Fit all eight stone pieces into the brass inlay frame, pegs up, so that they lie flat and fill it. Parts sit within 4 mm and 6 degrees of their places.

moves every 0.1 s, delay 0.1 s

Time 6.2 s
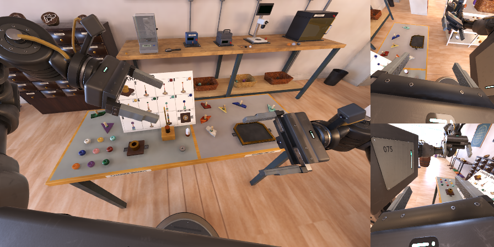C546 R540559286401507489488463592110e646594255 L487545308586550507503509400110e377546313

hold
R500498500 L500498500
R500495500e500495500 L500495500e500495500
R500489500e500489499 L500489500e500489500
R500484500e500483499 L500484499e500484500
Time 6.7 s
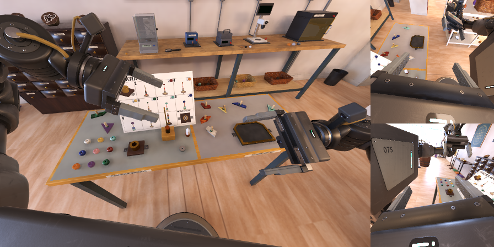C546 R540559286401507489488463592110e646594255 L487544308586550507503509400110e377546313

R500480499e500480500 L500480499e500480500
R500475499e500477502 L500475499e501476500
R500472500e500475503 L500472500e501473500
R500473500e500475503 L500473500e501474500
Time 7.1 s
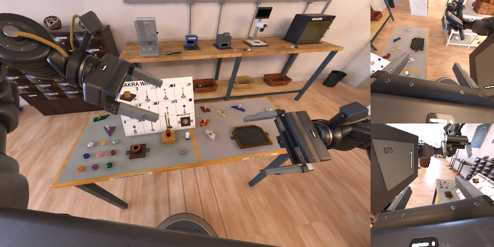C546 R540558286401507489488463592110e646593256 L487543308586550507503509400110e377545313

R500478500e500478500 L500478500e500478500
R500479500e500479499 L500479500e500480500
R500479500e500479500 L500478500e500479500
R500479500e500479500 L500479500e500479500
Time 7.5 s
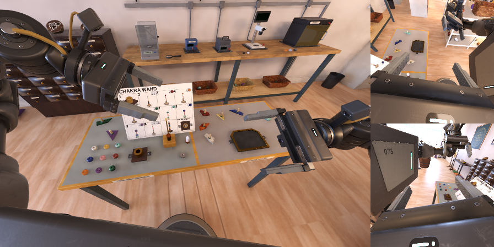C546 R540557286401507489488463592110e646593256 L487543308586550507503509400110e378544313

R500480500e500480499 L500481500e500480500
R500479500e500478499 L500479500e500479500
R500477500e500478500 L500477500e500478500
R500478500e500478500 L500478500e500478500
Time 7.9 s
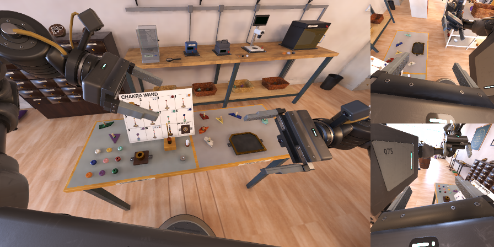C546 R540557286401507489488463592110e646593256 L487543308586550507503509400110e377545313

R500478499e500478500 L500478500e500478500
R500479499e500479500 L500479500e500479500
R500480500e500480500 L500480500e500480500
R500480500e500480500 L500480500e500480500
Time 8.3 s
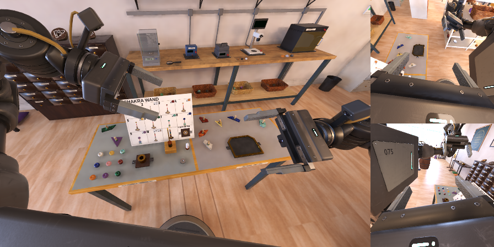C546 R540557286401507489488463592110e646593256 L487543308586550507503509400110e378545313

R500480500e500480500 L500480500e500480500
R500479500e500480500 L500479500e500480500
R500480500e500480500 L500480499e500480500
R500480500e500480500 L500480499e500480500
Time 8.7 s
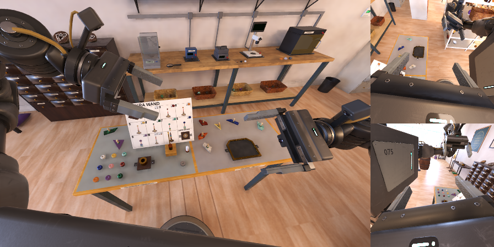C546 R540557286401507489488463592110e646593256 L487543308586550507503509400110e378545313

R500481500e500480500 L500480500e500480500
R500482500e500481499 L500482500e499482500
R500486500e500483496 L500486500e498485499
R500492500e500489496 L500492500
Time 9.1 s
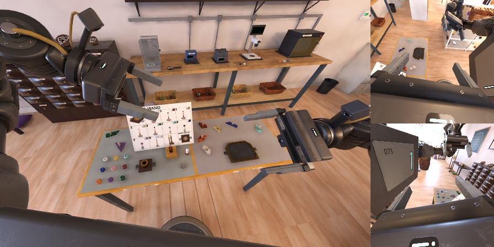C546 R540558286401507489488463592110e646593256 L487544308586550507503509400110e377545313

hold
hold
hold
R500499500
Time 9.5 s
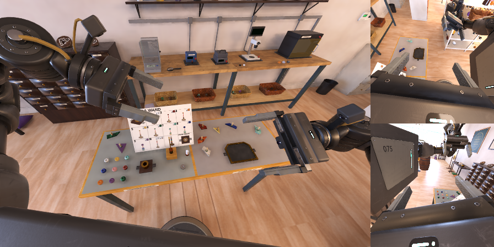C546 R540559286401507489488463592110e646594255 L487545308586550507503509400110e377546313

hold
hold
B503500506
B511500519
L499500501 B520501536
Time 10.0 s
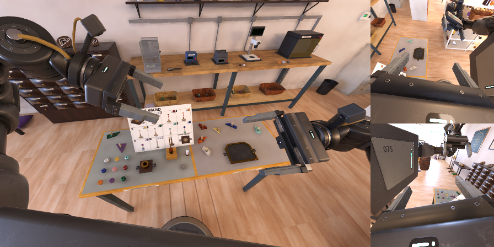C546 R540559286401507489488463592110e645594259 L487545308586550507503509400110e376546313

R498501505 B528501550
B534502560
R497500504 L497501504 B538502567
B540503572
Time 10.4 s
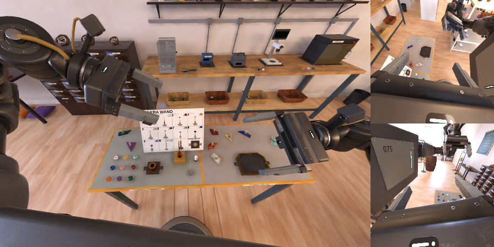C546 R540559286401507489488463592110e645594261 L487545308586550507503509400110e374546311

B540503572
B537502565
B533502556
B527501547
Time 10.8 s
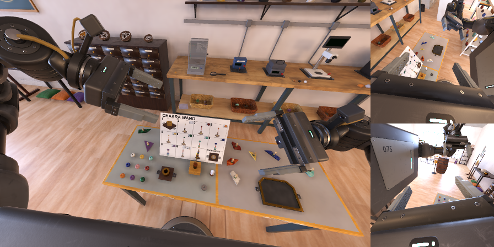C546 R540559286401507489487463592110e645594260 L487545308586550507503509400110e375546311

B518501532
R501499496 B509500516
L502498495
hold
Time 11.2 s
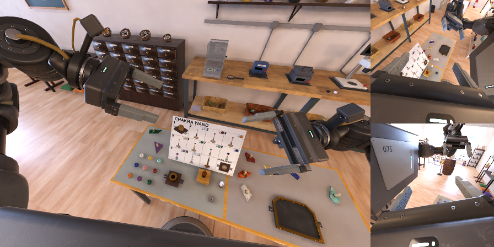C546 R540559286401507489487463592110e646594255 L487545308586550507503509400110e377546311

hold
hold
L499501503
hold
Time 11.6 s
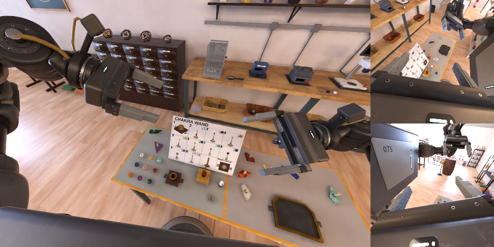C546 R540559286401507489488463592110e646594256 L487545308586550507503509400110e377546313

hold
hold
hold
hold
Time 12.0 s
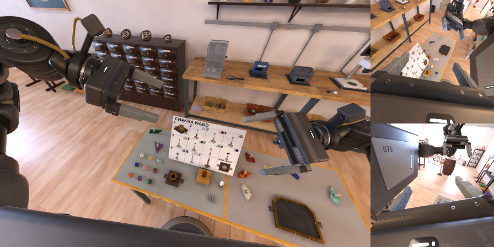C546 R540559286401507489488463592110e646594256 L487545308586550507503509400110e377546313

R504506509498504500480
R509512518495510500500
R517521530492517501500
R524528539490523502500
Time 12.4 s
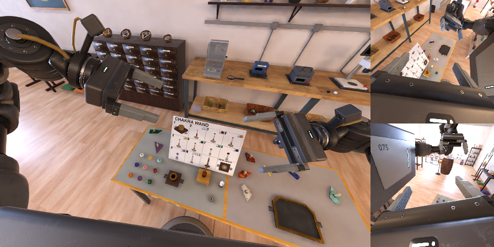C546 R543562291400507498496467594103e648595248 L487545308586550507503509400110e377546312

R529534546489526502500
R531537550488528501500
R532538551487529501500
R534539550486530501500
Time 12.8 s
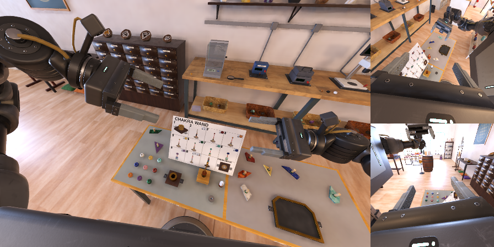C546 R554576310406506533531483593090e649598235 L487545308586550507503509400110e377546313

R536541547486531502500
R539541544487531502500
R541541538487531501500
R543542534486531501500
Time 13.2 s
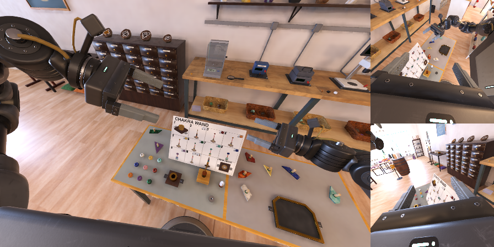C546 R570593328427514567568500574090e646604228 L487545308586550507503509400110e377546313

R545543529486532501500
R546543525486532502500
R547543519486531502500
R549542514486531502500
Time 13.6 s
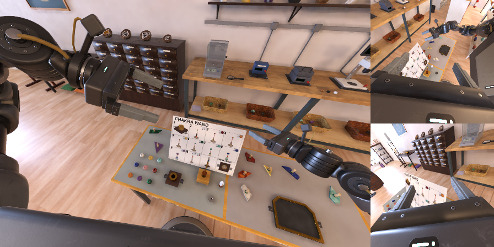C546 R588610340461528588592513537090e642610224 L487545308586550507503509400110e377546313

R550543509486531501500
R551543505486532501500
R552543499486532502500
R552542495486531502500
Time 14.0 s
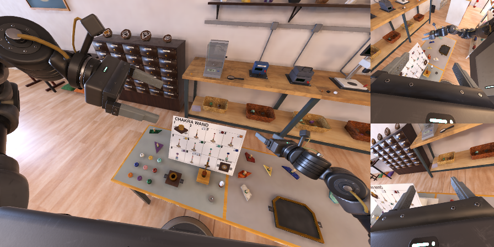C546 R609628343499545589598519492090e636616224 L487545308586550507503509400110e377546313

R553543489486531502500e486515503
R554542485486531501500e485515503
R554542480486530501500e488512503
R554540476487530501500e491508504
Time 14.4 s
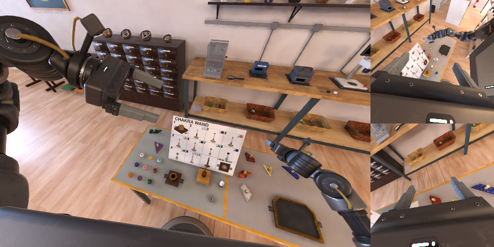C546 R631645338532561572585515449090e631621224 L487545308586550507503509400110e377546313

R553540473487529502500e493506505
R551538473488527502500e495504506
R548535475490523501500e499501506
R543533477492519500500
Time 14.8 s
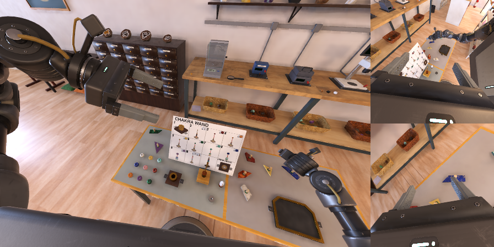C546 R652661327553573544559506419090e629623226 L487545308586550507503509400110e377546313

R533524482495512500500
R521515489497507500500
R510507494
R503502498
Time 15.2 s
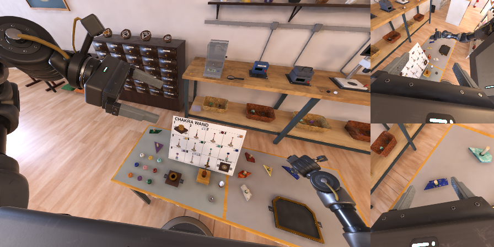C546 R664671320559575530545500411090e631622227 L487545308586550507503509400110e377546313

hold
hold
hold
R503507502500500500460
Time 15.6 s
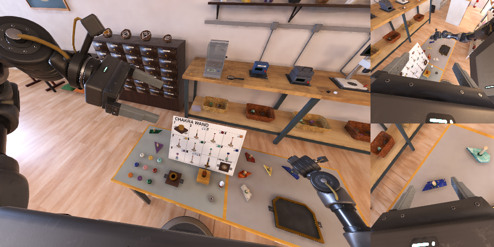C546 R665671320559575530545500411090e631622227 L487545308586550507503509400110e377546313

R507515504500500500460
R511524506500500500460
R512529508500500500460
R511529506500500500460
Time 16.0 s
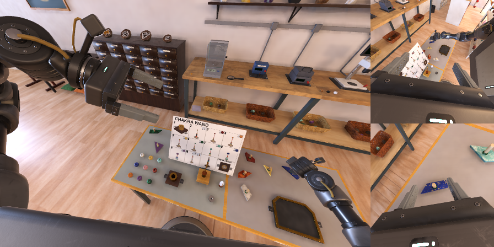C546 R669680322559575529545500411059e632620231 L487545308586550507503509400110e377546313

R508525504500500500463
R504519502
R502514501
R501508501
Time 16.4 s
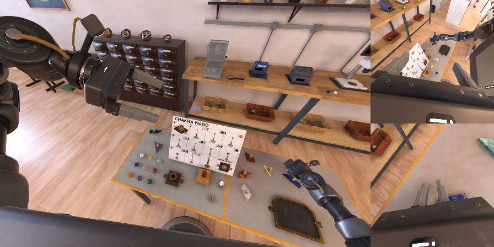C546 R671688323559575529545499411022e631621234 L487545308586550507503509400110e377546313

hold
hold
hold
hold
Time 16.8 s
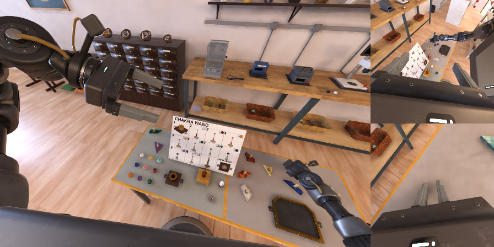C546 R671689324559575529545500411022e631621235 L487545308586550507503509400110e377546313

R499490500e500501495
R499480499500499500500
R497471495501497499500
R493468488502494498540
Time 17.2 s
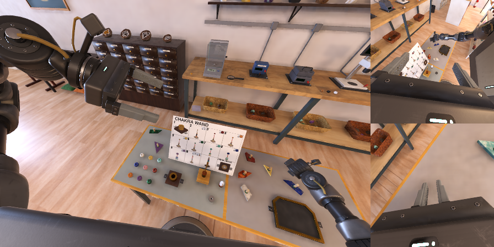C546 R670682323559575531547500412022e632620231 L487544308586550507503509400110e377546313

R486472474502490497540
R479478463503487496540
R474484456503486496540e523466447
R473488456503488496540e521463455
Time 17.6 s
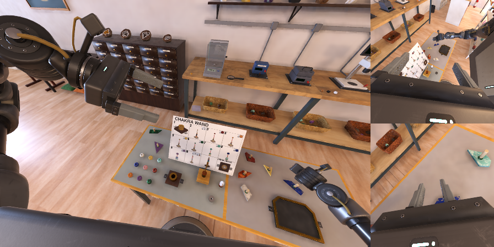C546 R663672310556571543561500420053e640611212 L487545308586550507503509400110e377546313

R479493465502492497537
R487496477501496499500
R494498490
R498500496500499500500
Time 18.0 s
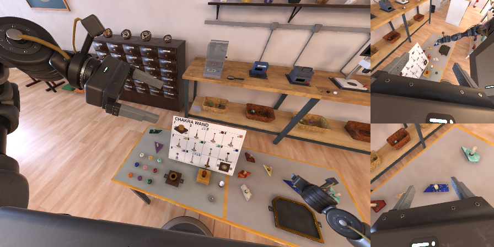C546 R656670299554568549567500425090e645602204 L487545308586550507503509400110e377546313

hold
hold
R500500500
hold
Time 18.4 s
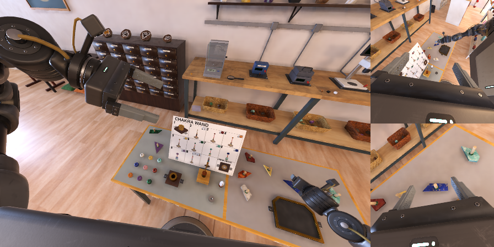C546 R656670299554568549567500426090e645601204 L487545308586550507503509400110e377546313

hold
R503507502500500500460
R506515504500500500460
R509524507500500500460
R511529508500500500460
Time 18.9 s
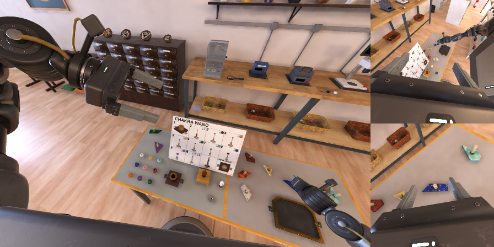C546 R658674300554568549567500426065e643605205 L487545308586550507503509400110e377546313

R509530507500500500473
R506525505500500500479
R504519503
R502515501
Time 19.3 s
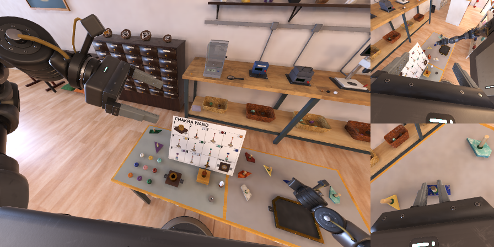C546 R661686303554569549567500426022e639611209 L487545308586550507503509400110e377546313

R501508501
hold
hold
hold
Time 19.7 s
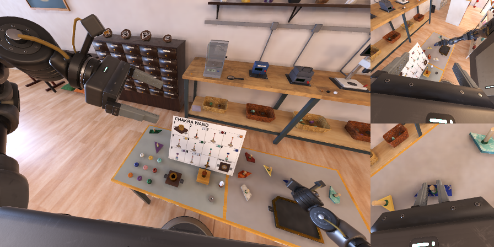C546 R662689303554569549567500426022e638613209 L487545308586550507503509400110e377546313

R500499500500500500478
hold
R500500500
hold
hold
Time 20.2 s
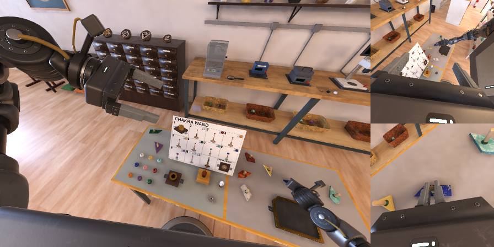C546 R662689303554568549567500426011e638613209 L487545308586550507503509400110e377546313

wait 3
R500491500
R500481499
R500470499
R498465495500498500500
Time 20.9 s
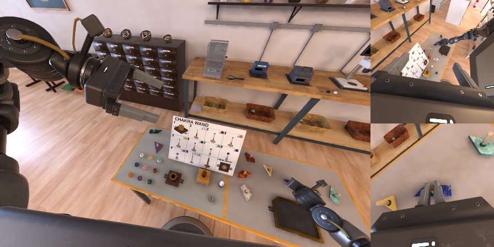C546 R662684303554569549567500426011e641608208 L487545308586550507503509400110e377546313

R494470480500491499500e520463479
R488479464500484499500e523450472
R483489451500479500500e522442472
R481495445500477500500
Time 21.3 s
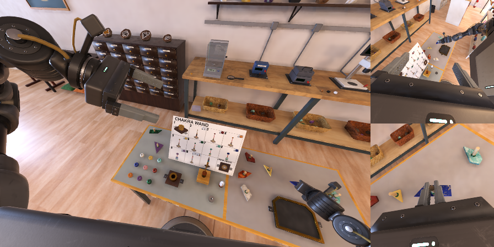C546 R658672293546568556577500437011e650589198 L487545308586550507503509400110e377546313

R480499441500475500500
R479500442500475500500e512456497
R480502445501476500500e511467509
R482506449501478500500e507482511
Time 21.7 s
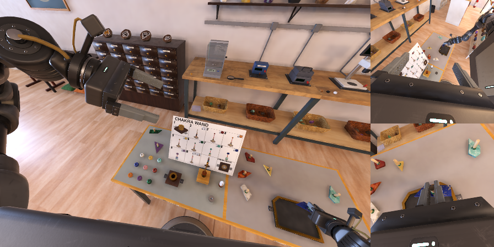C546 R649672270524569568594500466011e656570197 L487545308586550507503509400110e377546313

R489515462500484500500e499502499
R494524478500491500500e493518490
R497525490e492521489
R499518497e493517492
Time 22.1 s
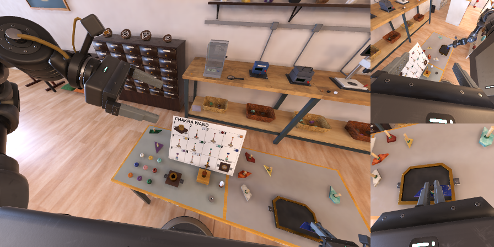C546 R645679256510568572599501485011e654574195 L487545308586550507503509400110e377546313

R499511499e496509495
R500505500
R500502500
hold
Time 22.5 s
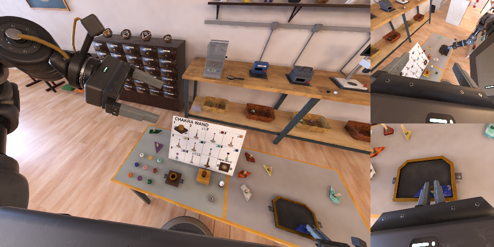C546 R645683256510569572599500486011e653577193 L487545308586550507503509400110e377546313

hold
hold
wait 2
R501501500
R502502500
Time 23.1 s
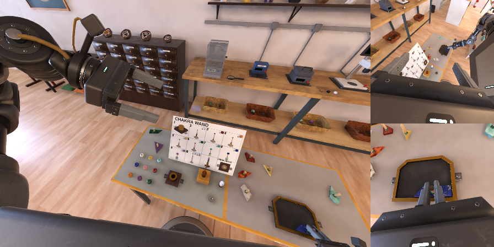C546 R645684256510569572599501486011e653577193 L487545308586550507503509400110e377546313

R501504499
R500505499
R500505499
R500504499
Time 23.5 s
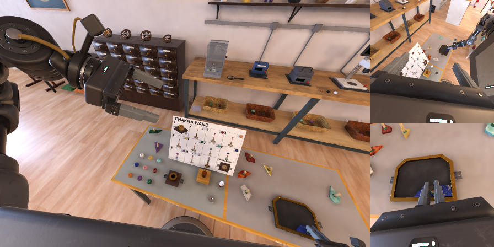C546 R645686256510569572599501486011e652579192 L487545308586550507503509400110e377546313

R501503498
R502502496
R502501497
R500501498500500499515
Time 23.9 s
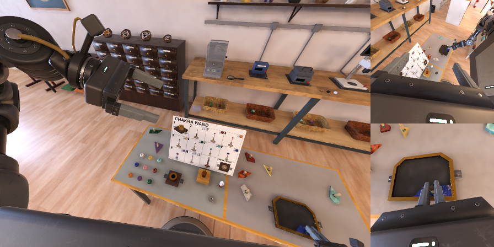C546 R646687255510568572599501486011e651580192 L487545308586550507503509400110e377546313

R500501499500500499508
hold
hold
R500500500
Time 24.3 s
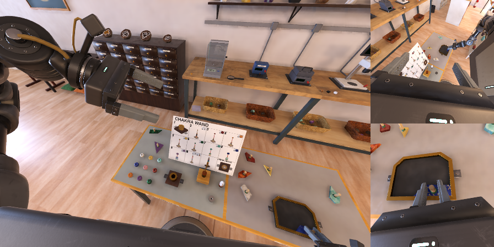C546 R646687255511568572599500485019e651580191 L487545308586550507503509400110e377546313

hold
hold
hold
hold
R500490500
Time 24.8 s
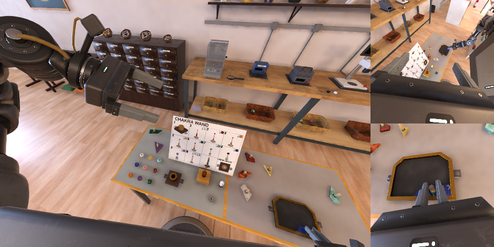C546 R646687255511568572599500486019e651580191 L487545308586550507503509400110e377546313

R498479502499499500500e512479516
R492472509499496500500e516472527
R483472520499492500540
R473478534499487500540
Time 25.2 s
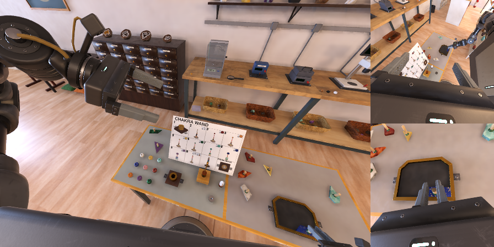C546 R644679257508569572599500489019e657571200 L487545308586550507503509400110e377546313

R463487544498483501540
R458492550497480500540
R456494552497479500540
R455495553497479500536
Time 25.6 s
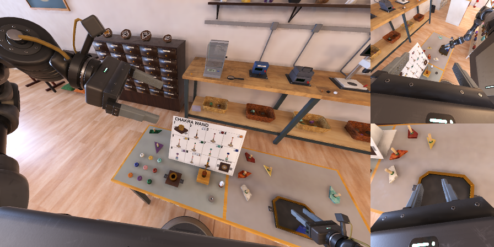C546 R629673276491571570599499513061e658570207 L487545308586550507503509400110e377546313

R455495553497479500500
R455495552497480500500
R455495552497481499500
R457495551498483499500
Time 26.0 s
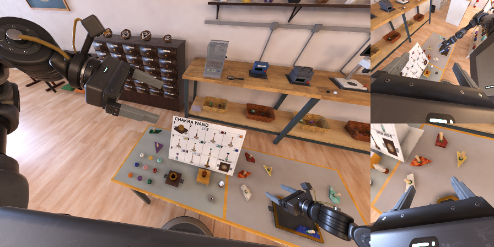C546 R611672297473574562591500540090e655585212 L487545308586550507503509400110e377546313

R461495547498486500500
R471497535498491500500
R480497524499495500500
R491499511500498500500
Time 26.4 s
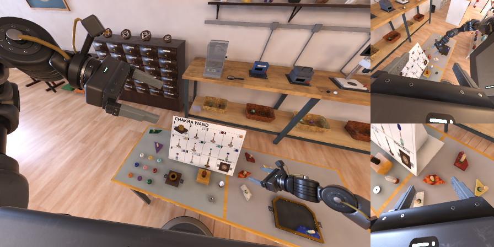C546 R597670314464576554583500555090e650598224 L487545308586550507503509400110e377546312

R497499504
hold
hold
R500500500
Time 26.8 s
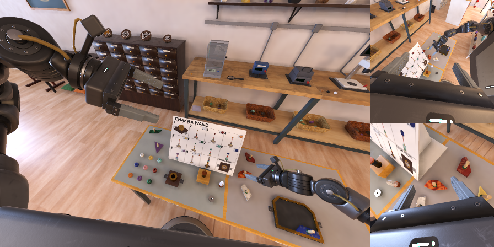C546 R595670316463575554583500556090e649599226 L487545308586550507503509400110e377546313

hold
hold
R498507502500500500460
R496515505500500500460
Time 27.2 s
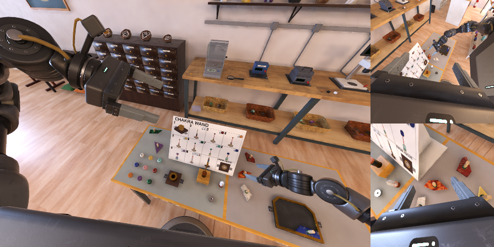C546 R595670316463575554583500556090e649600226 L487545308586550507503509400110e377546313

R493525509500500500460
R492530511500500500460
R493530510500500500460
R495526507500500500466
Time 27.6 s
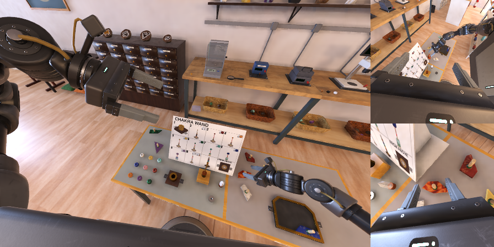C546 R592681320463575554583500556050e643608229 L487545308586550507503509400110e377546313

R497520504
R498515502
R499508501
hold
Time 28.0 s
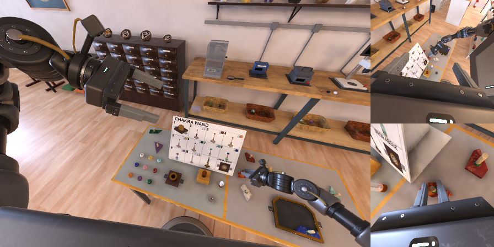C546 R591688322463575554583500557022e640612230 L487545308586550507503509400110e377546313

hold
hold
R500500499500500500478
hold
hold
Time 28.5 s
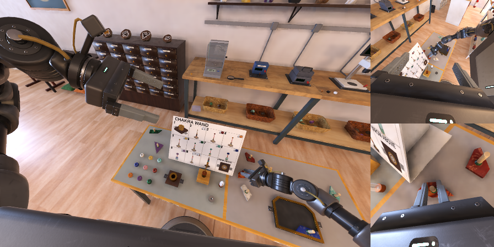C546 R591689322463575554583500556022e640612230 L487545308586550507503509400110e377546313

hold
hold
hold
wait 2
R500490500
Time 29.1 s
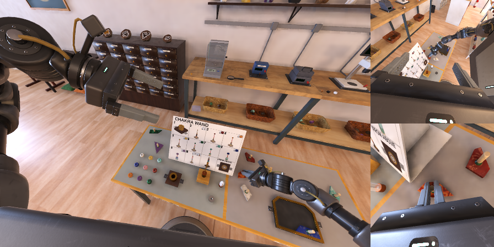C546 R591689321463575554583500556010e640612230 L487545308586550507503509400110e377546313

R500480500
R502470500
R504466497500503500500
R517470489500511500500
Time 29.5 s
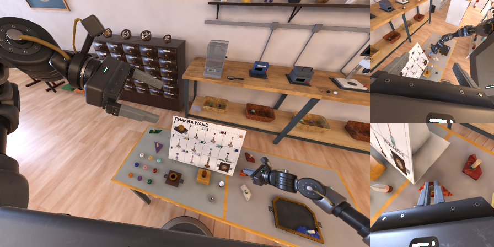C546 R592678321464575555583500555010e644607229 L487545308586550507503509400110e377546313

R530479479500520500500
R540489472500526500500
R544496468500529500500
R547499466500531500500
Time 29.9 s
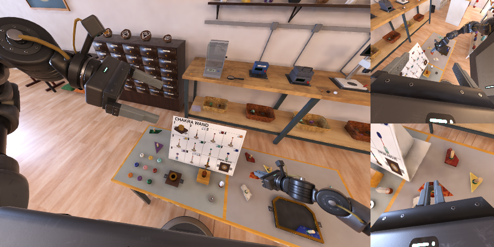C546 R606672311483576563597501525010e650596217 L487545308586550507503509400110e377546313

R547500466501531500500
R546500467501531499500
R547501466500531499500
R548501464500532499500
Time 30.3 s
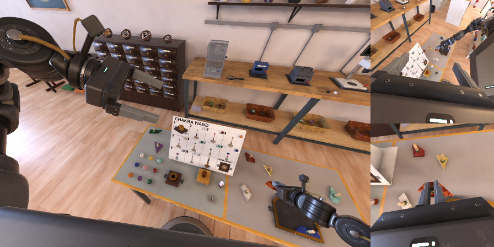C546 R625672297512576565598501482010e653588206 L487545308586550507503509400110e377546313

R548501463500532500500e500490482
R547501463500531499500
R547501463500531499500
R545502463500530499500
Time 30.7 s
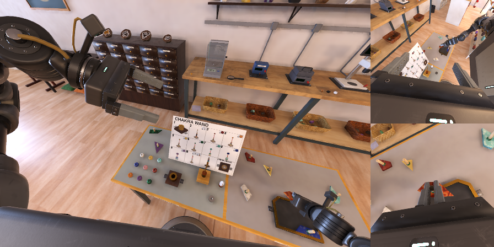C546 R644672282538575554581501442010e653582200 L487545308586550507503509400110e377546313

R541506466500528499500
R529516475499520499500
R518525485499512500500
R507526494500506500500
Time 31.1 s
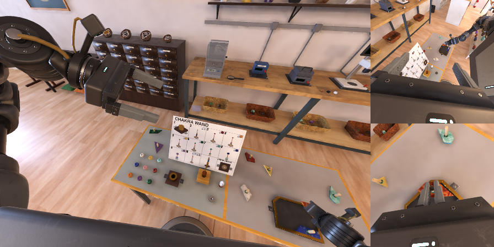C546 R656678271552575540561500421010e652585197 L487545308586550507503509400110e377546313

R502521498
R499512499
hold
R500500500
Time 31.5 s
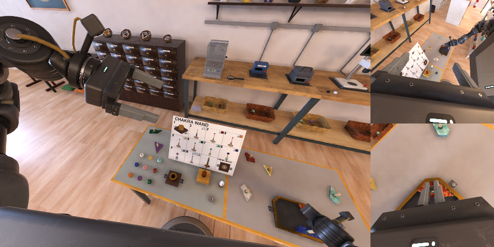C546 R657683271553575539559500420010e648591195 L487545308586550507503509400110e377546313

hold
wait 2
R500501500
R500502500
R500503500
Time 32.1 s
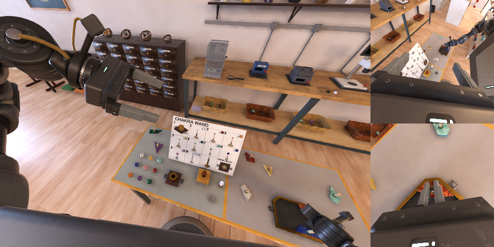C546 R657684271553575539559500420010e648591195 L487545308586550507503509400110e377546313

R500504500
R500505500
R501505500
R502504501
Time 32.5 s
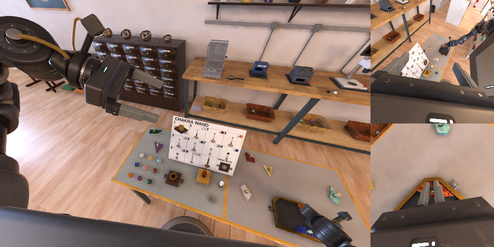C546 R657686271553575539559500420010e647593195 L487545308586550507503509400110e377546313

R503503501
R503502501
hold
R500500500500500500514
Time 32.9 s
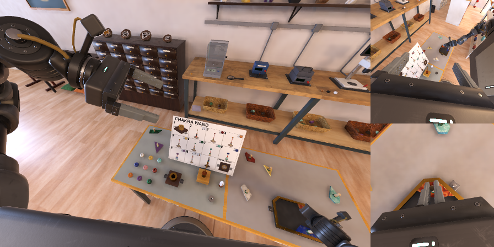C546 R658687271553575539559500420010e647594195 L487545308586550507503509400110e377546313

R500500500500500500509
hold
hold
hold
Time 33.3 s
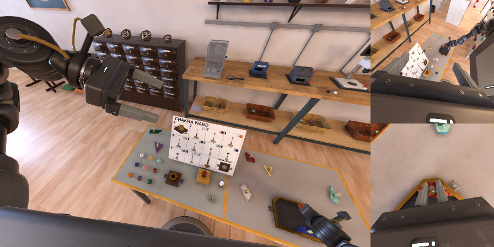C546 R658687271553575539559500420019e647594195 L487545308586550507503509400110e377546313

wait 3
R500491500500499500500
R499481502500498500500
R496473509500493500500
R490472518500487500540
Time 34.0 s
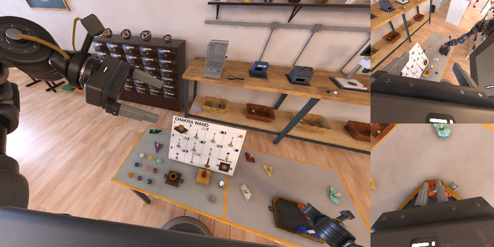C546 R657680273551575542563500422019e651587197 L487545308586550507503509400110e377546313

R483479530500479500540
R478487541500473500540
R474493546500469500540
R472495548500467500540
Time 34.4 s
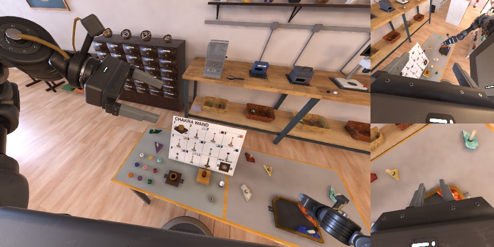C546 R648674290530575558589500454059e655581203 L487545308586550507503509400110e377546313

R471496548500467500538
R471496548500467501500
R470497547500466501500
R470496547500466501500
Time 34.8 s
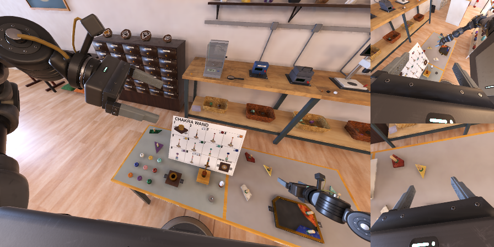C546 R638672307505575566600500493090e654586211 L487545308586550507503509400110e377546313

R470497545500467501500
R471496545500467500500
R471496545500467500500
R472496544499469500500
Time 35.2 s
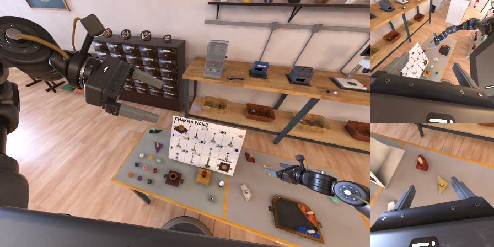C546 R626671326475575561592499539090e651595227 L487545308586550507503509400110e377546313

R473496542499474500500
R476495538500480500500
R482496527500487500500
R489498517500493500500
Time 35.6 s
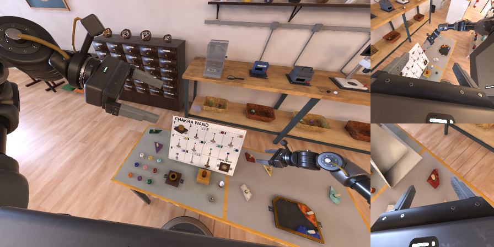C546 R616670341458575550576500565090e646599246 L487545308586550507503509400110e377546312

R495499508
R499499503500499500500
R501500500
hold
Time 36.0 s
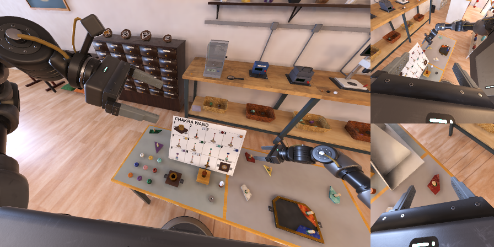C546 R615669343456576549574500567090e645599250 L487545308586550507503509400110e377546313

hold
hold
hold
R497507502500500500460
R494515506500500500460
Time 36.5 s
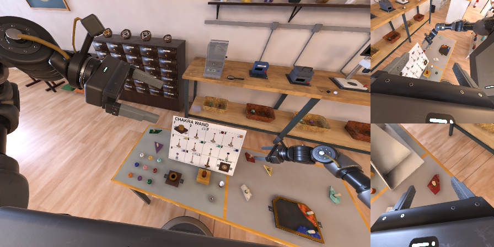C546 R615670344456576549574500567090e644600251 L487545308586550507503509400110e377546313

R491525510500500500460
R490529512500500500460
R490530510500500500462
R493526507500500500468
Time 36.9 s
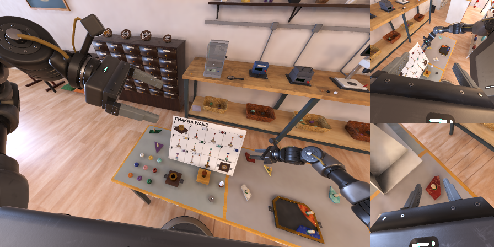C546 R611683348456575548574500567033e638605257 L487545308586550507503509400110e377546312

R496520504
R498515502
R499508501
hold
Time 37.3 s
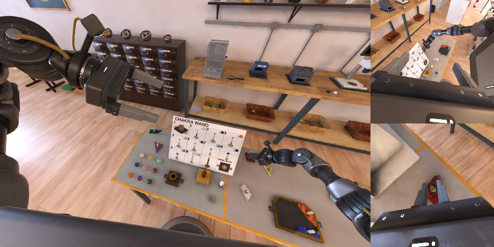C546 R610688349456575549574500567022e634608260 L487545308586550507503509400110e377546313

R500500500
hold
hold
R500500500500500500478
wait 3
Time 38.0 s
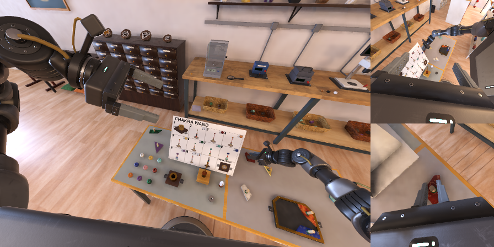C546 R610688349456575549574500567011e634608260 L487545308586550507503509400110e377546313

hold
hold
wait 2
R500490500
R500479500500501500500
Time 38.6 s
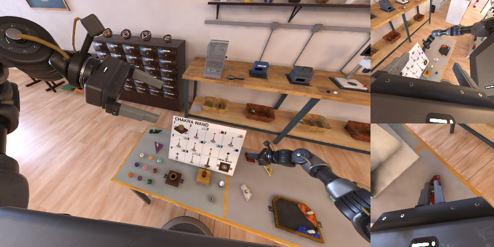C546 R610688349456575549574500567011e635608259 L487545308586550507503509400110e377546313

R501468499500502500500
R503464495500504500500
R508470486500512500500e518494467
R513481476500522500500
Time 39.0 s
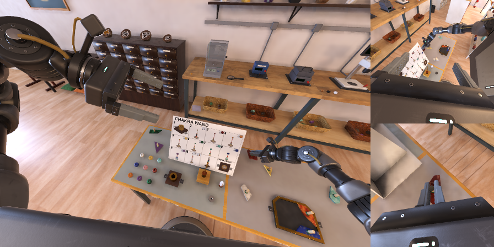C546 R611675348459576551577500563011e641604251 L487545308586550507503509400110e377546313

R517491469500528501500
R519496466501531501500
R519499465501532500500
R519500464500532500500
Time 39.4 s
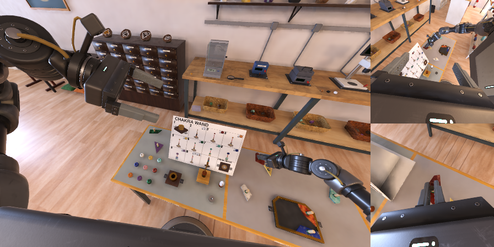C546 R618672335481576563596500528011e646603231 L487544308586550507503509400110e377546313

R519500465500531500500
R519501464500532500500
R520501464500532500500
R520501463500532500500
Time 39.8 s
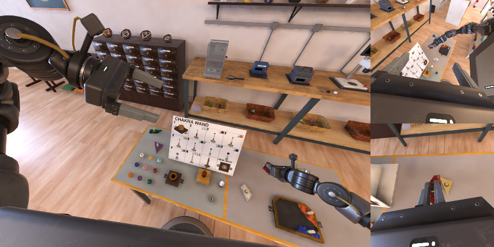C546 R625671320510575565599501483011e648601218 L487545308586550507503509400110e377546313

R520501462500532499500e492508477
R519501461499532499500e490510478
R519501461499532499500
R518501461500532499500
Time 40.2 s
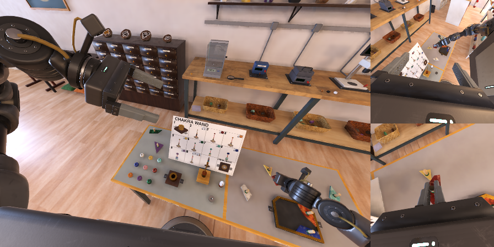C546 R633672305538576553581501442011e645604209 L487545308586550507503509400110e377546313

R518501460500532500500
R518501460499532500500
R518501461499531499500
R518500460499531499500
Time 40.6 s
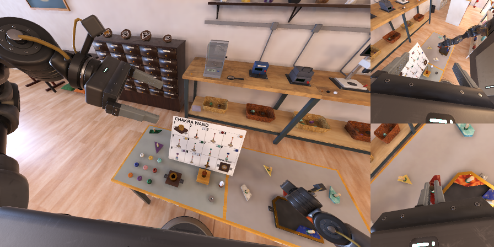C546 R640672288557576532548501412011e646603209 L487545308586550507503509400110e377546313

R517500459499532499500
R515502458499533500500
R516502460500531499500
R513506463500529499500
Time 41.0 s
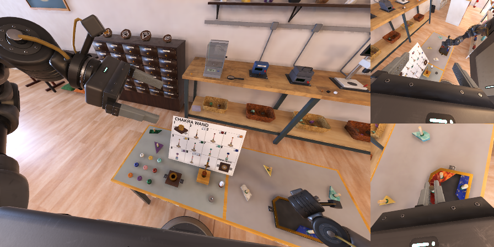C546 R647672271565576503504501400011e643605205 L487545308586550507503509400110e377546313

R510515473499522499500
R506525484499513500500e487518499
R503527493499506500500
R501521498
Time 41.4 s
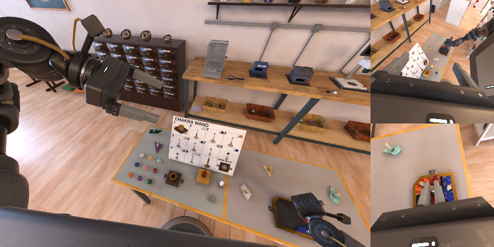C546 R650679261564576485477500403011e638611204 L487545308586550507503509400110e377546313

R499513499500500500500
hold
hold
R500500501
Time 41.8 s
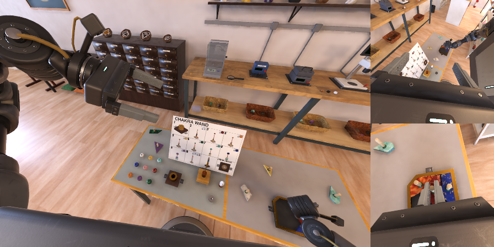C546 R650683261564575485476500403011e637612204 L487545308586550507503509400110e377546313

hold
hold
hold
R500500500
R500502500
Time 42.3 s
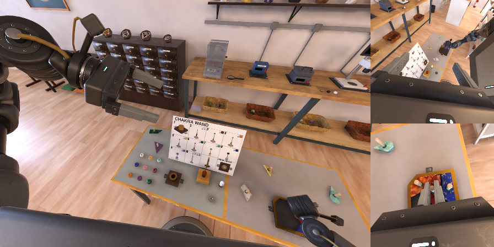C546 R650683261564575485476500403011e637613204 L487545308586550507503509400110e377546313

R501504500
R501505500
R500504500
R500504499
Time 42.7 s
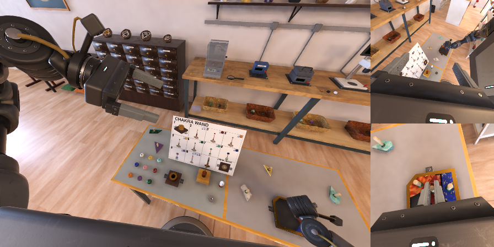C546 R651685261564575485476500403011e636614204 L487545308586550507503509400110e377546313

R502503498
R503503496
R503502496
R502501497
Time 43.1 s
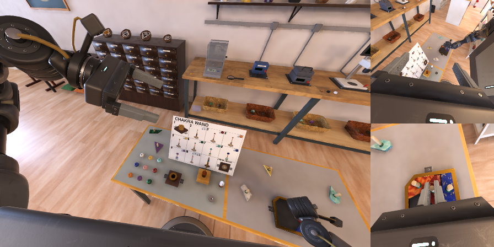C546 R652687260564576485476500403011e635614202 L487545308586550507503509400110e377546313

R501500499500500500515
R500500500500500500508
hold
hold
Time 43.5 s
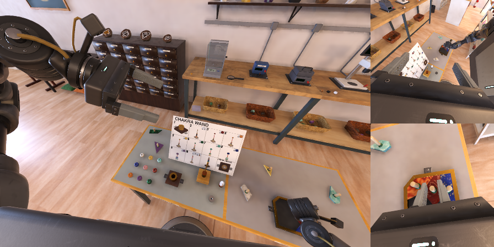C546 R652687259564576485476500403019e635614202 L487545308586550507503509400110e377546313

hold
hold
R500490500
R500479503500498500500
R498472514500493500500
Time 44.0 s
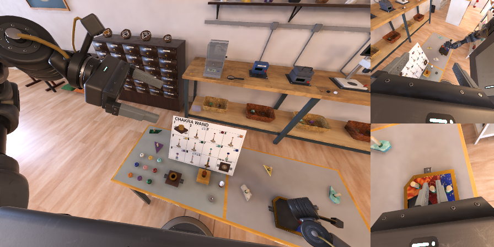C546 R652684260564576485477500403019e637612202 L487545308586550507503509400110e377546313

R495473529500486500540
R492480548500479500540
R489489561500473500540
R485494567500468500540
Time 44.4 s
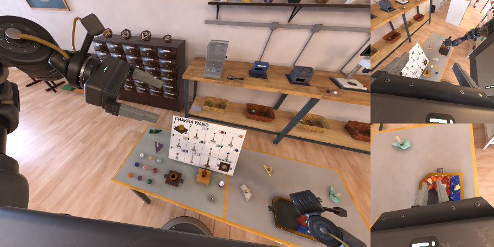C546 R649675274566576500499500400037e640610209 L487545308586550507503509400110e377546313

R479496565500465500540
R472497555500464500532
R466497545501464500500
R461496532501464501500e493506492
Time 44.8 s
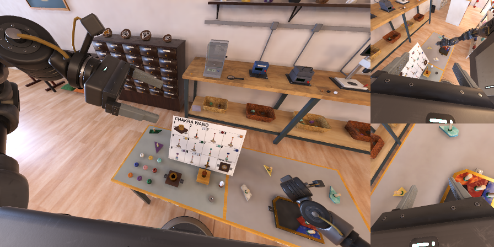C546 R640673298559575530546499411090e639613214 L487545308586550507503509400110e377546313

R455496520500464501500e493505484
R449497507500464501500e501496484
R446496498501464500500e510486488
R441497487501465501500e508486486
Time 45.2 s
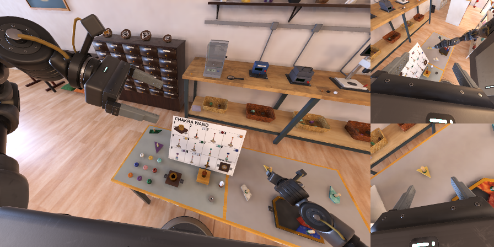C546 R622671306537576554583499445090e639612210 L487545308586550507503509400110e377546313

R438497479500467501500e503491483
R440498471500472501500e494500477
R445498469500478500500e486508473
R459498474501487500500e482512476
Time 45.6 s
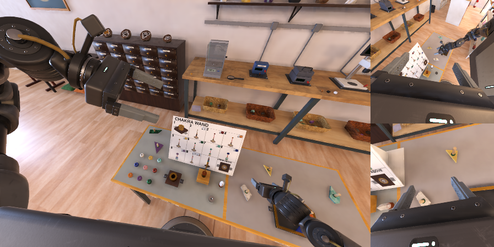C546 R598670297510576564599500485090e637611201 L487545308586550507503509400110e377546313

R473498483501493500500e483512481
R486500492500497501500e490507489
Re496503496
hold
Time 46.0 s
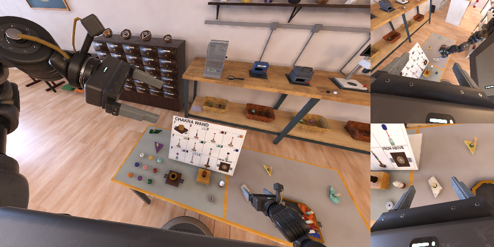C546 R588669291504575566600500495090e632615196 L487545308586550507503509400110e377546313

R500500499
hold
hold
hold
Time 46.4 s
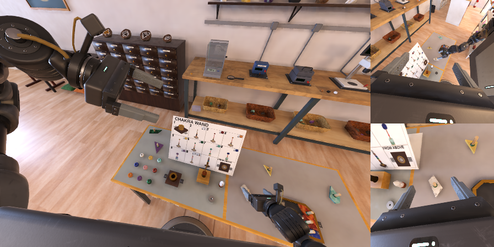C546 R588669291503576565600500494090e632614196 L487545308586550507503509400110e377546313

R500508503500500500460
R500516507500500500460
R501525510500500500460
R501530512500500500460
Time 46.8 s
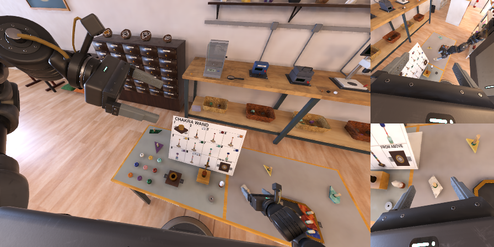C546 R588674293503576565600500494075e631617197 L487545308586550507503509400110e377546313

R501530510500500500463
R500526507500500500468
R500520504
R500514503
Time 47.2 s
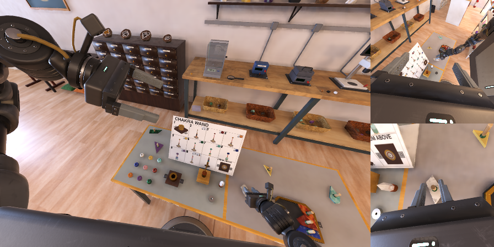C546 R588685297503575565600500494021e627621200 L487545308586550507503509400110e377546313

R500508501
hold
R500500500
hold
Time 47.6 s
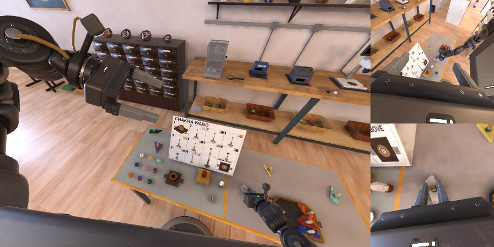C546 R588688297503575565600500494022e626622200 L487545308586550507503509400110e377546313

hold
R500500500500500500478
hold
hold
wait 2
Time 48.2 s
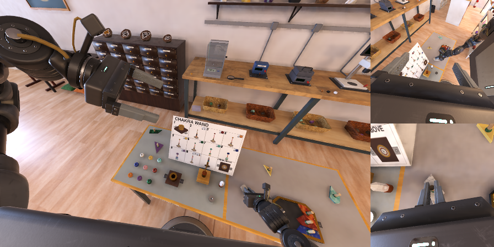C546 R588688297503575565600500494011e626622200 L487545308586550507503509400110e377546313

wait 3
R500489500
R500478500
R503468499500498500500
R509465497500495500500
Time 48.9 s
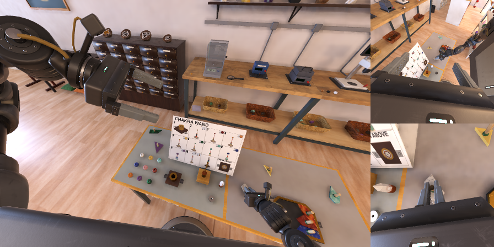C546 R588682297503576565600500495011e630619201 L487545308586550507503509400110e377546313

R526470493501488500500
R542482487500479500500
R554493481499473500500
R559498478499470500500
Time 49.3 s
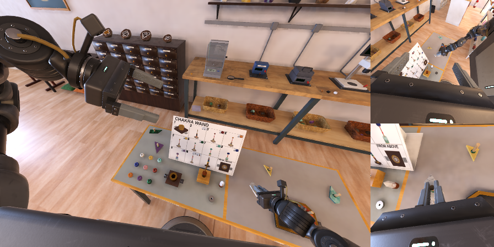C546 R600672294490575565599499516011e652589206 L487545308586550507503509400110e377546313

R560499478499470501500
R561499478500469500500
R559501478500470500500
R555504479500473500500
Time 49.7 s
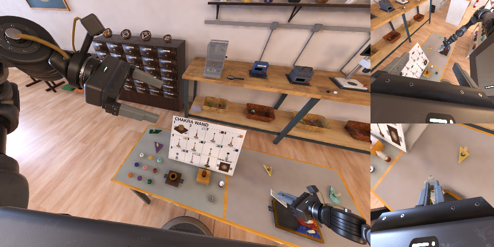C546 R625672284464576554583500556011e660565213 L487545308586550507503509400110e377546313

R542514484499480500500
R526524490500487500500
R509526496500494500500
R501522499
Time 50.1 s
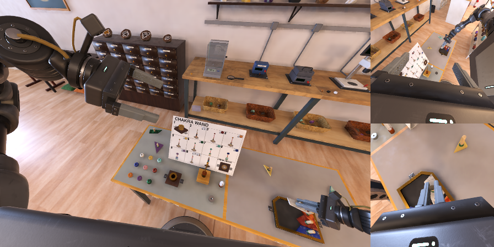C546 R640679278451575543566500575011e658574213 L487545308586550507503509400110e377546313

R498513500
hold
R500501500500500500500
hold
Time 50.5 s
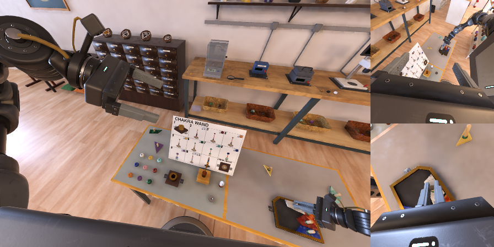C546 R640683278451576543566500575011e657578213 L487545308586550507503509400110e377546313

hold
hold
hold
hold
R500502500
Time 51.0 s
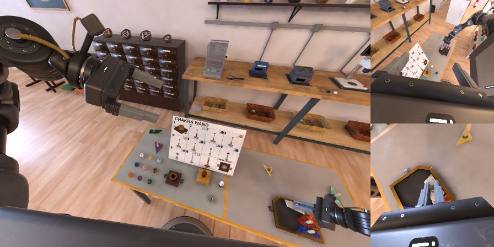C546 R640683278451576543566500575011e657578213 L487545308586550507503509400110e377546313

R500504500
R500505500
R500504501
R501504501
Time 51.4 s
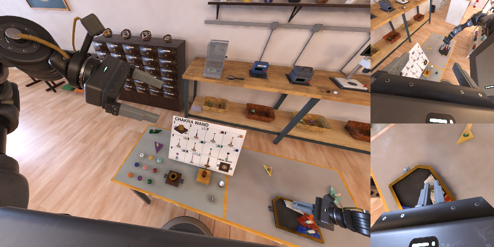C546 R640685278450575543566500576011e657580213 L487545308586550507503509400110e377546313

R503504501
R504503501
R505501501
hold
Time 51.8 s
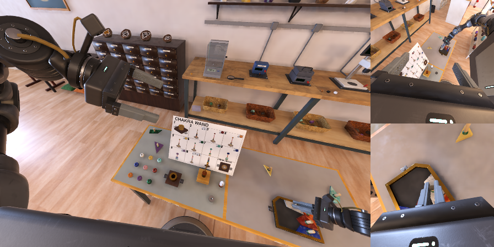C546 R641686279450575543566501575011e656582214 L487545308586550507503509400110e377546313

R502501501500500500515
R501501500500500499508
hold
hold
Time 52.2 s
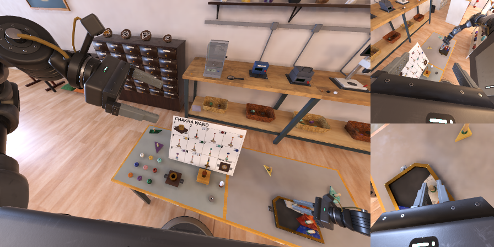C546 R642687279451576543566500575019e656582214 L487545308586550507503509400110e377546313

hold
R500499500
hold
hold
hold
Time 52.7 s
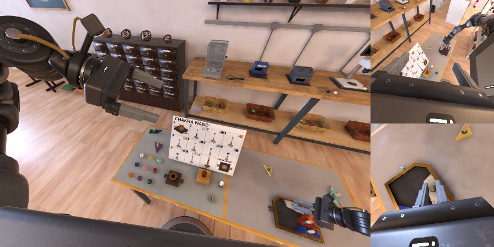C546 R642687279451576543566500575019e656582214 L487545308586550507503509400110e377546313

R500491500
R500481502
R499474509500502500500
R498472519500505500540
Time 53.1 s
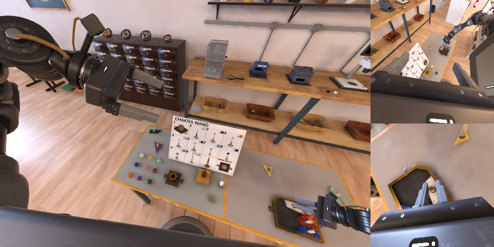C546 R642680280451576543566500575019e658576214 L487545308586550507503509400110e377546313

R497476535500508500540
R496483547500509500540
R495489557501510501540
R495491560501511500540
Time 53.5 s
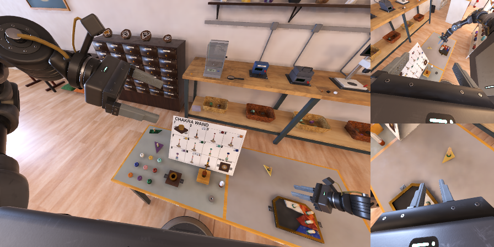C546 R640672301457575550576500564056e658577217 L487545308586550507503509400110e377546313

R494492559500510500540
R495492552500507500527
R496494539500504500500
R497497525500503499500
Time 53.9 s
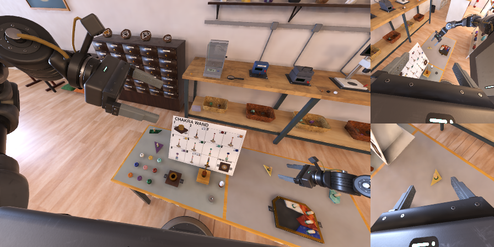C546 R639670319462575554582500558090e655588227 L487545308586550507503509400110e377546313

R499498512
hold
hold
hold
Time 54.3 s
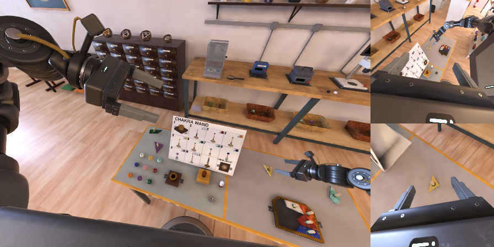C546 R638669322463576554583500556090e654589229 L487545308586550507503509400110e377546313

hold
R497507503500500500460
R494516506500500500460
R490525510500500500460
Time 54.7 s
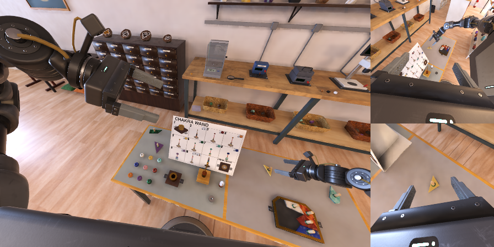C546 R637672323463576554583500556080e653591230 L487545308586550507503509400110e377546313

R489530512500500500460
R490530510500500500465
R493526507500500500470
R495520504
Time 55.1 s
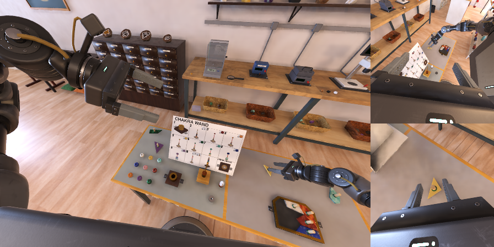C546 R633684327463575554582500557036e647600236 L487545308586550507503509400110e377546313

R497515502
R500508501
R500503501
hold
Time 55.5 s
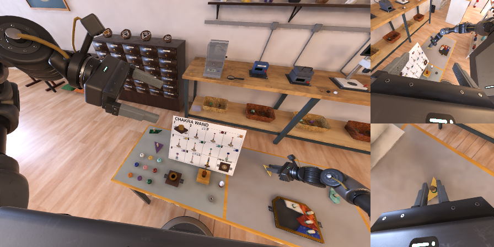C546 R633688328463575554582500557022e645603238 L487545308586550507503509400110e377546313

hold
hold
R500499499500500500478
hold
R500500500
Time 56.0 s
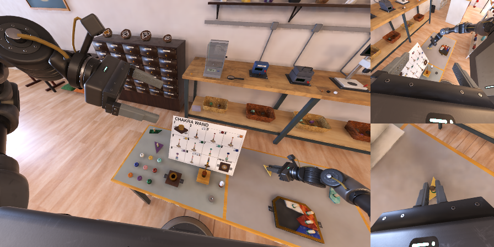C546 R633688328463575554582500557011e646603238 L487545308586550507503509400110e377546313

hold
hold
hold
R500490500e502498496
R500478500
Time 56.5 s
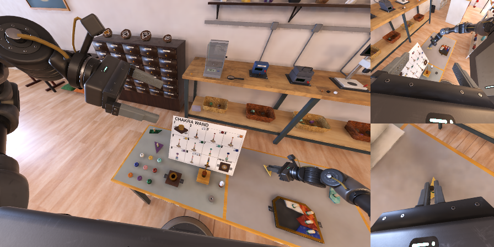C546 R633687328463575554582500557010e646603238 L487545308586550507503509400110e377546313

R501467498500502500500
R501463496500505500500
R503470488500515500500
R505482481500524500500
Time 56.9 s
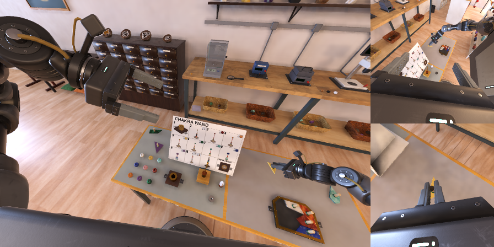C546 R634674326469576557588500548010e651595229 L487545308586550507503509400110e377546313

R505493475500530501500
R506497474501532501500
R507500473501533500500
R508500473500533499500
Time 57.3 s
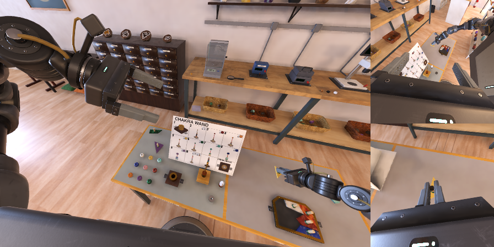C546 R636672316496575566600500506010e653591215 L487545308586550507503509400110e377546313

R507500472500533500500
R506500471500533500500e491512479
R506501469500533500500
R507501470500533499500
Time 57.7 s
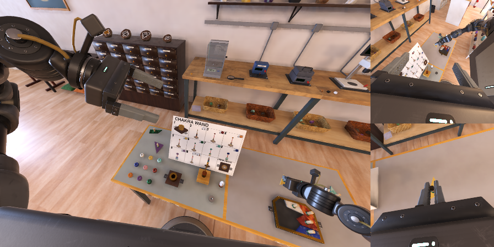C546 R639672303526576560592501460010e650594206 L487545308586550507503509400110e377546313

R507501470500533499500
R506501469499533499500
R505500470499532499500
R503501472499530500500
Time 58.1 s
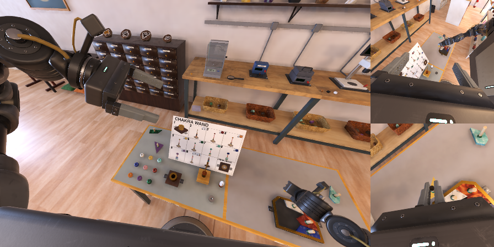C546 R641671291550575542564500423010e644603202 L487545308586550507503509400110e377546313

R504501471500530500500
R506500470500531499500
R507500469499532499500
R501504468499531500500
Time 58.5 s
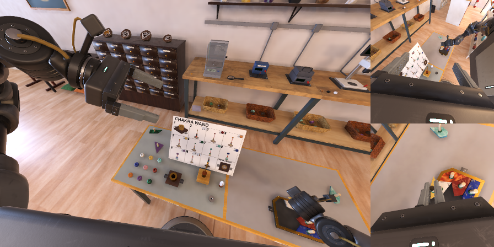C546 R643672278563576517525501403010e648600211 L487545308586550507503509400110e377546312

R501511473499526500500
R501521483499518499500
R500527492499510500500
R501525498
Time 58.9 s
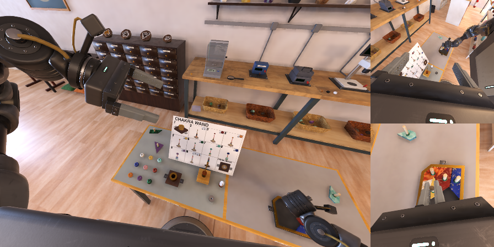C546 R643679270566575498497500400010e643608212 L487545308586550507503509400110e377546313

R500516500
R500507500
hold
hold
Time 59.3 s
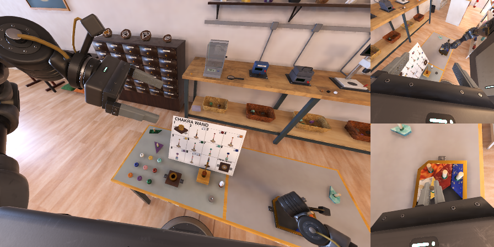C546 R643683270565576498497500400010e641610211 L487545308586550507503509400110e377546313

R500500501
hold
hold
R500500500
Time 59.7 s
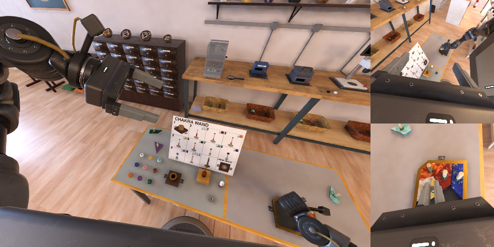C546 R643683270565576498497500400010e641610211 L487545308586550507503509400110e377546313

R499501500
R499503500
R500505500
R500505500
R501505500
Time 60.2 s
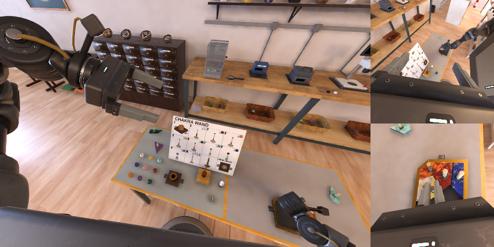C546 R643685270565576498497500400010e640611211 L487545308586550507503509400110e377546313

R502504500
R504503500
R505501501
R503501501
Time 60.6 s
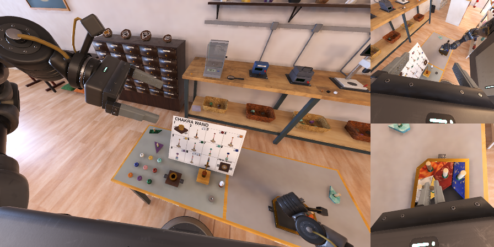C546 R644686270565576498497500400011e639612210 L487545308586550507503509400110e377546313

R502501500501500499514
R501501500501500499509
hold
R500500501
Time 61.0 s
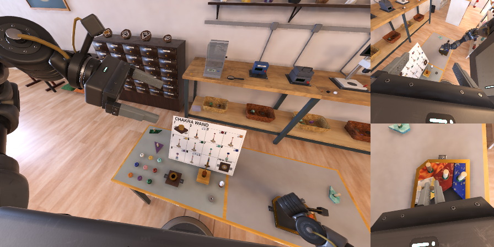C546 R645687270566575498497500400018e639612211 L487545308586550507503509400110e377546313

hold
hold
R500490500
R502479501
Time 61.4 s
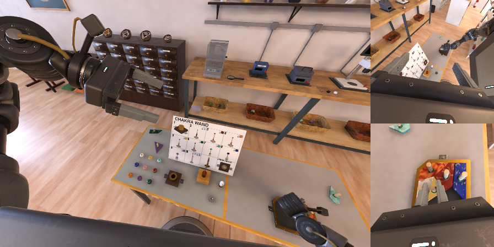C546 R645686270566575498497500400020e640611211 L487545308586550507503509400110e377546313

R512472504500502499500
R524473508499505498540
R540479514499507498540
R552486519500508497540
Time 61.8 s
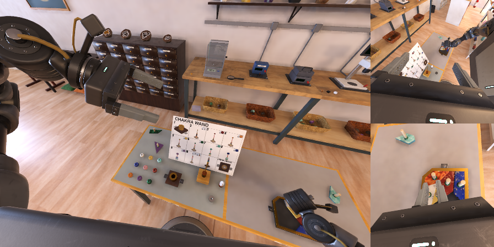C546 R651676273567574495493500400020e640610209 L487545308586550507503509400110e377546313

R560491521500509496540
R562493523500509496540
R563494524499509496535
R562494524499509496500
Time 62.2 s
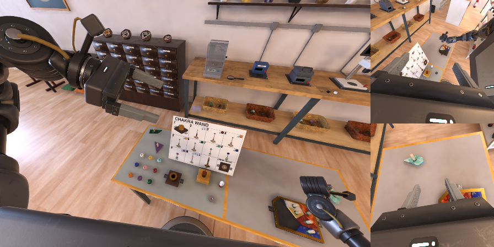C546 R676672281568572486480500402076e633619217 L487545308586550507503509400110e377546313

R559493523500507496500
R554493521500505497500
R541495516500503498500
R527497511500502499500
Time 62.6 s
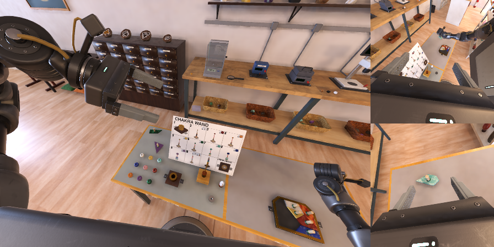C546 R699670289569569478470499405090e633620233 L487545308586550507503509400110e377546313

R513498506
R505498503
hold
hold
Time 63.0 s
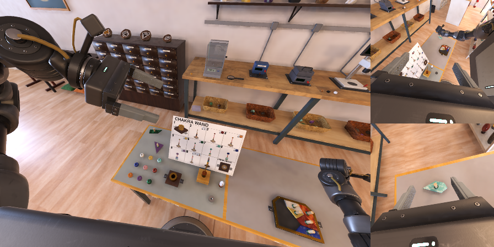C546 R704669291569568477469499405090e633619236 L487545308586550507503509400110e377546313

hold
R503507498500501500460e495504506
R507515496500502500460e493505510
R510525494500504500460
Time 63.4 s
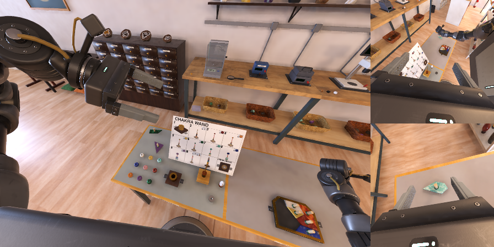C546 R705672291569569476468500405082e631620238 L487545308586550507503509400110e377546313

R513530494500505499460
R511531495500504500464
R509526496500502500469
R505520497
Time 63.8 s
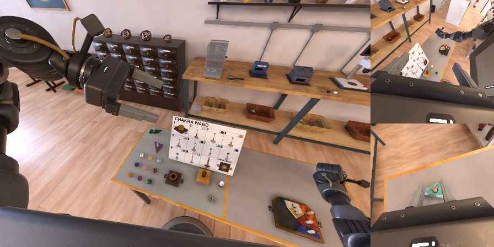C546 R710684288568568472462499407024e628621247 L487545308586550507503509400110e377546313

R502515498
R501508499
hold
hold
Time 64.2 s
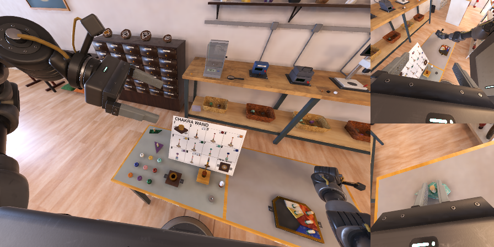C546 R711688288568568472463500407022e627620250 L487545308586550507503509400110e377546313

hold
R500500500500500500478
hold
hold
hold
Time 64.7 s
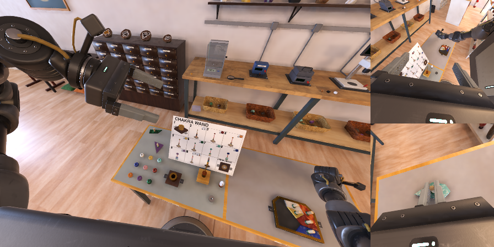C546 R711688288568568472463500407011e627620250 L487545308586550507503509400110e377546313

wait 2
R499490500
R499479500
R499467500501499500500
R497464499500496500500
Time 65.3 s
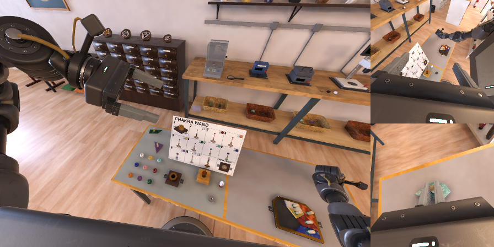C546 R710683288568568473463500407011e629620244 L487545308586550507503509400110e377546312

R488470499500486500500
R479482499500477500500
R473492499500471500500e490513442
R471497499500469500500e484513445
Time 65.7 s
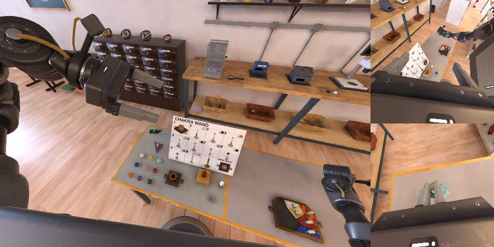C546 R704672288572569489485500401011e630623223 L487545308586550507503509400110e377546313

R469500499500467499500e479512446
R469499500500467499500
R467500500500467500500
R466500500500467500500
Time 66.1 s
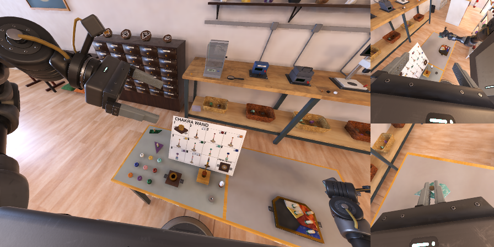C546 R692672288570568521530499404011e621627203 L487545308586550507503509400110e377546313

R466501499501467500500
R466500499501467501500
R464501498500467501500e504482467
R464501498500467501500
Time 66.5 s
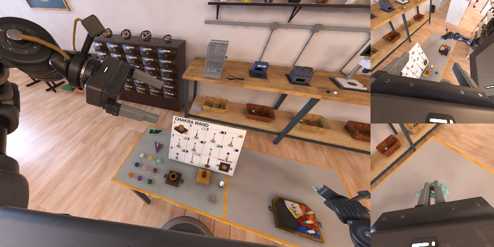C546 R678671288553568550569499428011e620622188 L487545308586550507503509400110e377546313

R463501497500467501500
R463501497500467501500
R462501496500467500500
R463500495500467501500
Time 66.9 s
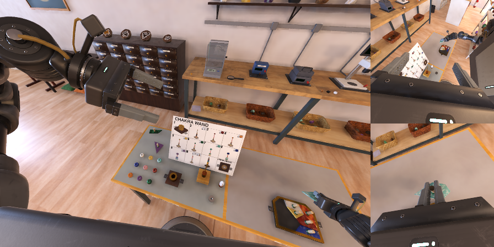C546 R663672287526568568594499465011e625612180 L487545308586550507503509400110e377546313

R462500495500467501500e519477496
R463500494500467501500e519480502
R463501493500467501500e521479506
R463500492500467501500
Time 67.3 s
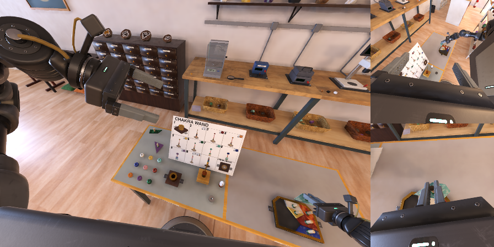C546 R648671285493568573599499511011e633603179 L487545308586550507503509400110e377546313

R463500492500467500500
R464500492500467500500
R465502491500468501500
R467505491500470501500
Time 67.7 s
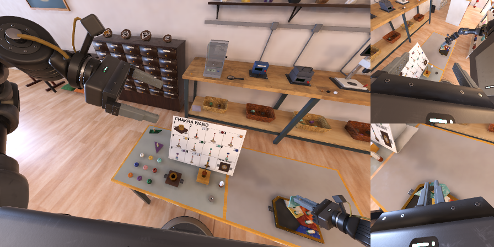C546 R633671282461568562584499554011e643595187 L487545308586550507503509400110e377546313

R475515492500477500500
R485524495500485500500
R493525497
R498519499499498500500
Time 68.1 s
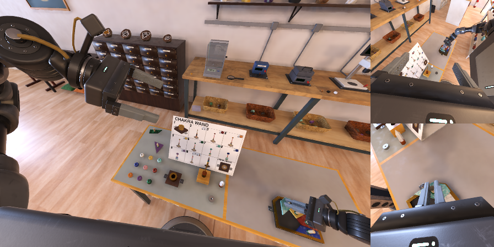C546 R624680279445568548565499576011e646596196 L487545308586550507503509400110e377546313

R500512499
R500506500
R500502500
hold
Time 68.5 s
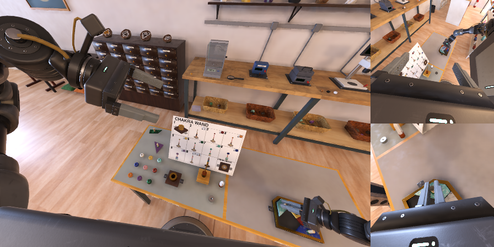C546 R624683279445568548565500576011e645598198 L487545308586550507503509400110e377546313

hold
R500501500
R499502500
R499503500
R500504500
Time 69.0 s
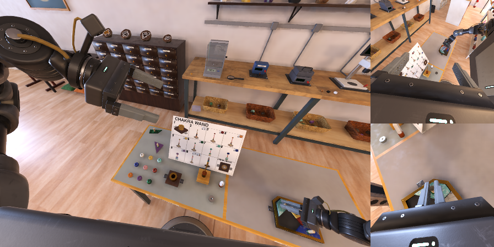C546 R624684279445568548565500576011e645598198 L487545308586550507503509400110e377546313

R500505500
R500505501
R500504502
R499502504
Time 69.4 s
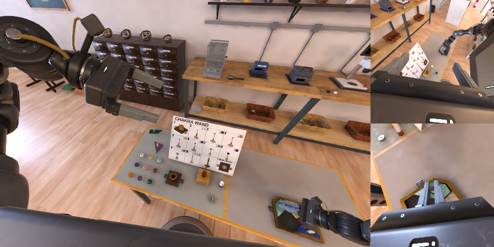C546 R624686279445568548565500576011e645600199 L487545308586550507503509400110e377546313

R499501504
R500501502
R499501501501500500514
R499500501501500500508
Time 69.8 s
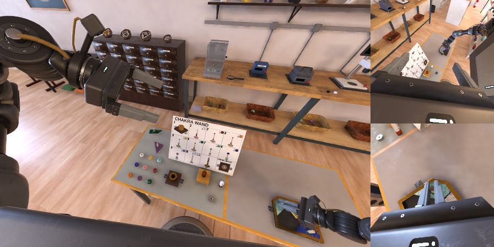C546 R624686280445569548565500576011e645600200 L487545308586550507503509400110e377546313

hold
hold
hold
hold
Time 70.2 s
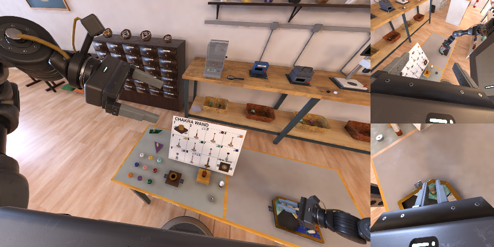C546 R623686280445568548565499576019e645600200 L487545308586550507503509400110e377546313

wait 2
R500491500
R500480500
R500469500
R500463499500500500540
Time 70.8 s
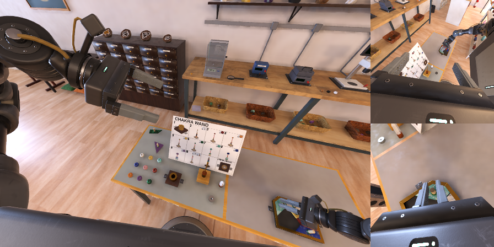C546 R623681280445568548565499576019e646596197 L487545308586550507503509400110e377546313

R500455500500500500540
R500449500500500501540
R500444500500500501540e507470486
R499441500500499500540e502478484
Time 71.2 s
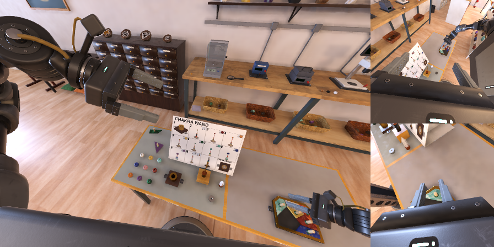C546 R624662280445568548565500576047e650583192 L487545308586550507503509400110e377546313

R499442500500499500536e497492485
R499447500e494503489
R500461500e495508495
R500474500e497505498
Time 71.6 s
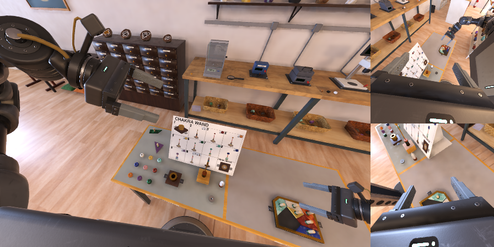C546 R624639280445569548565499576090e649582187 L487545308586550507503509400110e377546313

R500488500
hold
hold
R500499500
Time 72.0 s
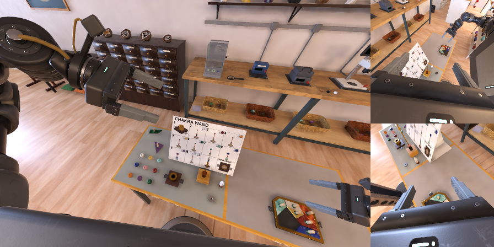C546 R623635280445568547565500576090e649582187 L487545308586550507503509400110e377546313

hold
hold
B499500497
B497500490
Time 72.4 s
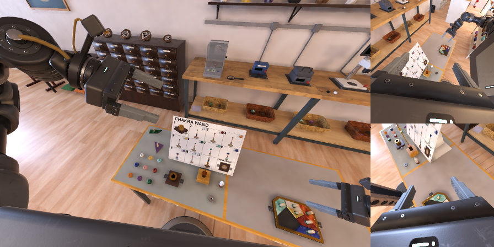C546 R623635280445568547565500576090e649582187 L487545308586550507503509400110e377546313

B493500478
R501500498 B489500466
B485501454
L502499497 B483501444
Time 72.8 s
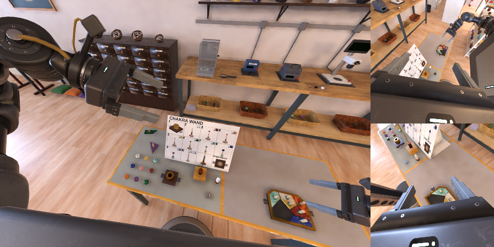C546 R624635280445568547565500576090e649582186 L487545308586550507503509400110e377546312

R501500498 B480501436
R500500499500501500500 B477501430
B476502424
B475502418
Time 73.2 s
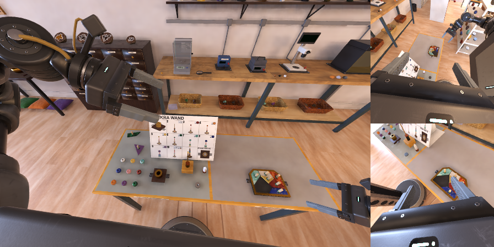C546 R624635280445568548565500576090e648582186 L487545308586550507503509400110e377546313

L500500499 B473502416
R501500499 B473502417
B474502418
B475502422
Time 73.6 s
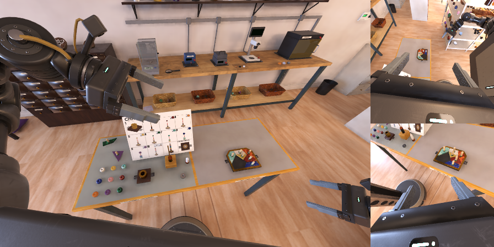C546 R624635280445568548565500576090e648582186 L487545308586550507503509400110e377546313

B477502427
B479502433
R499500501 B481502442
R499500501 B484501454
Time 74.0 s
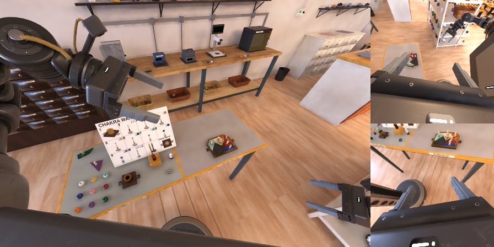C546 R624635280445568548565500576090e648582186 L487545308586550507503509400110e377546313

B488501465
R499499502 L498500501 B492501475
R499500503 B496501487
R499500503500499500500 L498500502
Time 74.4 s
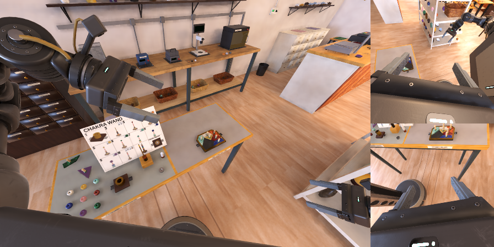C546 R624635280445568548565500576090e648583187 L487545308586550507503509400110e377546313

hold
hold
hold
hold
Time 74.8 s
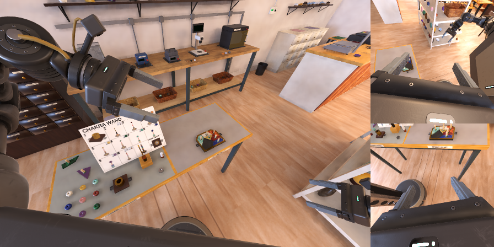C546 R624635280445568548565500576090e649582187 L487545308586550507503509400110e377546313

hold
hold
hold
R500502500 L500502500
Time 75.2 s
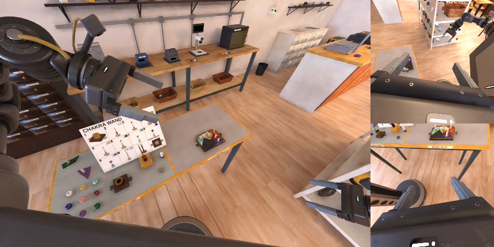C546 R624635280445568548565500576090e649582187 L487545308586550507503509400110e377546313

R500506500e500506500 L500506500e500506500
R500513500e500514500 L500513500e500513500
R500520500e500520500 L500520500e500520500
R500525500e500522500 L500525500e499524500
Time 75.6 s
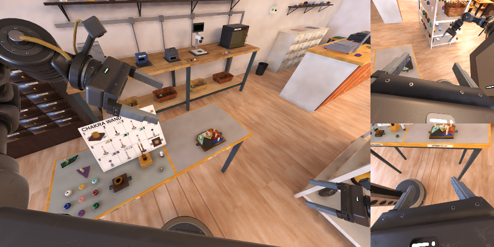C546 R624636280444568548565499576090e649581187 L487546308586550507503509400110e377545313

R500527500e500523500 L500527500e499526499
R500526500e500524500 L500526500e499525500
R500523500e500524500 L499523500e500524500
R500523500e500524500 L499523500e500524500
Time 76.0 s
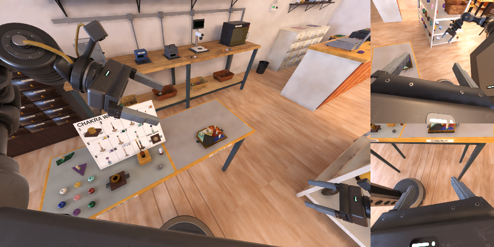C546 R624636280444568548565499576090e649583187 L487546308586550507503509400110e377547313

R500523500e500524500 L500523500e500524500
R500524500e500524500 L500524500e500524500
R500523500e500524500 L500523500e500523500
R500523499e500523500 L500523500e500523500
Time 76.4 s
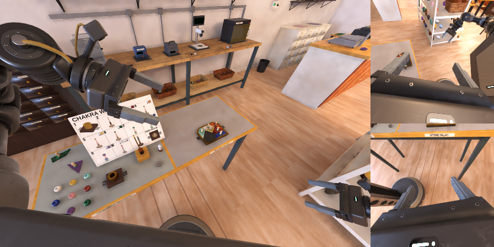C546 R624636280444568548565500576090e649583187 L487546308586550507503509400110e377547312

R499523499e500523500 L500522500e500523500
R500520500e500522500 L500520500e501521501
R500514500e500520500 L500515500e501516501
R500507500e500512500 Le501509500
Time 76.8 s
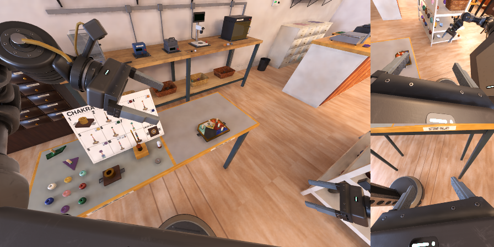C546 R624635280445568548565500576090e648583187 L487545308586550507503509400110e377546313

hold
L500500499
hold
hold
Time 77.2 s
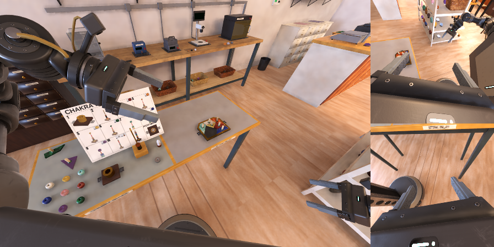C546 R624635280445568548565500576090e649582187 L487545308586550507503509400110e377546313

hold
L489501501500499500480
L475501502499497501500
L457502505498495502500
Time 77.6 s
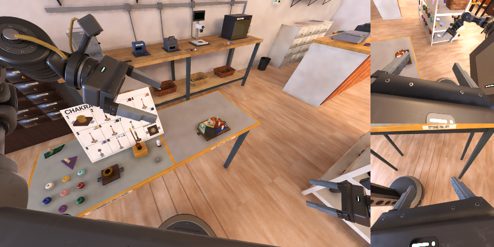C546 R624635280444568548565500576090e648582187 L483545309586550509505509401110e372547309

L443504506498493502500
L435507507498492503500
L432509507498492503500
L433512507498492503500
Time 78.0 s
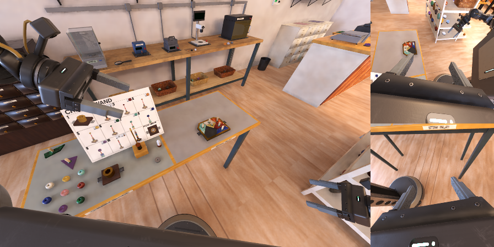C546 R624635280444568548565500576090e649582187 L458547312583553516515506401090e354550284

L433516507498492503500
L435519507497492503500
L435523507497492503500e488475421
L436527507498492503500e496477433
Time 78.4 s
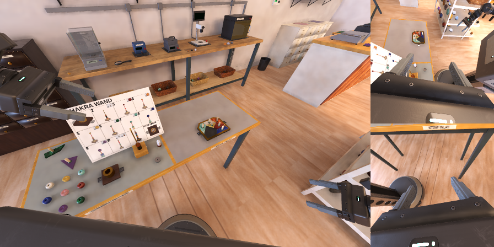C546 R624635280444568548565500576090e649582187 L431555315579557523526503403090e344544250

L438529507498492503500e500481448
L440533507498492503500
L442536507498493503500
L443541507498493503500
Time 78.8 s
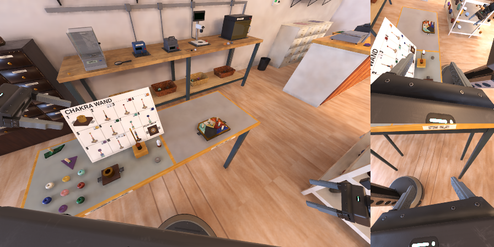C546 R624635280444568548565500576090e648582187 L405568318574560530536502407090e344537232

L446543507498493503500
L448546506498494503500
L450549506498494502500
L453550506498494502500
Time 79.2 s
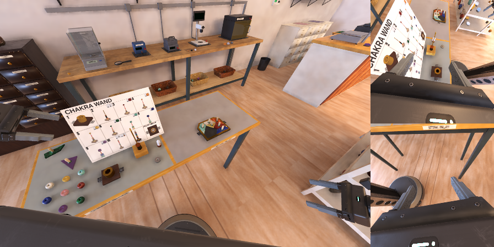C546 R624635280444568548565500576090e648582187 L384586321570563535544501410090e345535230

L455552506498494502500
L457553506498494503500
L457555506498494503500
L457555506499495502500
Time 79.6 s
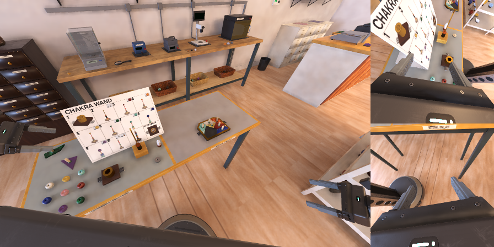C546 R624635280444568548565500576090e649582187 L365608323565566538551500414090e344538236

L457554506499495502500
L460552506498495502500
L463548506498496501500
L473537505499497501500
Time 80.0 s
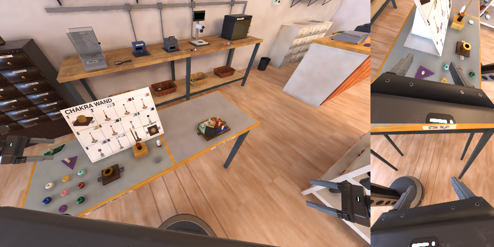C546 R624635280444568548565500576090e649582187 L348628324561568541556500417090e343547247

L483525504
L493512503
L498505502
hold
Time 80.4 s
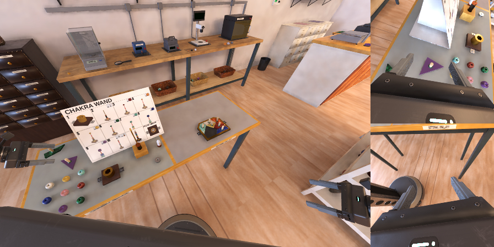C546 R624635280445568548565500576090e649582187 L343635325560568542557500418090e343551251

hold
L501500501
hold
hold
L503507501500501500460
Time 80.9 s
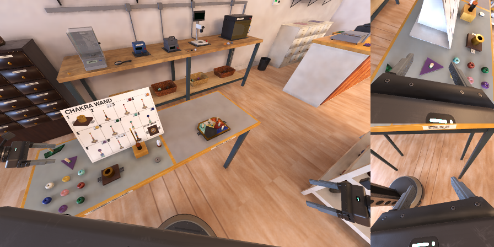C546 R624635280445568548565500576090e649582187 L343635325560568542557500418090e343551251

L505515502500502500460
L507525503500504500460
L509531504500505500500
L508531503500504500500
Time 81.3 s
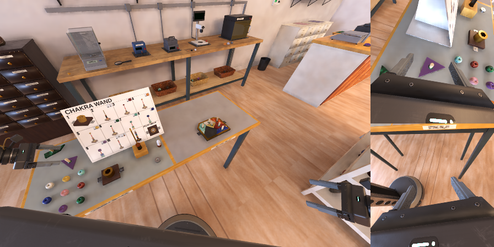C546 R624635280445568548565500576090e649582187 L346644326562568539553500415082e344557257

L506526502500502500460
L503519502500500500460
L503514501500500500469
L501508500
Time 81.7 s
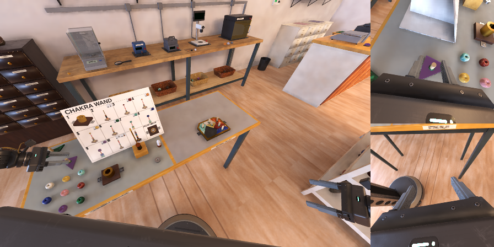C546 R624635280445568548565500576090e649582187 L347653327563568537551500414029e345563260

hold
hold
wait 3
L500500500500500500478
hold
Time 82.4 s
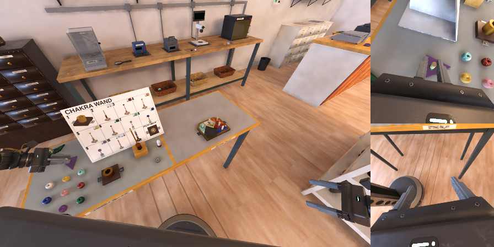C546 R624635280445568548565500576090e649582187 L348654327563568537551500414022e346563261

hold
hold
hold
hold
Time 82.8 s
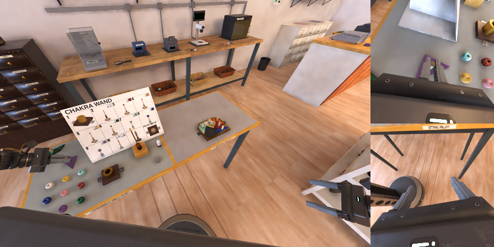C546 R624635280445568548565500576090e649582187 L348654327563568537551500414010e346563261

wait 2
L500490500
L500479500
L500467500
L503461500
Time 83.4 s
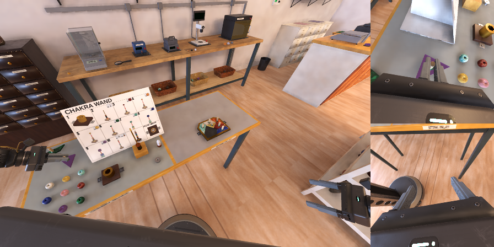C546 R624635280445568548565500576090e649582187 L348647327563568538551500414010e345558258

L507454502500500500500
L511449503500499500500
L516443504500498500500e496480475
L519440505500498500500
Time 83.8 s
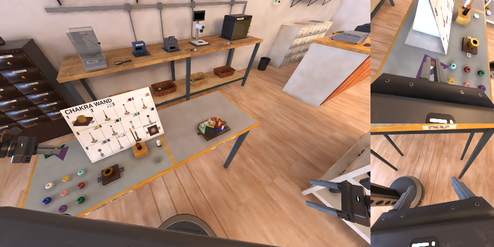C546 R624635280445568548565500576090e649582187 L352626328562569539553500415010e343549249

L522438506500498499500
L525440507500498499500
L532445510500497499500
L541452513500497500500
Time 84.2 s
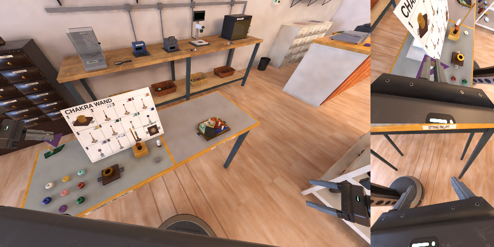C546 R624635280445568548565500576090e649582187 L362602331560568541556500417010e343544241

L550464514500497500500
L556475516500497499500
L561486518500497499500
L563494519501497499500
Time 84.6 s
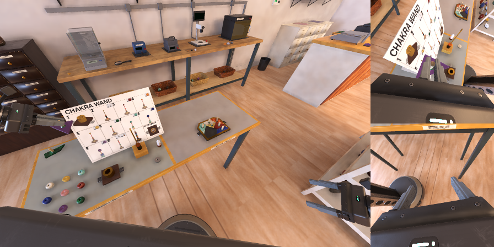C546 R624635280445568548565499576090e648582187 L384590337558569543560500420010e343544243

L564499518501498499500
L563499518500498499500
L563499518500497500500
L563499518500497500500
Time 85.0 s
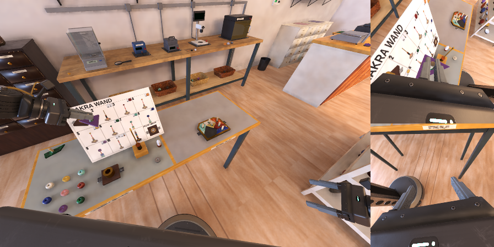C546 R624635280445568548565500576090e649582187 L414590346556569546563500423010e344550257

L563500518500497500500
L562500518e518513557
L563500518501498500500
L563499518501497500500
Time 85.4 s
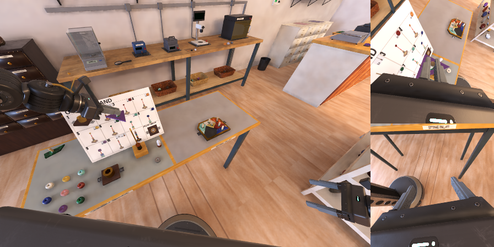C546 R624635280445568548565500576090e649582187 L437590352555568548566500424010e352556281

L563500517500497500500
L563499517500497500500
L563500518500497500500
L563499518500497500500
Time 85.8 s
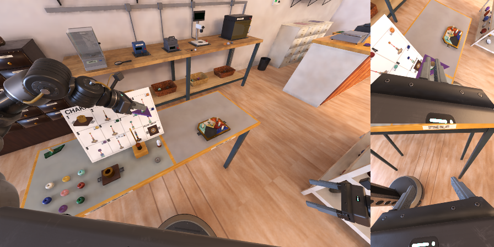C546 R624635280445568548565500576090e649582187 L462590359553568550569500427010e370559306

L564500517500497500500e556495549
L563499517
L563499517500497500500e559487537
L563500517500497500500e560485532
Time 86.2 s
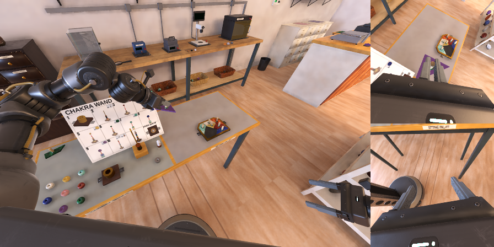C546 R624635280445568548565500576090e649582187 L489591366551569552571500430010e395556324

L562499518501497500500e561488526
L562500518501497499500e561494520
L561505518500495499500
L559512517500493500500
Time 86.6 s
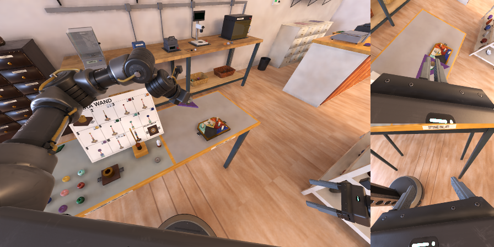C546 R624635280445568548565500576090e648582187 L515591373549568554575500434010e421552333

L554524517500490500500
L548536516501486500500
L537547513501482500500
L528555511501480499500e552537492
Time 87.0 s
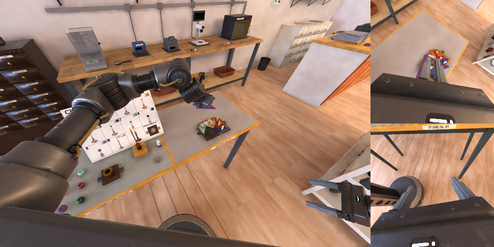C546 R624635280445568548565500576090e648582187 L535604379537568563586500449010e447558334

L520560509500479499500
L515563508500479500500
L513560506500480500500
L511557505500483500500
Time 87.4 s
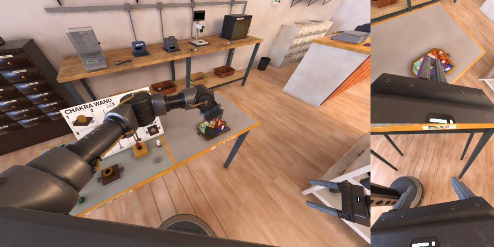C546 R624635280445568548565500576090e649582187 L543628382518568571597500475010e467572328

L507550503500488500500
L502541502501493500500
L498531501
L497523501
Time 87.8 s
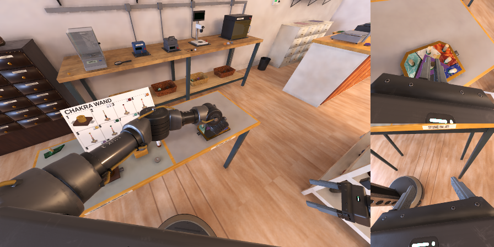C546 R624635280445568548565500576090e648582187 L546645383510568573599500487010e476581322

L497514501
L499507500
hold
L499501500
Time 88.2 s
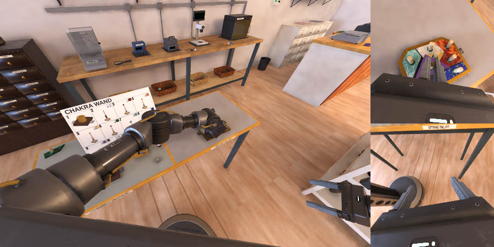C546 R624635280444568548565500576090e648582187 L546649383510568573599500487010e476582321

hold
hold
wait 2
L498500499
L496501499
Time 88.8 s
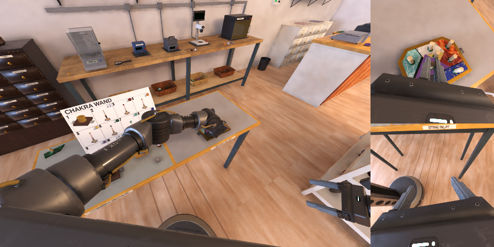C546 R624635280444568548565500576090e648582187 L545649383510568573599500487010e476582321

L495501498
L495501498
L496501499
L497501500500499500500
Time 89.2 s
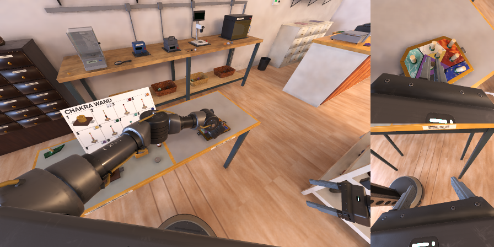C546 R624635280444568548565500576090e648582187 L544650383510568573599500487010e474583322

L499502500
L500503499
L500504500
L500504500
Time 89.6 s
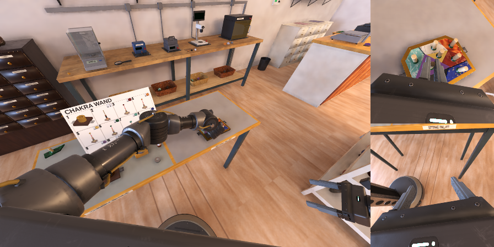C546 R624635280444568548565500576090e648582187 L543651383509568573599500488010e474584321

L499504502
L498502502
L498501502
L498501501500500500514
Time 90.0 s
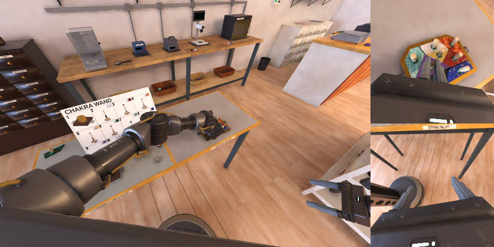C546 R624635280444568548565500576090e648582187 L543652383509568573599500487010e474584321

L498501501500500500509
hold
hold
hold
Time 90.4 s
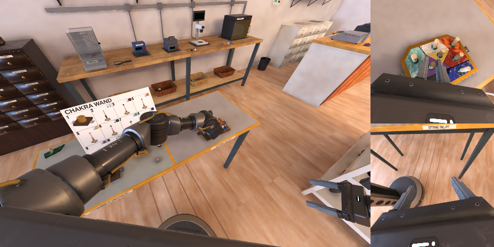C546 R624635280444568548565500576090e648582187 L543652383509568573599500487019e474584321

hold
hold
L500490500
L499479500
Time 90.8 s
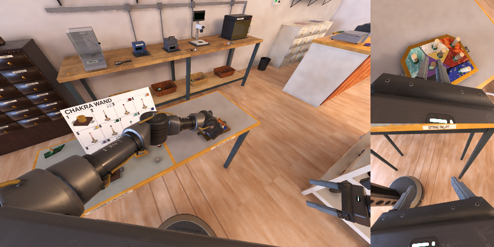C546 R624635280444568548565500576090e648582187 L543651383509568573599500487019e474584321

L497467501
L494460501499501500540
L490451503499502500540
L484447505498503501540
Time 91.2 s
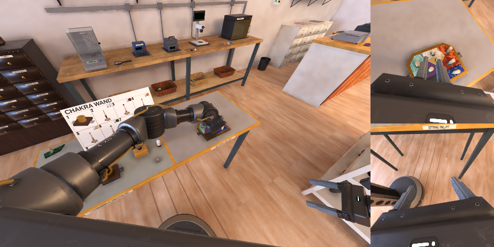C546 R624635280444568548565500576090e648582187 L541635384511568572599499486036e469577326

L480443507498503501540
L478441507497504500540
L476439506497504500500
L474439506498504501500e479452510
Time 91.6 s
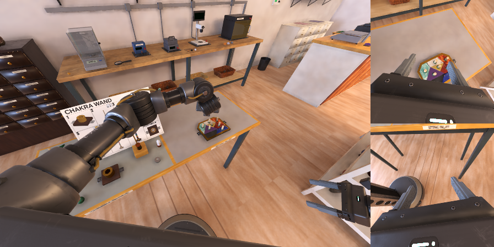C546 R624635280444568548565500576090e648582187 L532611386515571569598499480090e460565331

L468442504498503501500e473440511
L460448501498503501500e463436507
L449459497498502501500e450441502
L441470494498502501500e442447497
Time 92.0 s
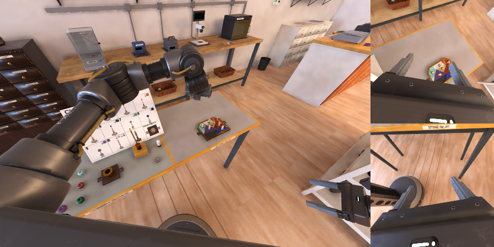C546 R624635280444568548565500576090e648582187 L517590387517572568597500476090e445542334

L435483491e436452491
L434492488e436456485
L434498486498500500500e436470482
L434499486e435486481
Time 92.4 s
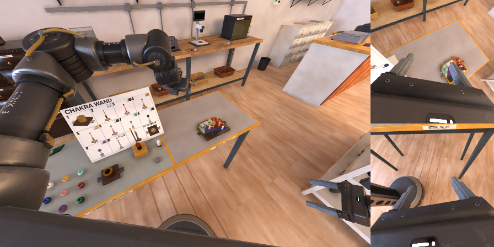C546 R624635280444568548565500576090e649582187 L491585383517572567597500475090e419525329

L433500486
L432500487499501500500
L433499487
L434499487
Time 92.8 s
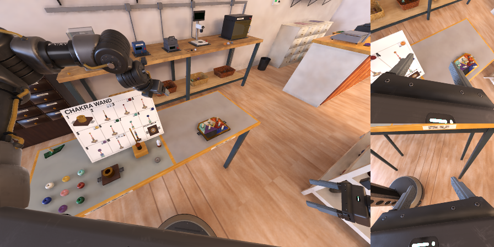C546 R624635280444568548565500576090e649582187 L463585378518573566597500474090e392527319

L435499487499500501500e442510462
L435499487e444511457
L435499487499501500500e449513453
L434499487
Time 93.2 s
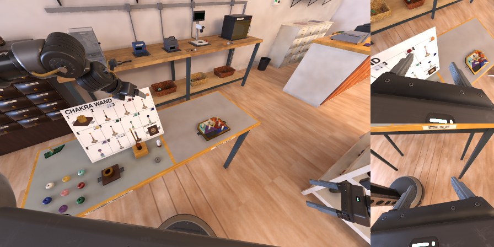C546 R624635280444568548565500576090e648582187 L436585373518574565596500473090e368532302

L434499487
L435498487
L435498487499500501500
L436499487
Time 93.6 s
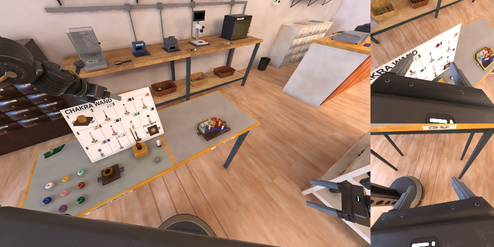C546 R624635280444568548565500576090e649582187 L410584368518574565596500473090e353540281

L435499487
L434499487500500500500
L434498487500501500500
L435498487
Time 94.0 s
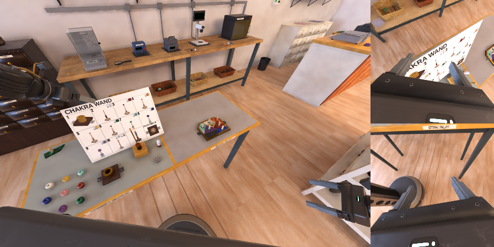C546 R624635280444568548565500576090e649582187 L382583363519574564596500472090e346547264

L435499487
L435499487
L435499487499500501500
L435500487
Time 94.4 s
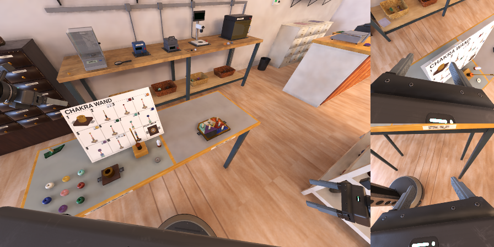C546 R624635280444568548565500576090e649582187 L355583357519575564596500471090e344550255

L437506487
L439515486500500500500
L444528484
L452540483499500501500
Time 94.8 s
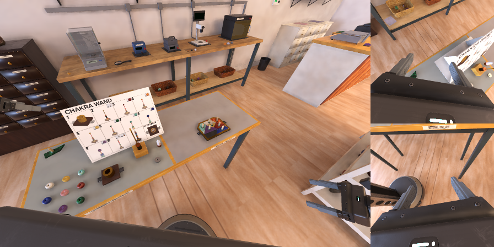C546 R624635280444568548565500576090e649582187 L331588352520574564596499471090e344551255

L463550483
L471556484499500501500
L477560484
L480562484
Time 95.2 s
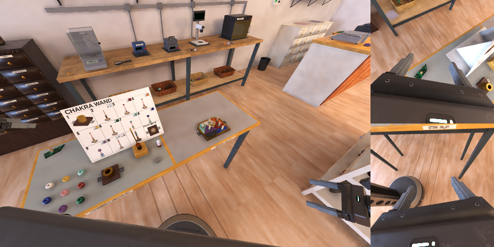C546 R624635280444568548565500576090e649582187 L317610345520575563595500470090e343553253

L482559485
L484554486500501500500
L489540490
L494526494
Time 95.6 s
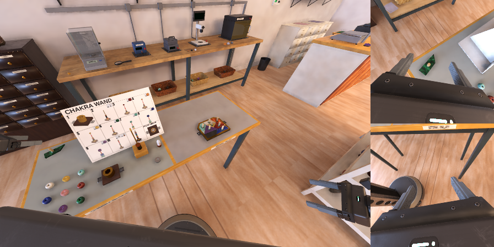C546 R624635280445568548565500576090e649582187 L310632339521576562595500469090e344555254

L498513497
L500505499
L501501500
hold
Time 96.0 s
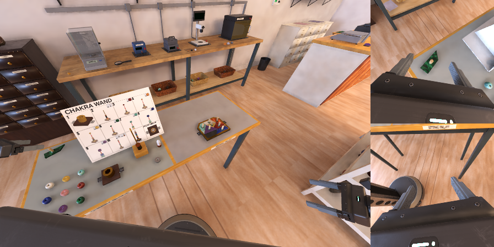C546 R624635280444568548565500576090e649582187 L310635339520575562595500469090e344556255

hold
hold
L501507503500499500460
L503515505500497500460
L504525508500496501460
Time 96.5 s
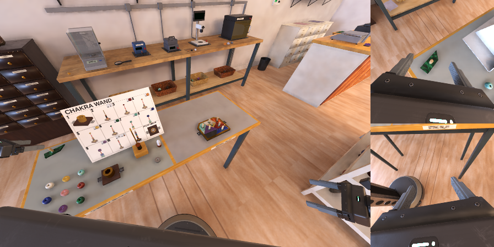C546 R624635280445568548565500576090e649582187 L310637339520575563595500470090e344557256

L504530510500495501460
L505529510500496500460
L504526507500497500463
L502520504
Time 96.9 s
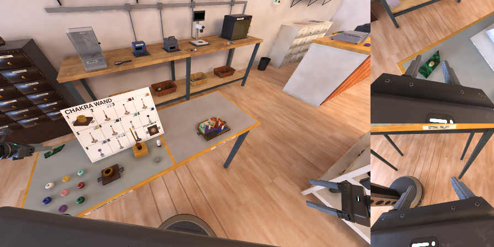C546 R624635280445568548565500576090e649582187 L312649343516576563597500476041e346561263

L501514502501500500500
L501508501
hold
hold
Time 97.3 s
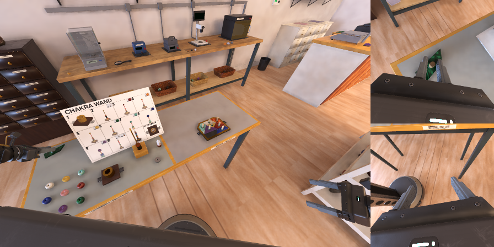C546 R624635280445568548565500576090e649582187 L313654344516575564597500476022e347565266

hold
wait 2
L499500500500500500478
hold
L500500500
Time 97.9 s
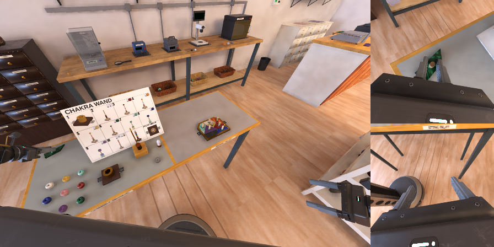C546 R624635280445568548565500576090e649582187 L312654344516575564597500476022e347565266

hold
hold
hold
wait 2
L500489500
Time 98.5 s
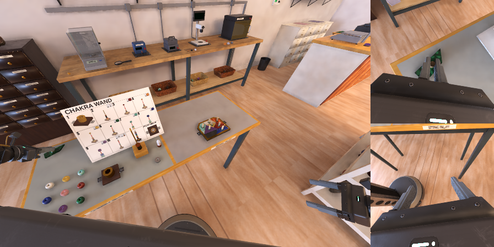C546 R624635280445568548565500576090e649582187 L312654344516575564597500476011e347565266

L500478500
L501466499
L504459498
L509452497500502500500
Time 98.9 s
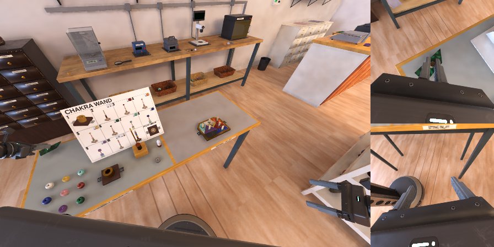C546 R624635280445568548565500576090e649582187 L313642344515575564597500476011e344557258

L516447495499504500500
L522442492499506500500
L526438490500508499500
L529437490500508499500
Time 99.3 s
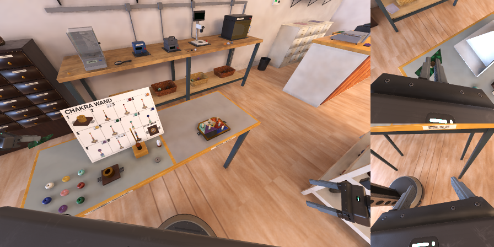C546 R624635280445568548565500576090e649582187 L321619340520575563595501470011e343554245

L532439492500508499500
L540445495499507500500
L548453497499506500500
L557465501500505500500
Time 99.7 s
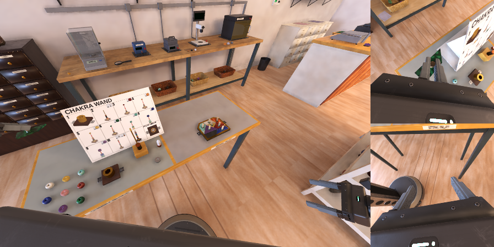C546 R624635280445568548565500576090e649582187 L336597338525576560592501461011e343552239

L563476504500504499500
L568488507
L569496510
L570499511500501499500
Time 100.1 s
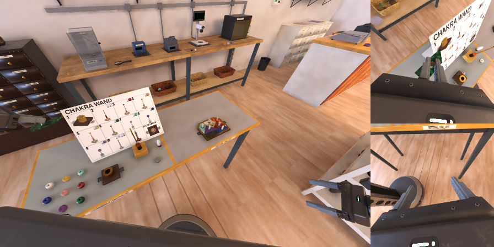C546 R624635280445568548565500576090e649582187 L362590340527576559591501458011e343552239

L570500510
L569500510500501499500
L569500510500502499500
L569499510
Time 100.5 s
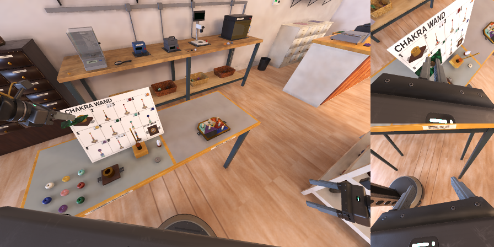C546 R624635280445568548565500576090e649582187 L394590344529576559590500456011e343550250

L569499509
L568500509500501500500
L568499510e520489564
L568500509500501500500e526486567
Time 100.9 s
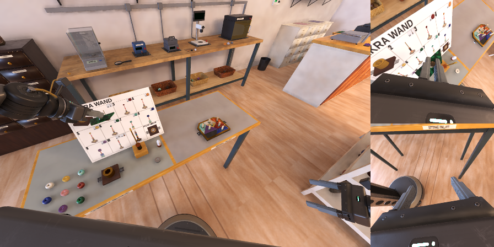C546 R624635280445568548565500576090e649582187 L419590347529576559589500455011e349548273

L568499509500501500500e534483569
L569500509500501499500e545478569
L568499509500501499500e552469563
L568499509500501500500e558461557
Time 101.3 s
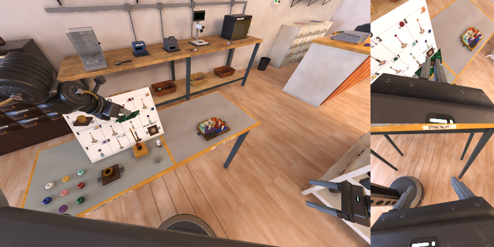C546 R624635280445568548565500576090e649582187 L447590350530575558589500454011e366538301

L567499509500501500500e564465551
L568499508500501500500e570465544
L568499508500501500500e572470537
L567499509e573479531
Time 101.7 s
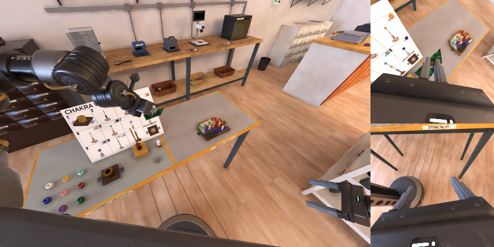C546 R624635280445568548565500576090e649582187 L475590354531576558588500453011e395524320

L568499509500501500500e571489526
L567499508e569493520
L567500509501501499500e567497515
L567503509501501499500
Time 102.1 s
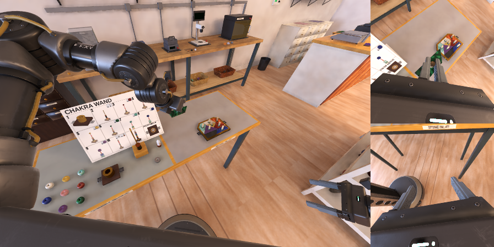C546 R624635280445568548565500576090e649582187 L502590357531576558588500452011e424521328

L565509511500502499500
L561521513
L554533515
L544546516501501500500
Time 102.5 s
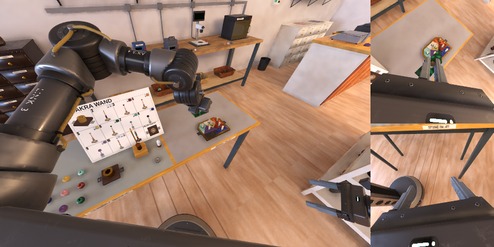C546 R624635280445568548565500576090e648582187 L528599362532576557587500451011e448529331

L533553516
L526559516500501499500
L522561516500501499500
L518561516
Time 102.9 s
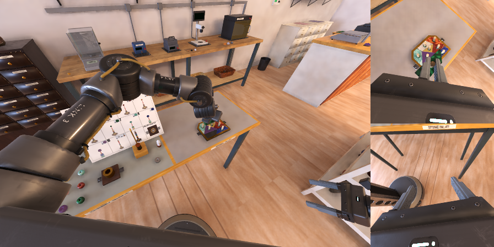C546 R624635280445568548565500576090e648582187 L541622369533576557587500450011e460547332

L516558514500501500500
L510550509
L504542505
L500532502
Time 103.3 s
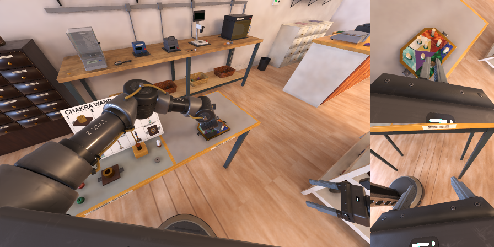C546 R624635280445568548565500576090e648582187 L546643372533576556586500449011e466562329

L498523501
L498513500
L498506500
L499502500
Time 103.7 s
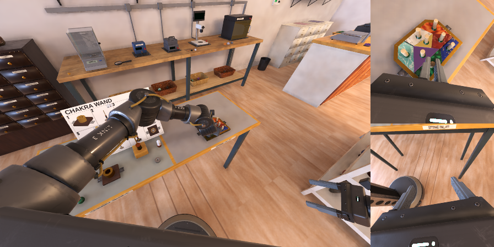C546 R624635280445568548565500576090e648582187 L546649373533576556586500449011e467567329

L499501500
hold
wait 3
L499501500
L499502501
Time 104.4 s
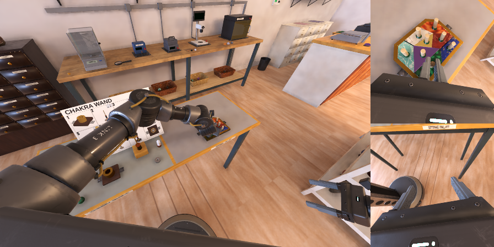C546 R624635280444568548565500576090e648582187 L546650373533576556586500449011e467568329

L499504501
L500505500
L500505499
L500504499
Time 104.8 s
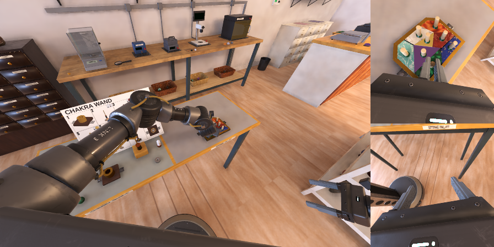C546 R624635280444568548565500576090e648582187 L546652373533576556586500449011e467569328

L499503499
L499502499
L499501499
L500501499500500500514
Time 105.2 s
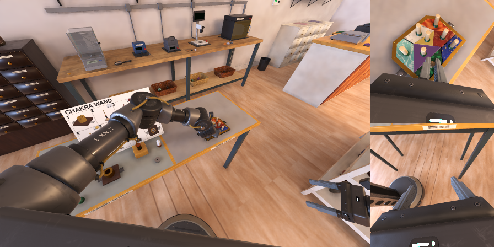C546 R624635280444568548565500576090e648582187 L546653373533575557586500449011e467570328

L500501499500500500508
hold
hold
hold
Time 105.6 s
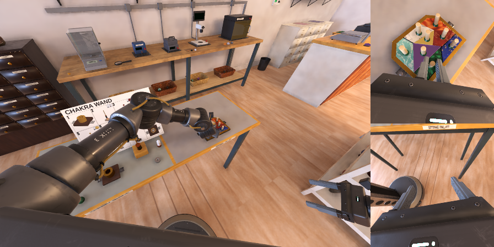C546 R624635280444568548565500576090e648582187 L546653373533575557586500449019e467570328

hold
L500489500
L499478500
L497466496
L494459491500500500540
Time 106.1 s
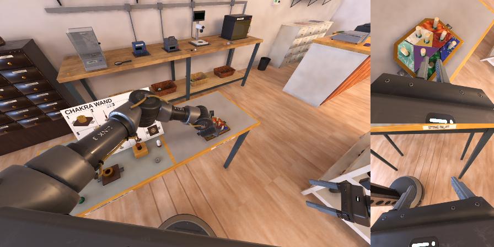C546 R624635280444568548565500576090e648582187 L546647372533575557586500449019e465565330

L490452484500500500540e487466506
L487448478500500500540e486462507
L485447475500500500540e486461504
L485450475500500500540e490462502
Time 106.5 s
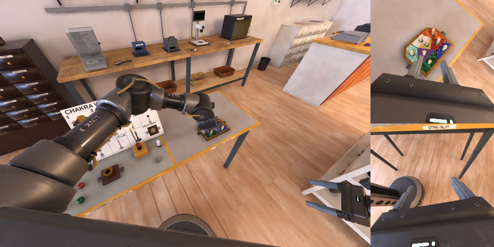C546 R624635280444568548565500576090e649582187 L542627365534575557586500449060e459550332

L488462480500500501540
L492476486500500501528
L496488493
hold
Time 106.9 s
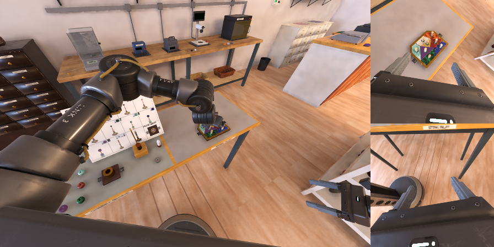C546 R624635280444568548565500576090e649582187 L537613358534575557586500449110e457541332

L499500500499500500500
hold
hold
hold
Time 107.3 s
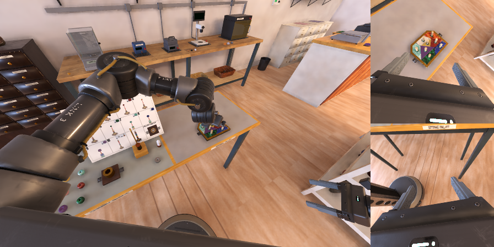C546 R624635280444568548565500576090e649582187 L537613358534575556586500449110e457541332

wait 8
L500499500
hold
hold
hold
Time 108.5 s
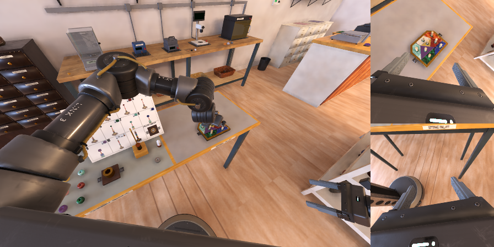C546 R624635280444568548565500576090e648582187 L537613358534575556586500449110e457541332

done
